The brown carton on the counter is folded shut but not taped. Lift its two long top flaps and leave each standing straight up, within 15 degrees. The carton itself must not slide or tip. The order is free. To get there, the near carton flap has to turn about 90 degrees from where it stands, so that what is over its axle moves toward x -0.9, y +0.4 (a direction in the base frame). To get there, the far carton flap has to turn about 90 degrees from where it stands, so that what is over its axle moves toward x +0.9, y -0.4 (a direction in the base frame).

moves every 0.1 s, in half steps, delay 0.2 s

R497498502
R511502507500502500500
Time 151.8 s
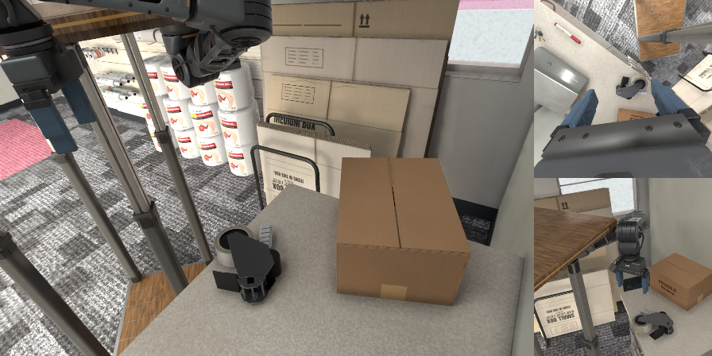C536 R416551365500600501482499598094e485522413

R536508514500504500500
R562516524500508500500
R585524532500512500500
R597528536497512499500e586514566
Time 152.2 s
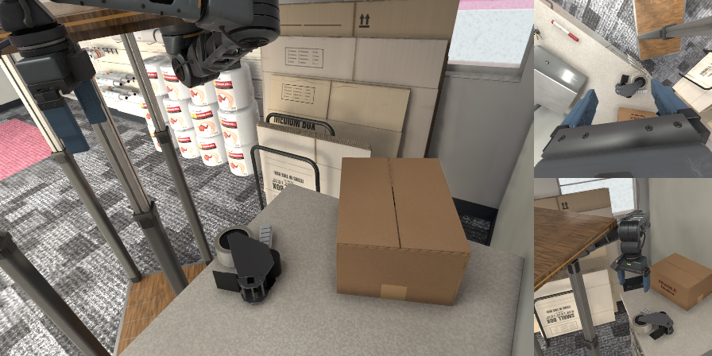C536 R420552367500600501484499599094e489523415

R601528539499512498500e583506577
R599528540500514500500e576514576
R598530538500514500500e571524575
R599530535500512500500e564512583
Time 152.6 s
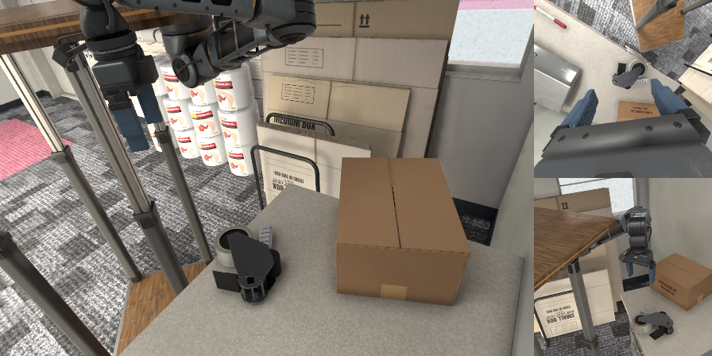C536 R443559375500600500494500600094e506526428

R600530537500512500500e559512586
R600530537499512498500e553520585
R597532536499512498500e546512589
R597532536500512500500e539510588
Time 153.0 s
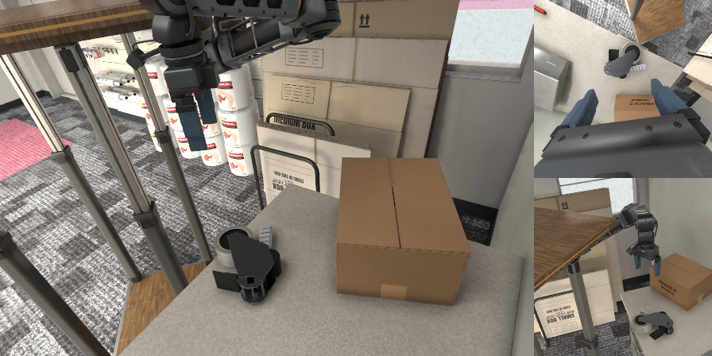C536 R465566382499600499504501600094e521530445

R599530535500514500500e537528580
R599534535499514498500e529520583
R597534536499512498500e523510584
R597534536499512498500e520518579
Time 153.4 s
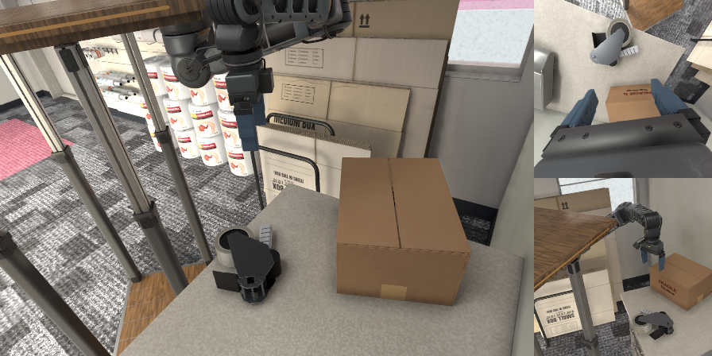C536 R487574390499600499514502599094e531535464

R599536535500512500500e519536570
R596536535500512500500e516540564
R597536536499512498500e512542558
R596538535499512498500
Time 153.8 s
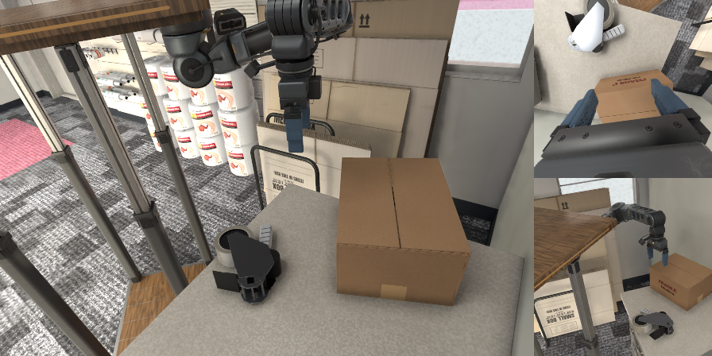C536 R506581397499600498522502598094e535540481

R596540535499514498500
R596540535499514498500
R594542536499512498500
R594544536499512498500
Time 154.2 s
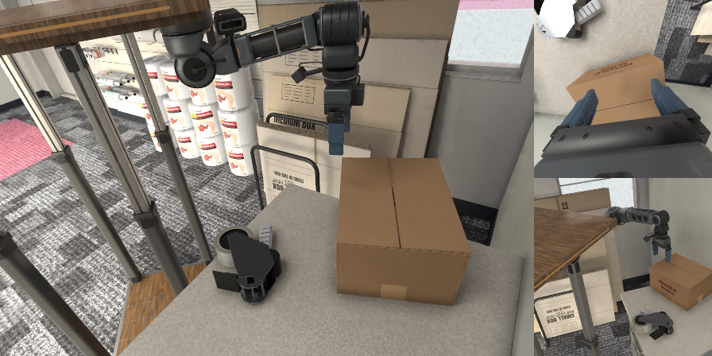C536 R530592405499600497533503595094e538549493

R593544534499512498500
R579536529500510500500
R556526521502508499500
R529514511
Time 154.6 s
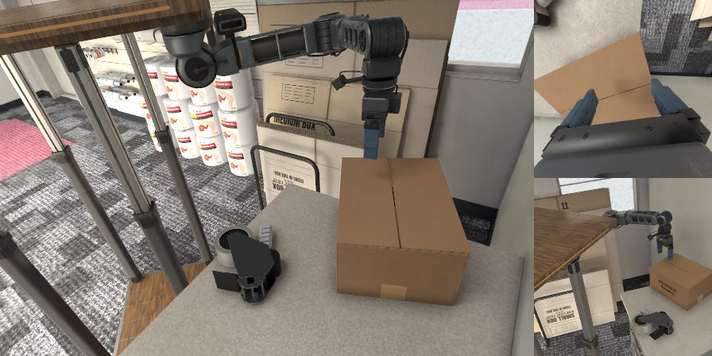C536 R551602412498600497541504591094e538556501

R509504504499502498500
R500496500499500498500
hold
hold
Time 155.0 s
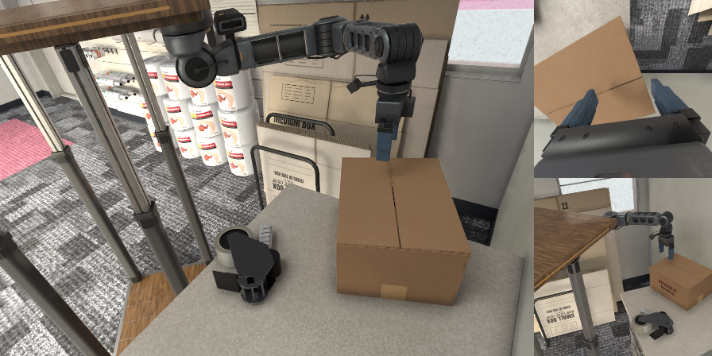C536 R557605415498600497544504590094e538558503

hold
hold
R495494499
hold
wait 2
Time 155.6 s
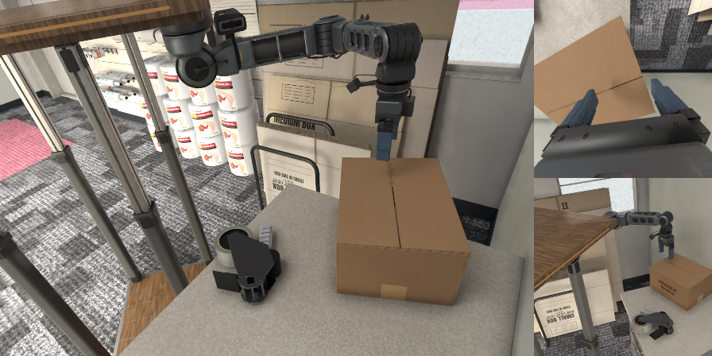C536 R557605414499600497543503590094e538558503

R497526502
R498556504500498500500
R498558504
R498544501500498500497
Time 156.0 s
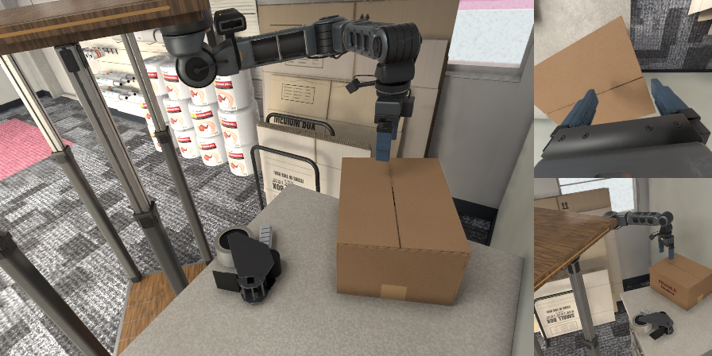C536 R556606414499600497543503590094e538559503

R497530499
R498520501
hold
R498504501502500499497
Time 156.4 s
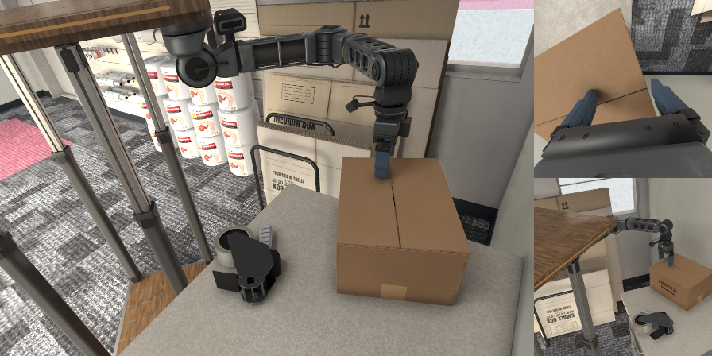C536 R556617415498600497542503591094e538565503

R498504501502500499497
hold
R498504501502500499497
hold
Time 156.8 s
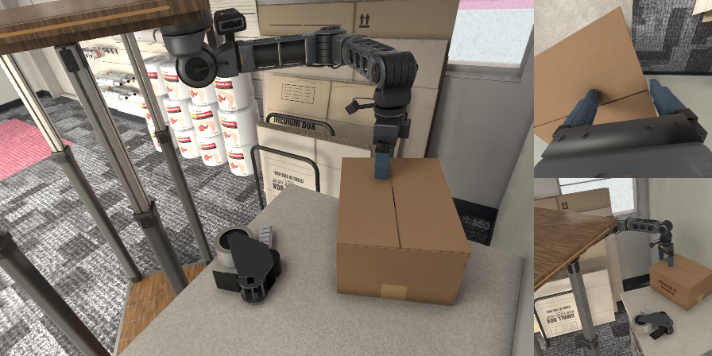C536 R556618414498600496542504591089e538565504

hold
R497502499507502496500
R497500499510502494500
R497498499516502491500
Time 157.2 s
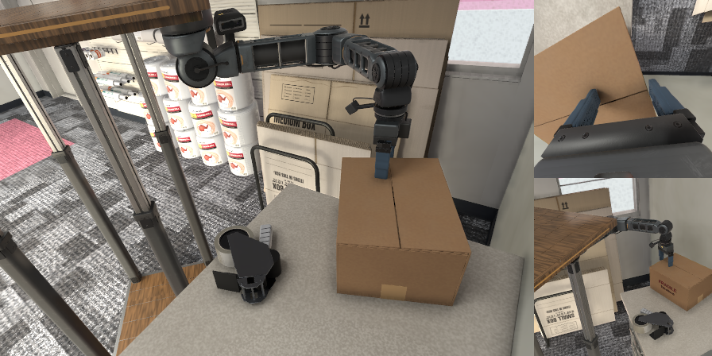C536 R557618415498600496542504591087e538565504

R498496501520502491500
R498494501524504489500
R501492502527506487500
R501492502527508487500e500464452
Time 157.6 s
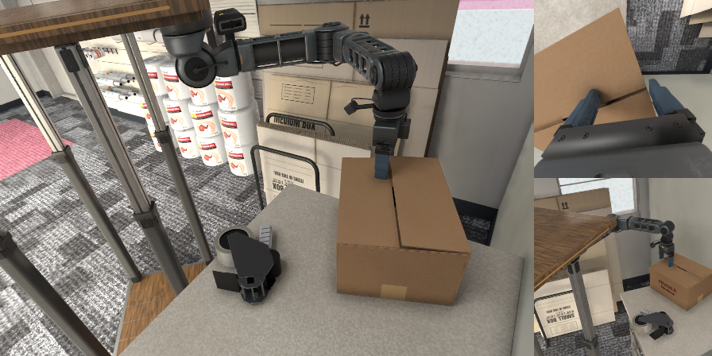C536 R557617415502600505542494590088e538561499

R501494502527508487500e496450454
R501496506523508487500e495452464
R502498508519508489500e495462471
Re496476481
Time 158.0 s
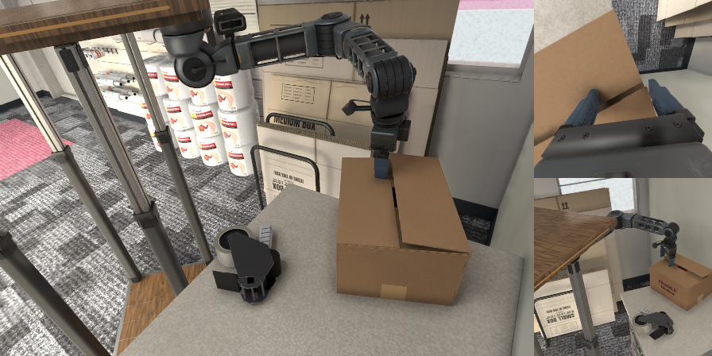C536 R557615414510598520545478587087e538553490

hold
hold
R501504509
R501502509506500499507
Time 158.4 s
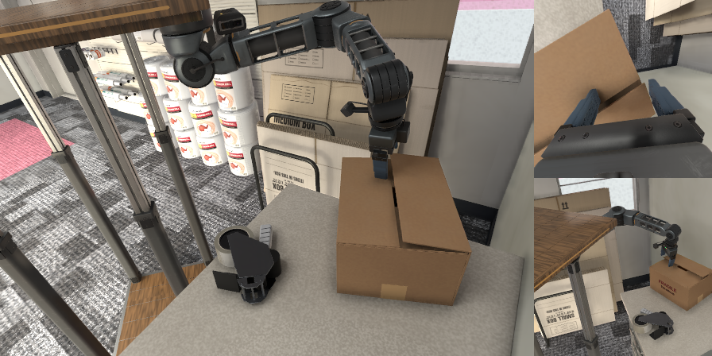C536 R557613414516595527546469583087e537547487

R499496510499498503500
R497492511488496507500
R495496507480494509500
R494500501475492512500
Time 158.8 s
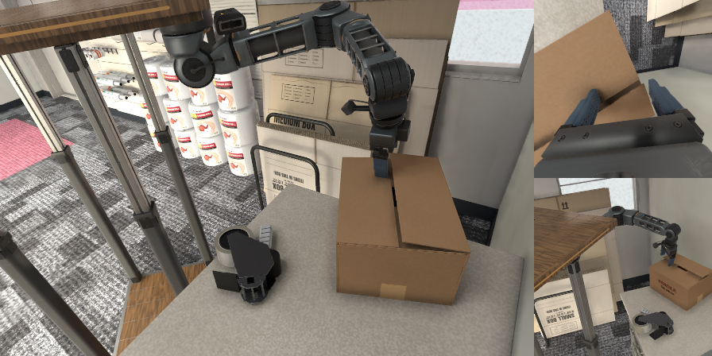C536 R557613415514595526546470584086e537547488

R494508497477492513500
R495512496480496509497
R497516495489498504500
R496516498495500503500
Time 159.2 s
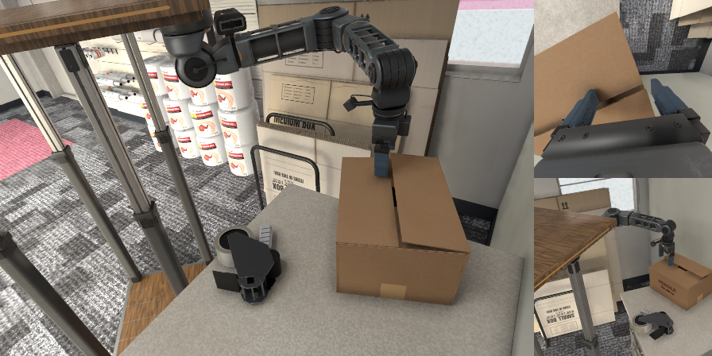C536 R557615415504600509543490590094e538552497

R496510498498500501500
R497506499500500500497
hold
R497506499502500499497
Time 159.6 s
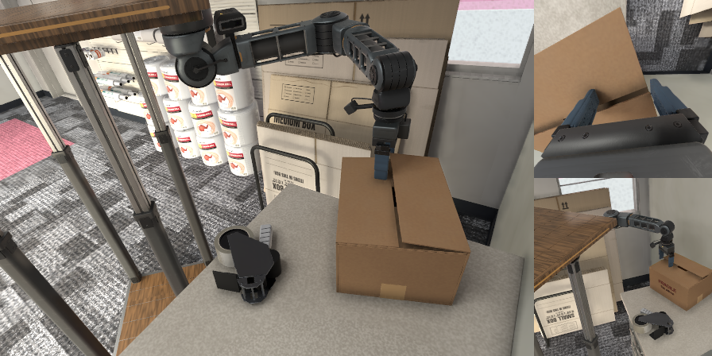C536 R557617415502600504543496590091e538555500

hold
R497504499503502498497
hold
R497504499503502498497
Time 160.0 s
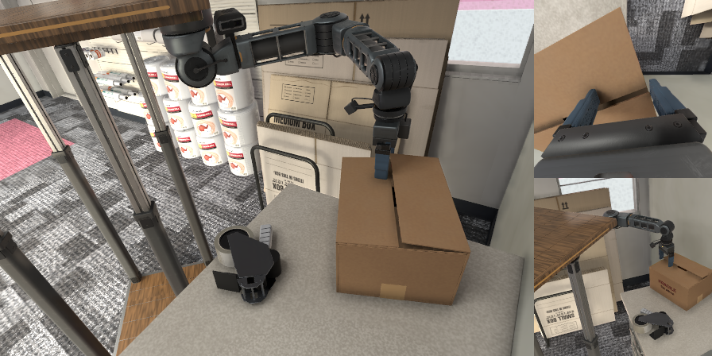C536 R557617415501600503542497591089e538556501

hold
R496504498503502498497
R496504498505502497500
R496502498509502495500
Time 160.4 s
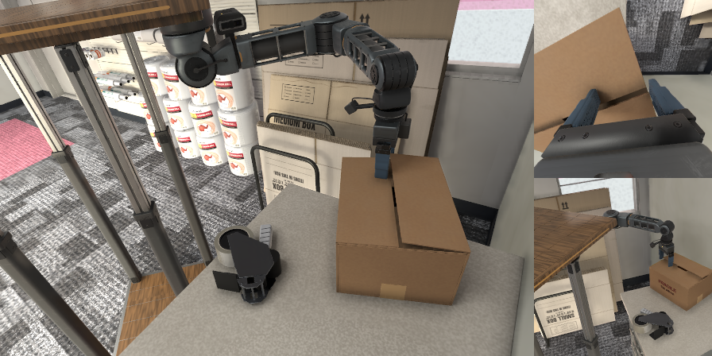C536 R557617415501600504542496591087e538556501

R497500499514504492500
R499498498517506490500
R500498500520508491500
R501498502520510491500
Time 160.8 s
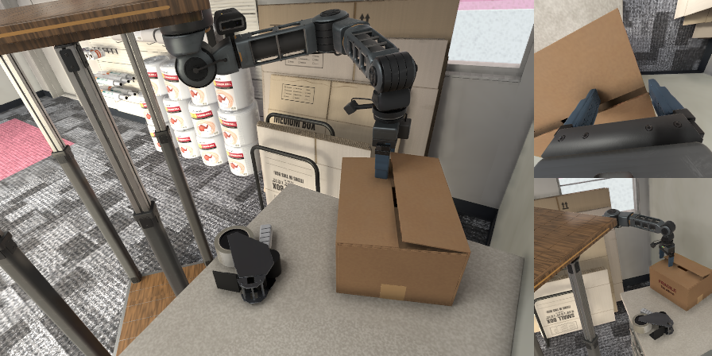C536 R557616415504600509543490590087e538554498

R501498502519510489500
R501498502519512489500
R500500504517512490506
R500502504517510493506
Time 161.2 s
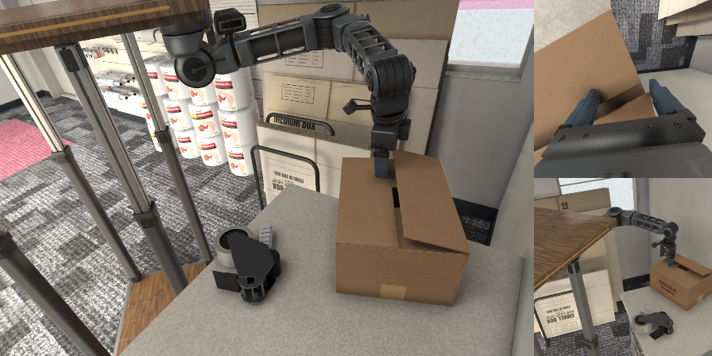C536 R558615415511598519546478586089e538550493

R500504504513508495500
hold
hold
hold
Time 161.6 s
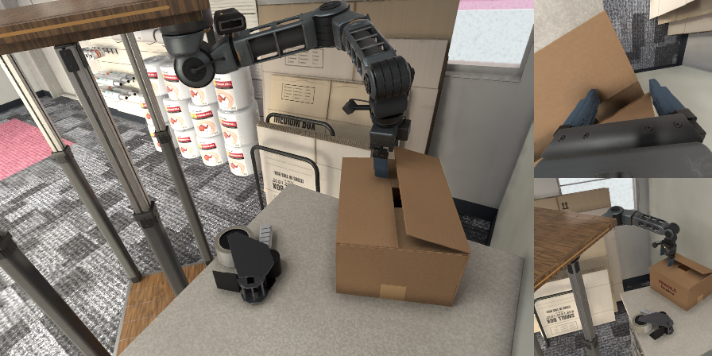C536 R558614415514596523548473584088e538548490

hold
hold
R499486503502506492510
R504470502497506483500
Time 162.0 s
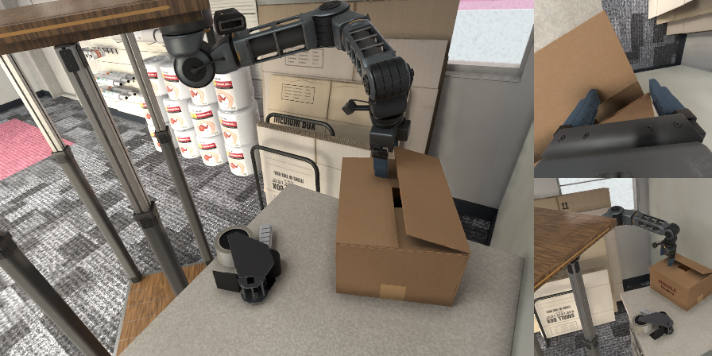C536 R558614416515596524548472583088e537548490

R508472502492502477500
R514486504488500475500
R516498504487500477500
R516498504486498480494e500506528
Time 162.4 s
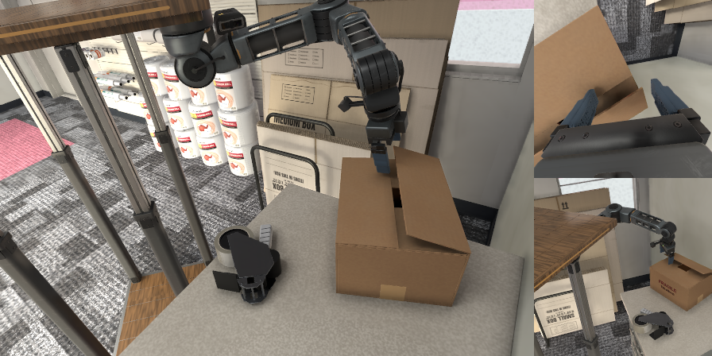C536 R560610416526595519545470584094e537544493

R511488503486496483500e499504531
R507476500485494486500
R510462497483490491500
R516452495484486500500
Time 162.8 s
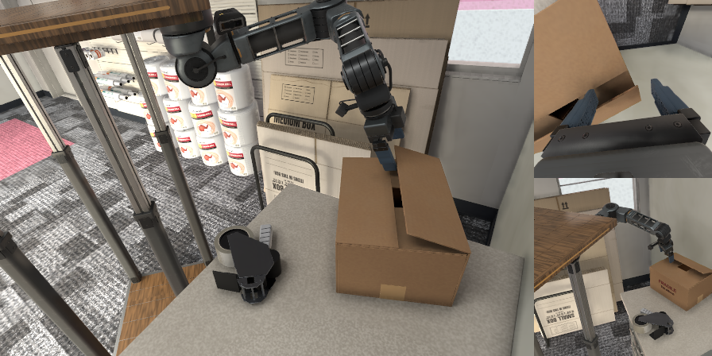C536 R563610417538592511540473587094e537544499

R526448492485484506500
R535448489488484511500
R543454487489484518500
R548460486491486521500
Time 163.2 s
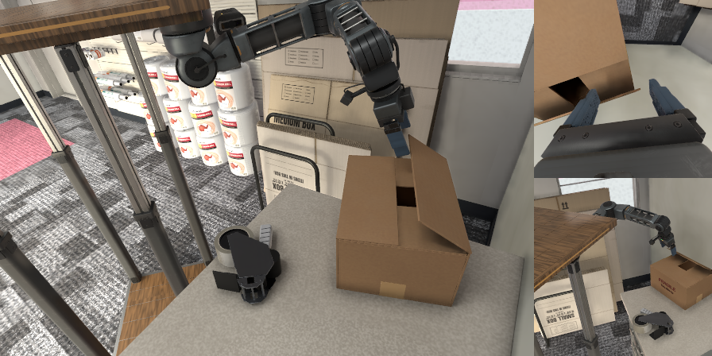C536 R568600415538593504530484594088e536542502

R550470487492486523500
R550480487492486523460
R541490488492488523460
R529496490494490522460
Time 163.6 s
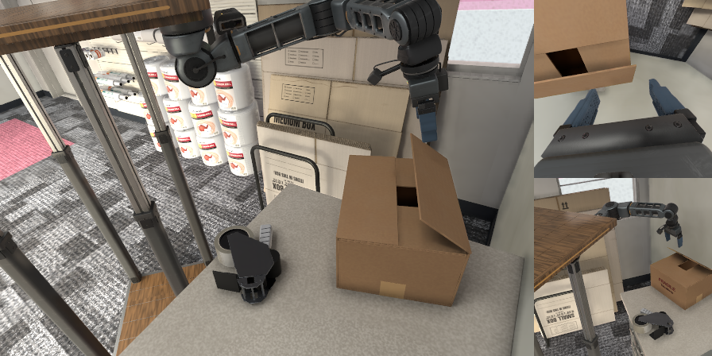C536 R579592412521598501522494597088e536542497

R503504485498494520460
R473510474500500516460
R448522458504502519460
R435534447505504525460
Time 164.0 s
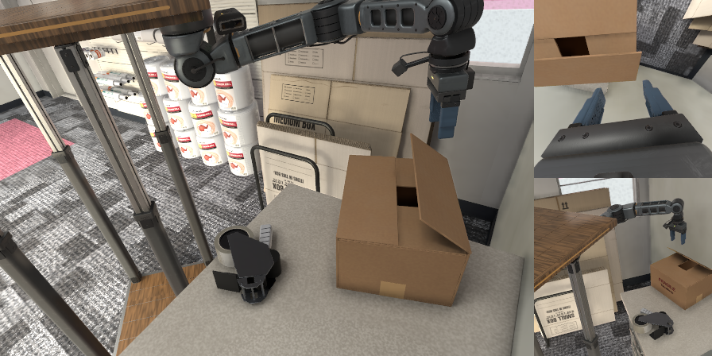C536 R583593409505600499516500599063e537545489

R432544442504504528460
R438550444505504529466
R444556442507504528500
R449558444506504527500
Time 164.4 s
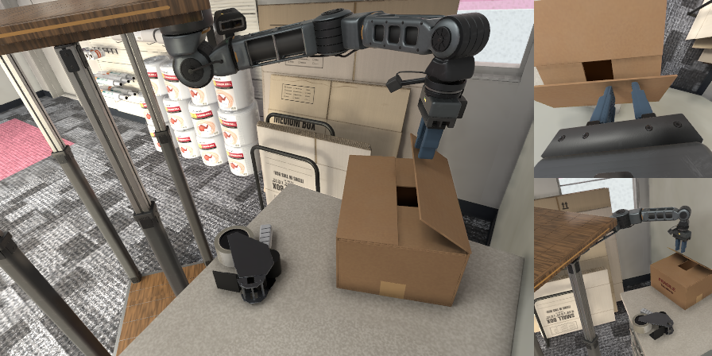C536 R570601398487599502519500598027e537550478

R461550456503504521500
R474536471502502515500
R487516485501500509500
R494502494
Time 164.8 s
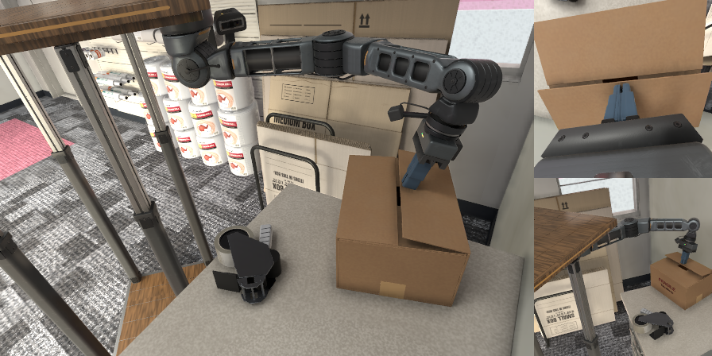C536 R561613387469595507521500598003e534559462

R498496501500500500500
hold
R498494504499500498540
R499484510497504495540
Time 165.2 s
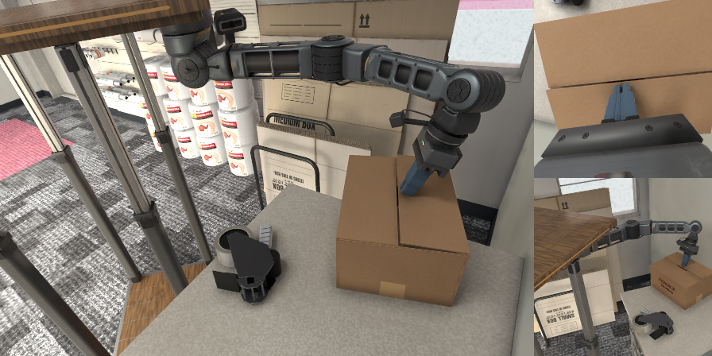C536 R560615386466594507522500598003e533561458

R499470519495508491540
R500462539494514485540
R499464558491516480540
R499474570490518478540
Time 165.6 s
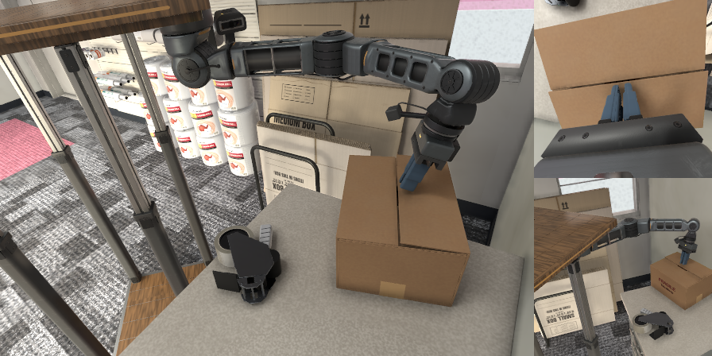C536 R560611388471596506526501597014e534560462

R499484574491518480540
R499494574491518480540
R500500572491518480540e501504598
R499500558491516484540e498512582
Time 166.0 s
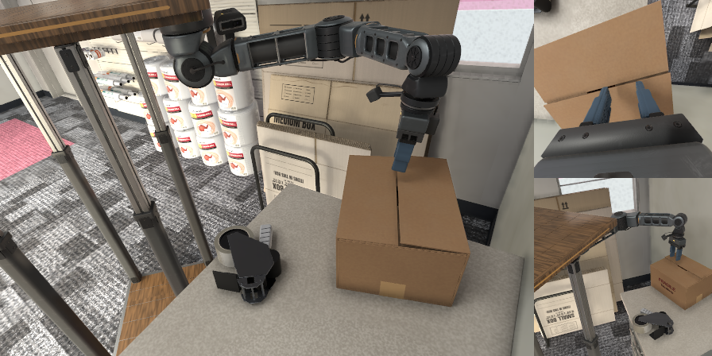C536 R560607401486599503537503593045e538555484

R499500542494512490500e496506558
R499500522e497498527
R498500508e500504507
R497494499500500500500
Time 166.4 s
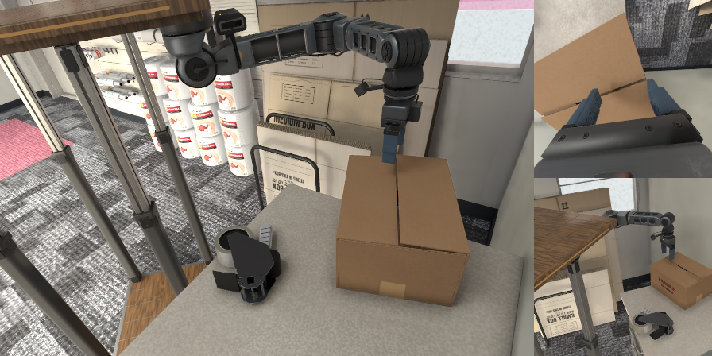C536 R560607414498600497548504588081e538556502

R497498499
R498502501
R498514501503500498500
R498530504505498497500
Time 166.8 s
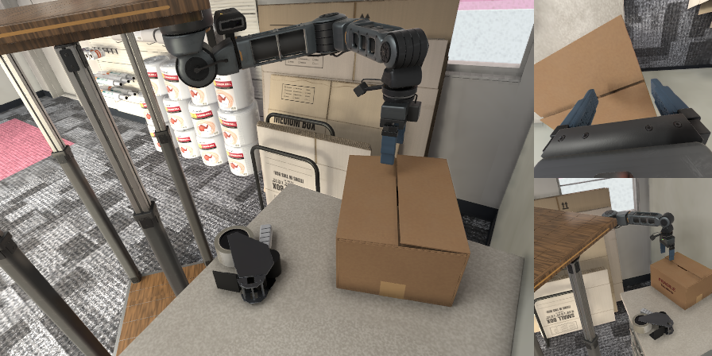C536 R560608415498600497549504587094e538556503

R497536502
R497532499503500498497
R497526499
R497518499
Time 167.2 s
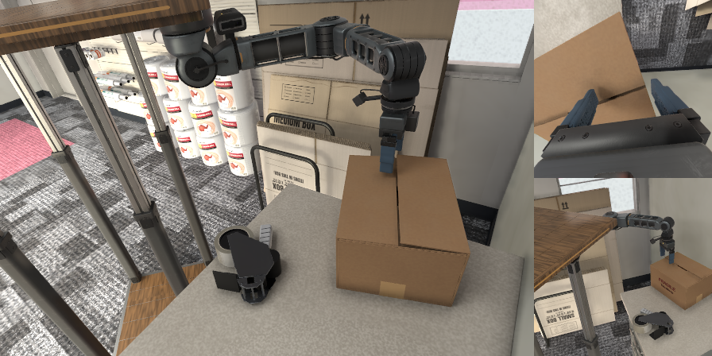C536 R560614415499600499548501588094e538559502

R497508499
R497506499502500499497
R498506501502500499497
hold
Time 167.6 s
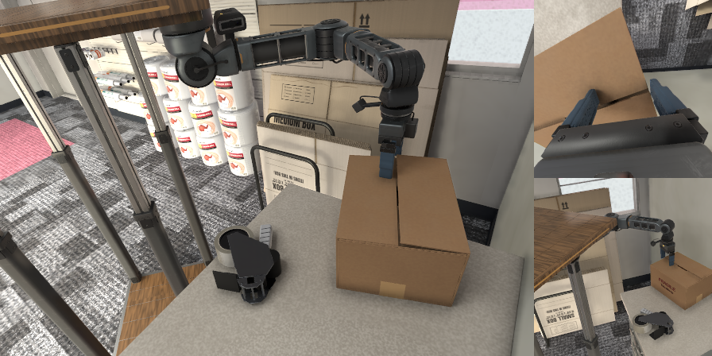C536 R560617415500600500548500588091e538561502

R498506501502500499497
hold
R497504499502502496497
R497504499502502496496
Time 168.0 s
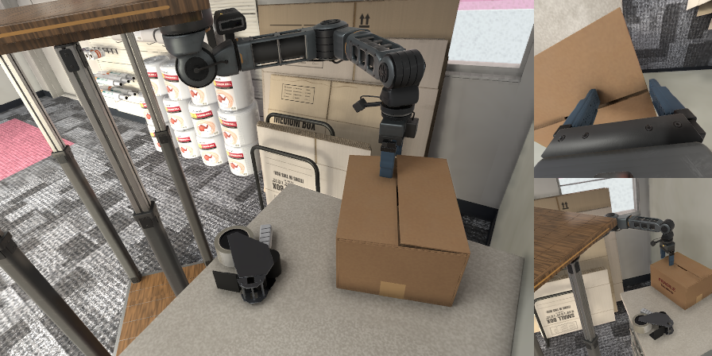C536 R560618415499600499548501588088e538561502

hold
hold
R497504499507502496500
R497500499512502493500
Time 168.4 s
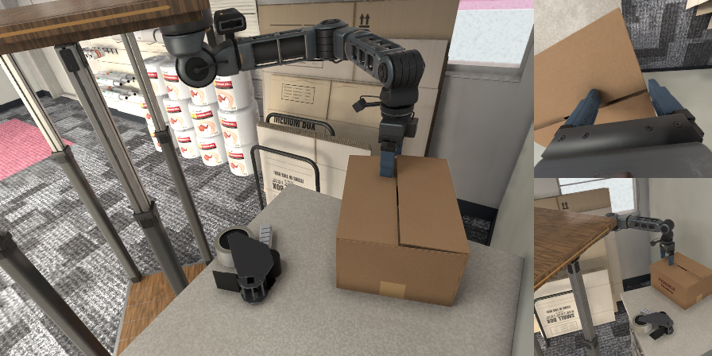C536 R560618415500600499548501588086e538561502

R497498499517504490500
R500496500519506489500
R500496500521508488500
R501496502523510484500
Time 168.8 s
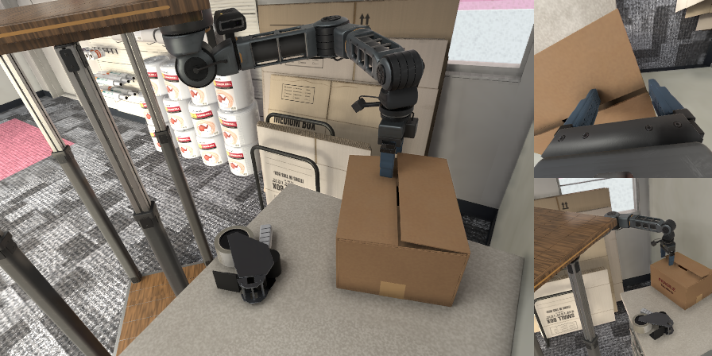C536 R561616415504600507549492587087e538558499

R501496502523512484500
R502496503524514486507
R502498503521514488500
R501500506519514489506
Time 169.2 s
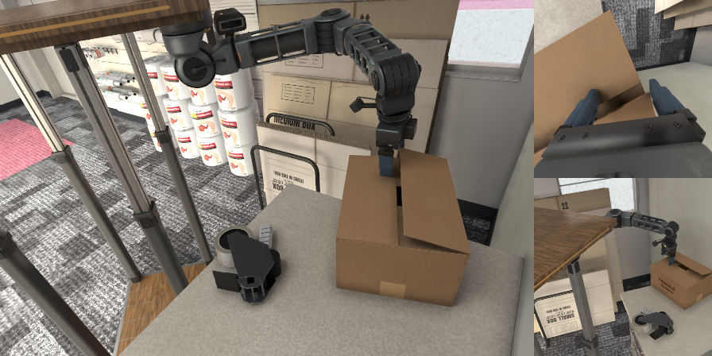C536 R561615416512598518551478583088e538553493

hold
R499506503510508494500
hold
hold
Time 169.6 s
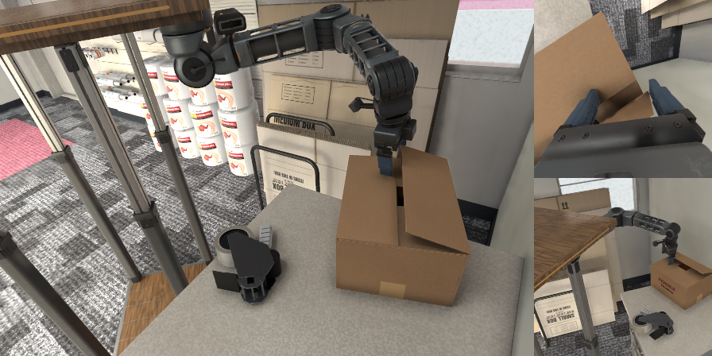C536 R562613416518595526554468578088e538550489

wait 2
R494488506505506497510
R492472509505504497500e496468500
R490472506497496495500e493456508
R490480499487486494500e495470519
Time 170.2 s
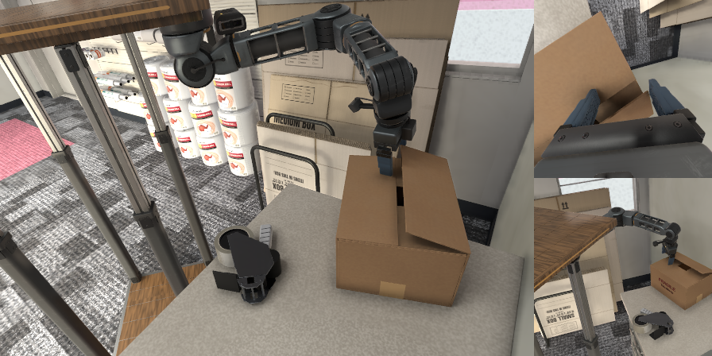C536 R562613416519595526554467577085e538549489

R489488497479480491500
R490486494474476492500
R490486494473474490500
R489486493473474490460
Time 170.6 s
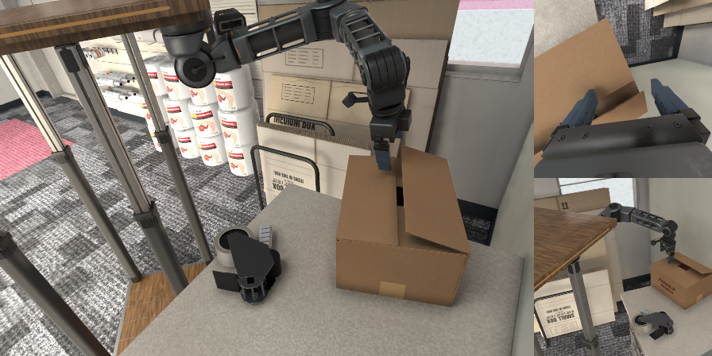C536 R560609417522596520546472584094e537543493

R489488493472474491460
R489486493472474491460
R491488492472474491460
R490488490473474493464
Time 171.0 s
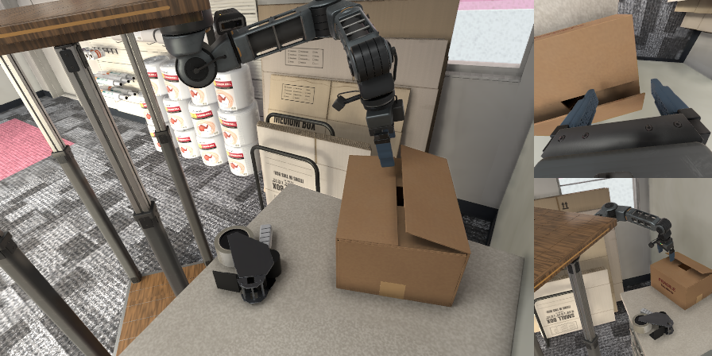C536 R558607415526596505527488596091e536544501

R491488489473474493500
R491486489473474490500
R492488486473474490500
R493490483473474490500
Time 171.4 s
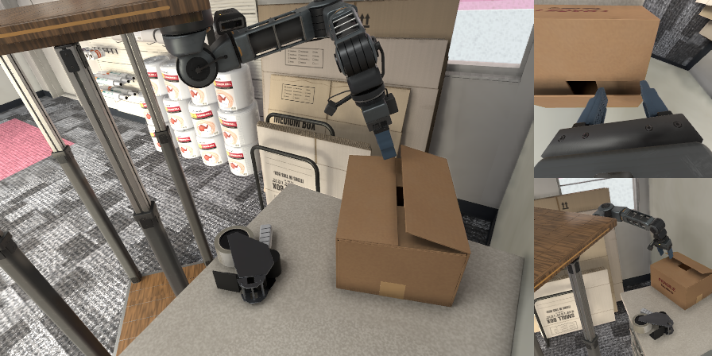C536 R557605413532594491507507600055e536546508

R495492484472472491500
R495492484472474491500
R495494484473474490500e503530505
R497494483473474490500
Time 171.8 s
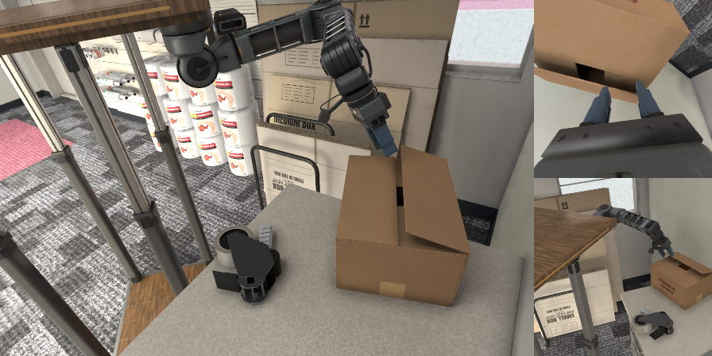C536 R556603410542588480488527595046e536548511

R499496482472474491500
R500496484472474491500
R503498485473474490500
R503498485473474490500
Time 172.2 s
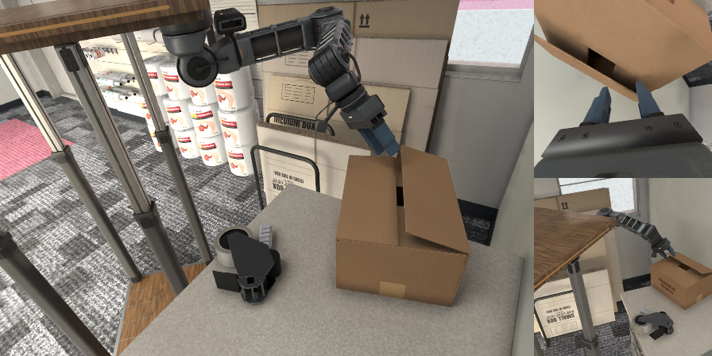C536 R556602407552581473474545586046e537555511

R503498485473474490500
R501498486473474490500
R504498486473474490500
R505498488472474491500
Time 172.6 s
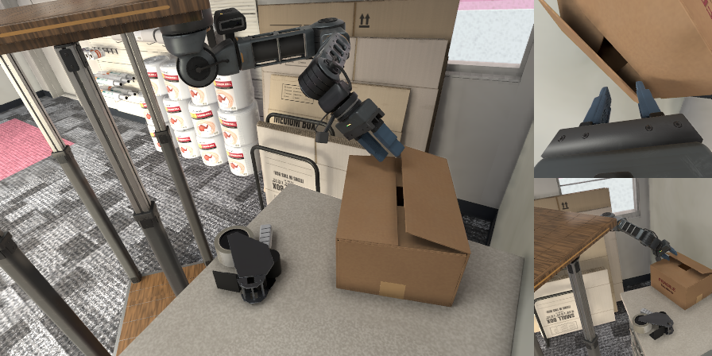C536 R557602403563571469463563568046e537562509

R505500488472474491500
R503500489473472490500
R503500489473472490500e503512468
R503500489473474490500e505480469
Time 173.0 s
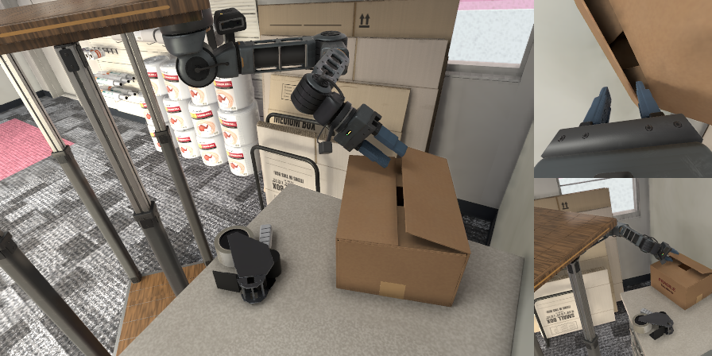C536 R558603400575559469456579542046e537570505

R504498491479478491500e505468469
R503498494483484494500e503472473
R501498497489490497500
hold
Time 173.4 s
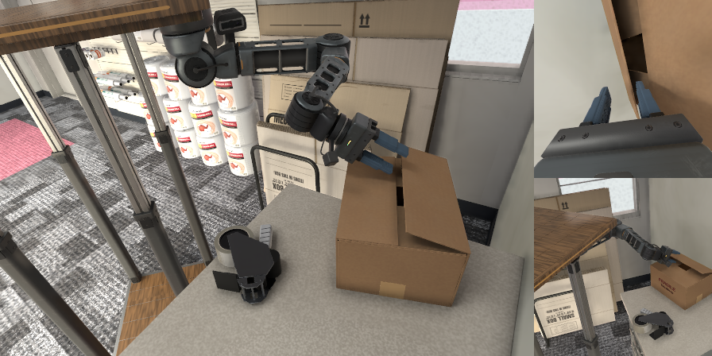C536 R559603398584548474456588518046e538569498

hold
hold
R514510492502502499500e502480499
R530520485501504497500e501468495
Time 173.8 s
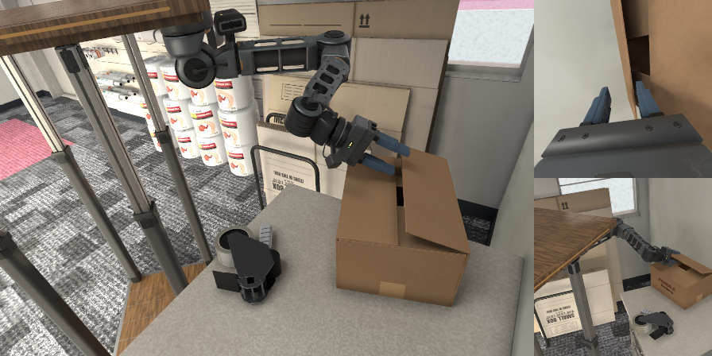C536 R560603398586545476456589512046e538567496

R536520486e503484494
R529514490e503502498
R516508495
hold
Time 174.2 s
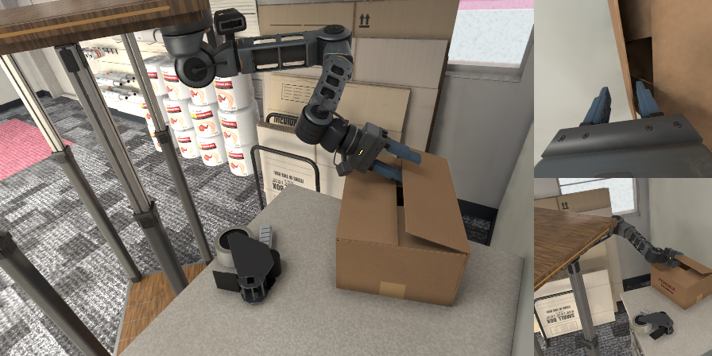C536 R566608395586545475457590513046e539564495

R498498501
R498496501500500500460
R498496501500500500460
R497496499500500500460
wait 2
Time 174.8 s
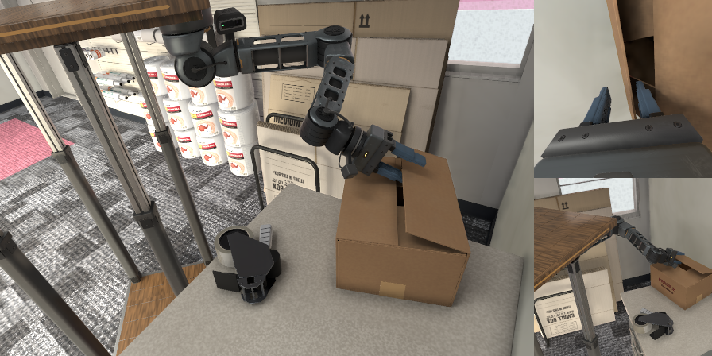C536 R568609395586545474457589513046e538564495

R498496501500500500460
hold
hold
hold
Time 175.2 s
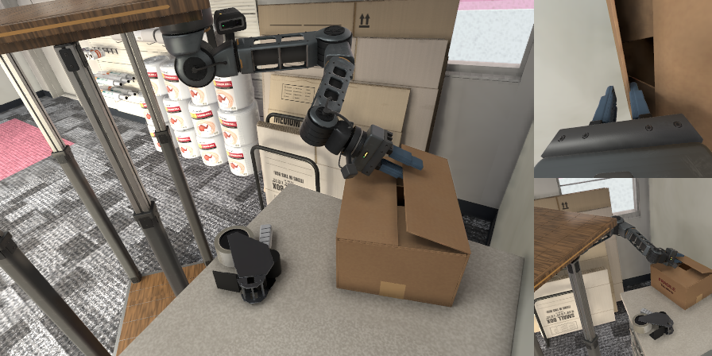C536 R567609394586545474457589513026e539564495

hold
hold
hold
R500492500502500508500
R503486498506500518500
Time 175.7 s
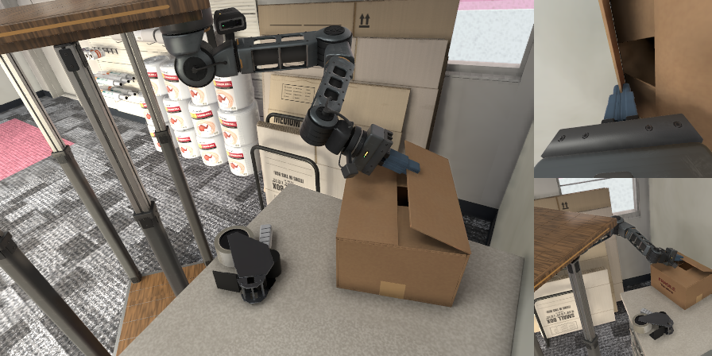C536 R568608394586544474457590513003e538564495

R508480498509498527500
R510478497510498533500
R514478496511498535500
R514480496511496535500
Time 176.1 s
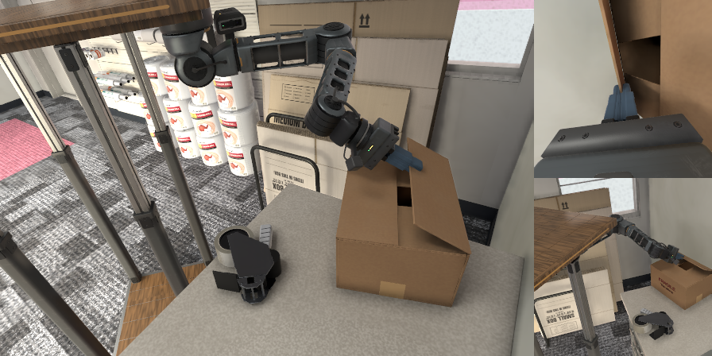C536 R569606394580555476447583516003e539561495

R514480496509496536500
R514482496510496538500
R517484497510496538500
R517488497510496538500
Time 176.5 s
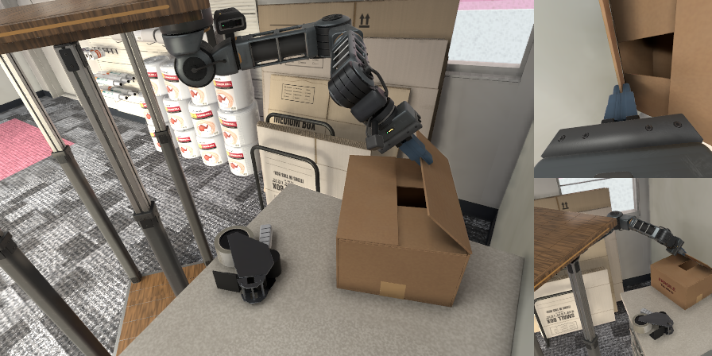C536 R572602393566573481430568520003e538556493

R519490496509496539500
R520492498509494539500
R518494499510494541500
R521496500511494540500
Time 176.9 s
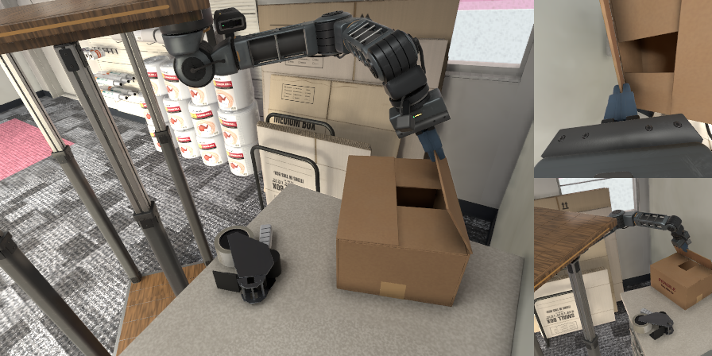C536 R576598392541590489413543524004e538553486

R521500500511494540500
R519502501510494538500
R514506501507494533500
R508506502505494525500
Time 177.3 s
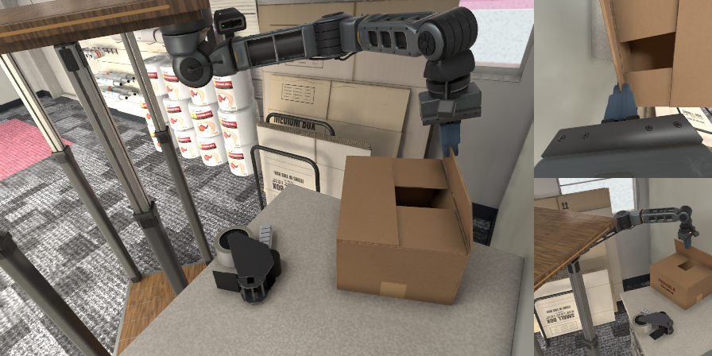C536 R582596391515599496404516524004e536552474

R502508503505496516500
hold
hold
hold
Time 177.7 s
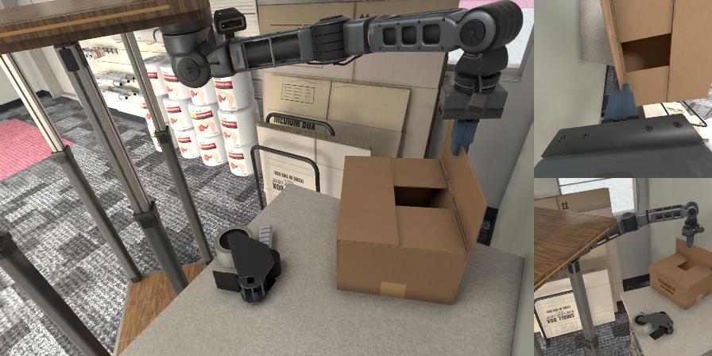C536 R585596390499600500403499523004e534551463

R493508504502496503513
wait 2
R495508503
hold
R497506502501498502500
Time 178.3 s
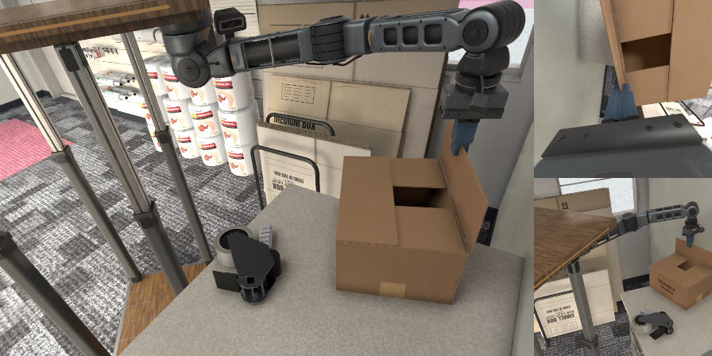C536 R585596390499600500403499522003e533551463

R497502502500500500540
R497482502500500500540
R494454501502498499540
R481430499502498499540
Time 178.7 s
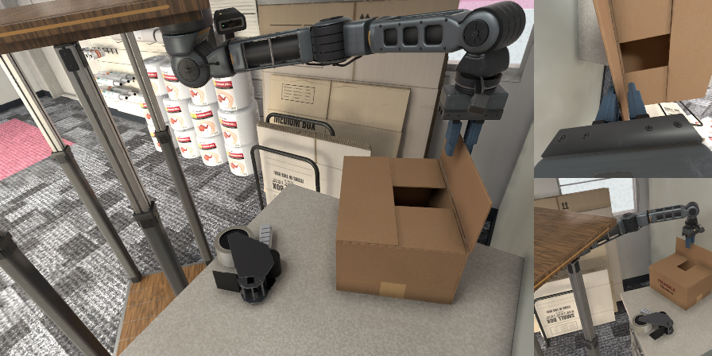C536 R584597390497600500403497522025e533552463

R464422498500500500540
R440442495500500504540
R420474493503500510533e502482520
R414514494506502518500e500486521
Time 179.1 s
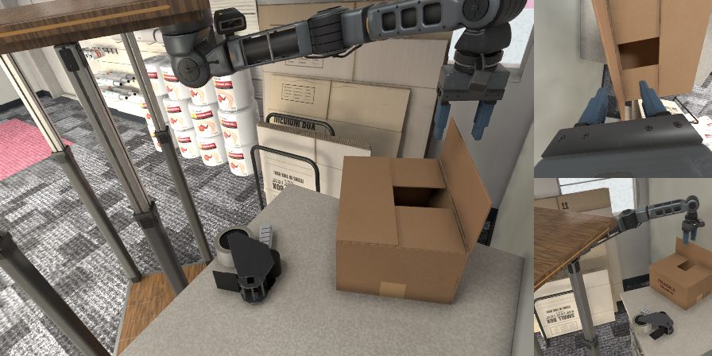C536 R580585390497600500402497522061e533545463

R415540496504502523500
R424558500505500525500e508522509
R433568499505500525500e507530505
R440574500505500525500e507542500
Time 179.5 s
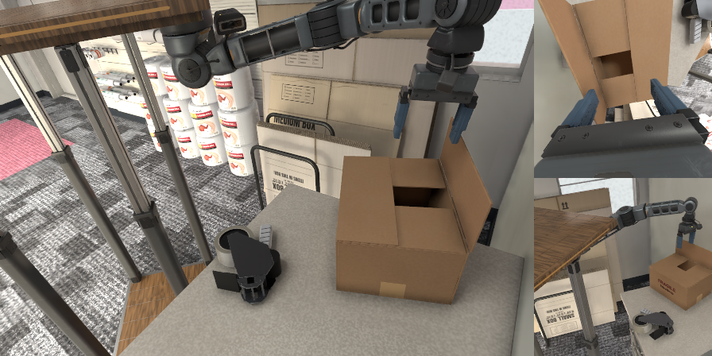C536 R566584389489599503403489522093e533543467

R446578503505502525500
R453578502504502523500
R458578503505500520500
R470564504
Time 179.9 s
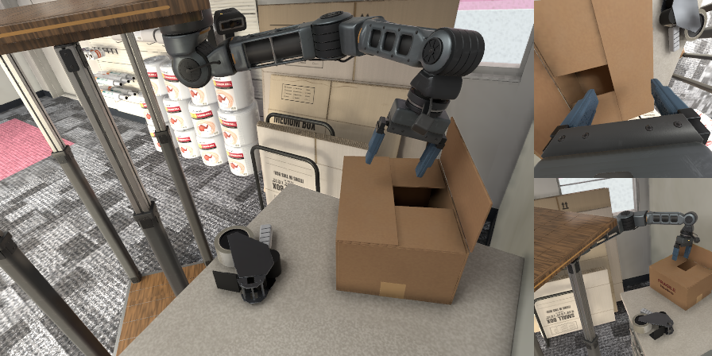C536 R551602389469595507408468522094e535552468

R478546501
R489522502
hold
R498496501
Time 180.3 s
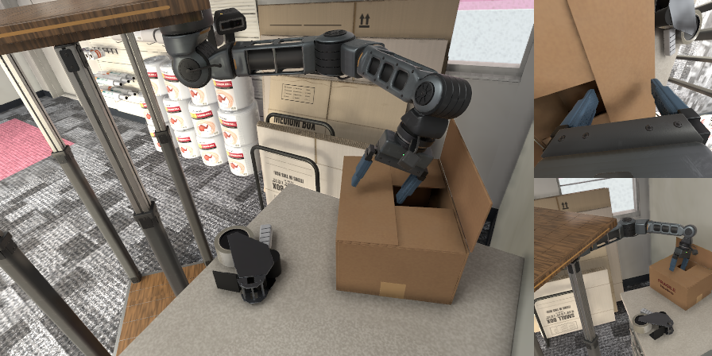C536 R545615389461591509411459521094e535561468

hold
R497498502500500500494
R489510504
R481522506
R481522506
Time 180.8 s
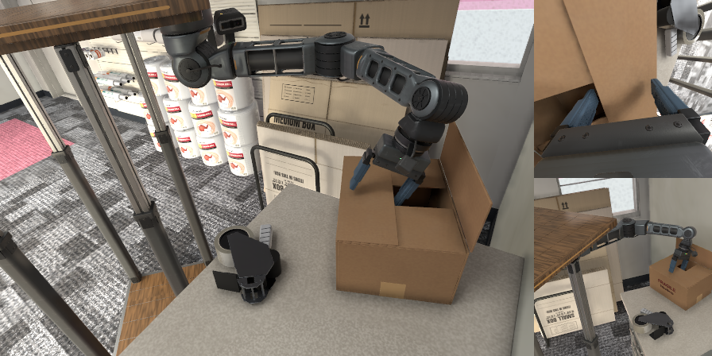C536 R543618389461591509411460521094e536562468

R484512505
R489504502
hold
hold
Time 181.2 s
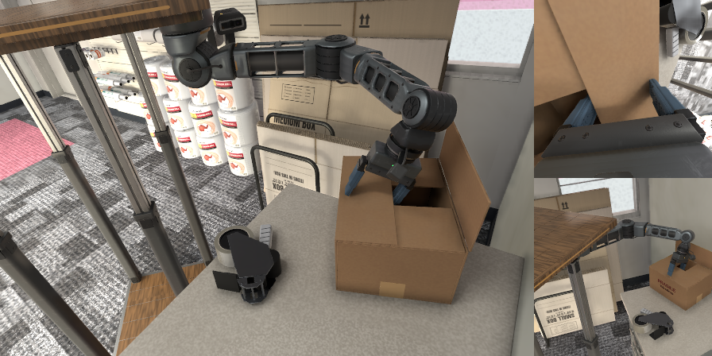C536 R540622390461591510411459521088e536564470

R496502500
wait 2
R497498499497502490497
R498492501494502482500
R498486501494500473500
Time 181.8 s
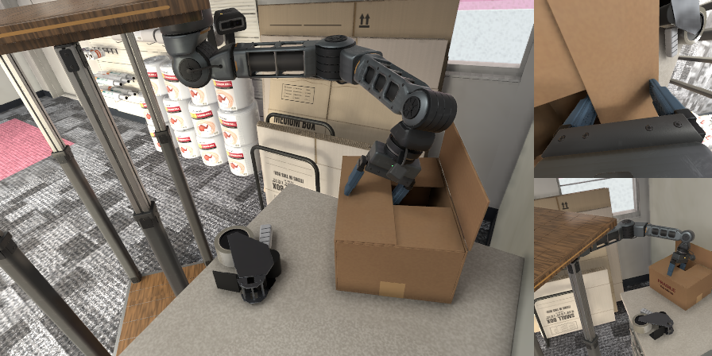C536 R540622390460591510411459521088e536565470

R500482500493500467500
R500482500491500464500
R499480498490500462500
R497480499491500461500
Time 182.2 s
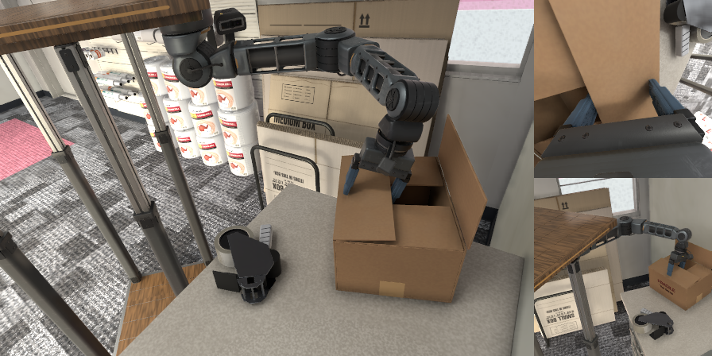C536 R540619390476597506406475522087e537560475

R496478500490500459500
R493478500490502459500
R491480501491502461500
R489480502491500461500
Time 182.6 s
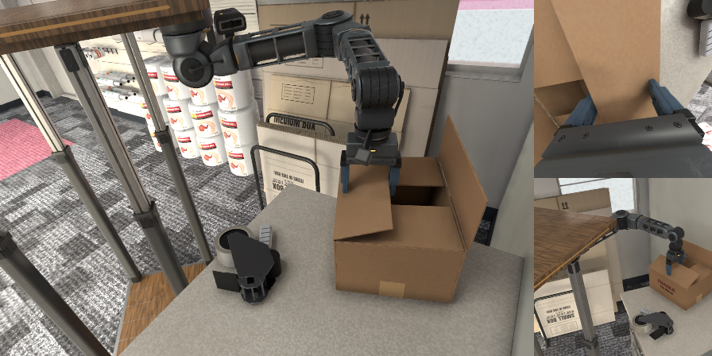C536 R541615390499600500403499523087e537551480

R488480503490500459500
R485482502490502459500
R485482502491502461500
R485484502491500461500
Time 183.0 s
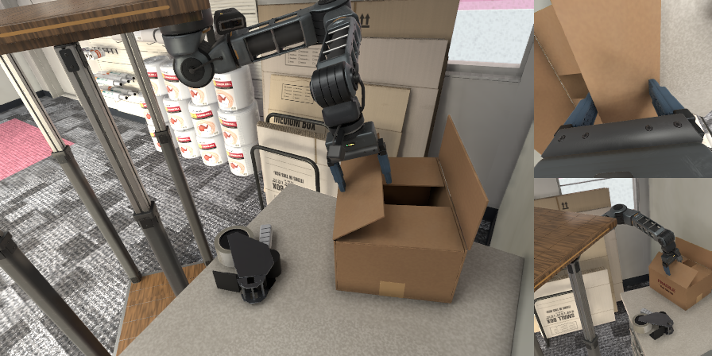C536 R539611391527596494406528522087e536542482

R483484503491500461500
R481486504491502461500
R481488504491502461500
R480490502491500461500
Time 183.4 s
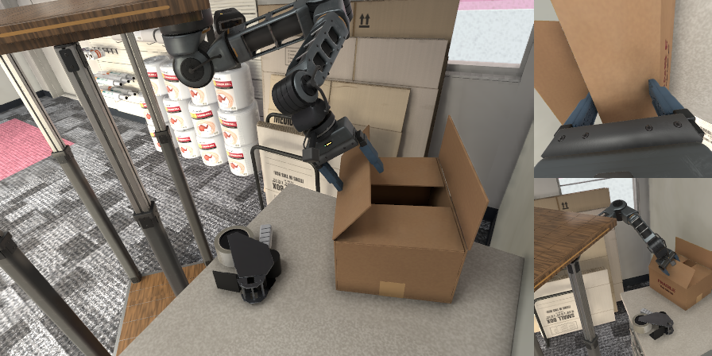C536 R536606391556582487420557518087e534536480

R480490502491500461500
R479492503492502463500
R478494506492500463500
R481496504494500469500
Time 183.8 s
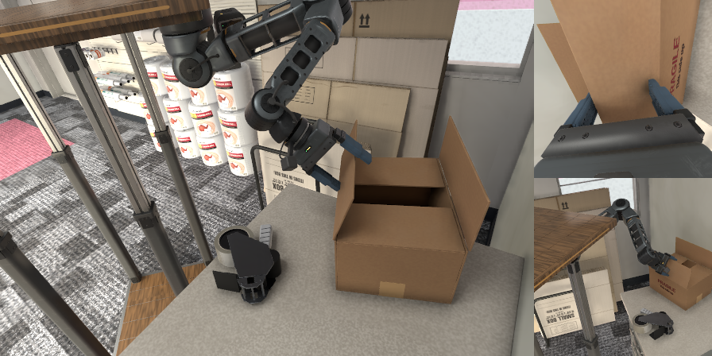C536 R533604392577562482440579514087e532533472

R485496502495500480500
R491498501498500489500
R496498500500500496500
hold
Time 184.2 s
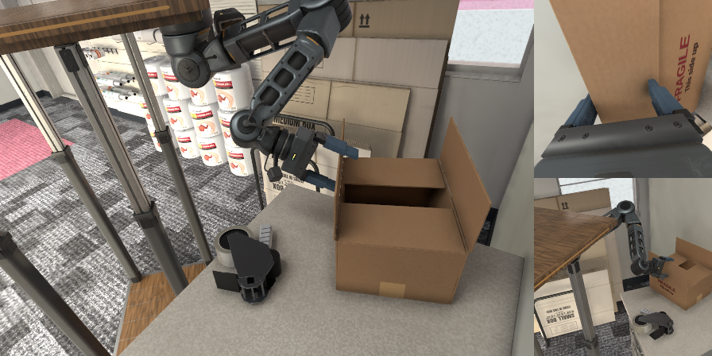C536 R529602393588542479459591510086e530534463

R498498501
R497496502500500500508
R490486503
R481468504501500502500
R469444506502500508500
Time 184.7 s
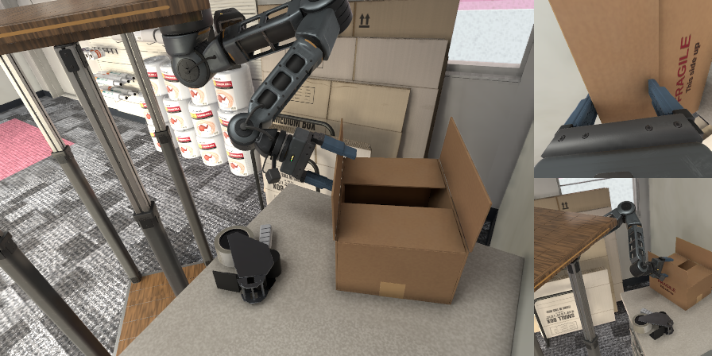C536 R529602393589541478460591509085e530534462

R458426511504500514500
R453414511506500522500
R453412511506500527500
R464426509505500525500
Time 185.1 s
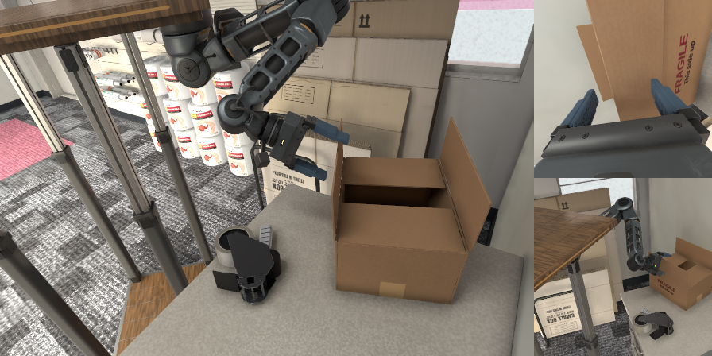C536 R524594394587545479457589510094e528527465

R476446507505500520500
R488470503
hold
R497496499500500500500
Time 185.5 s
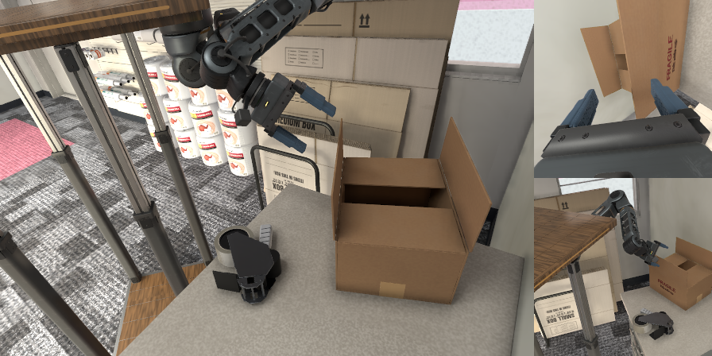C536 R516577396576562481440579515094e527519473

hold
hold
hold
hold
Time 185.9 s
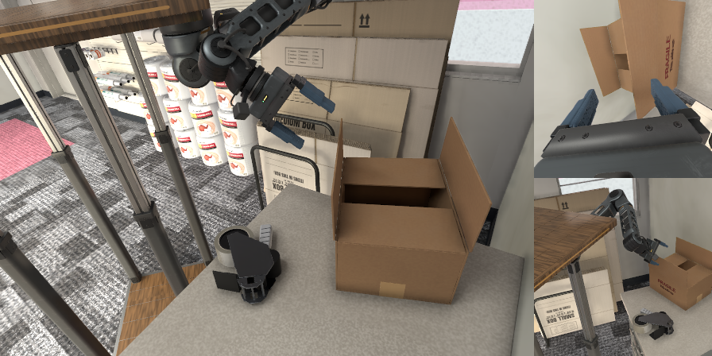C536 R515576396575563481439578515094e527518474

hold
hold
hold
hold
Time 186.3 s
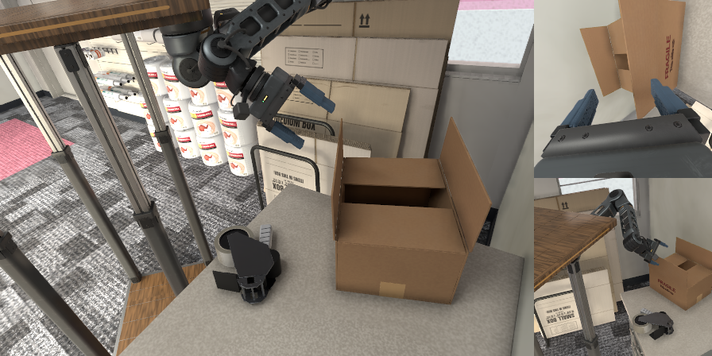C536 R515576396575563481439578515094e527518474

hold
hold
hold
hold
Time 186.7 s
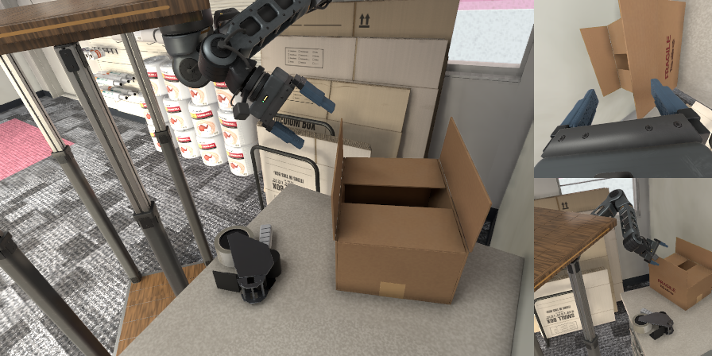C536 R515576396575563481439578515094e527518474

done
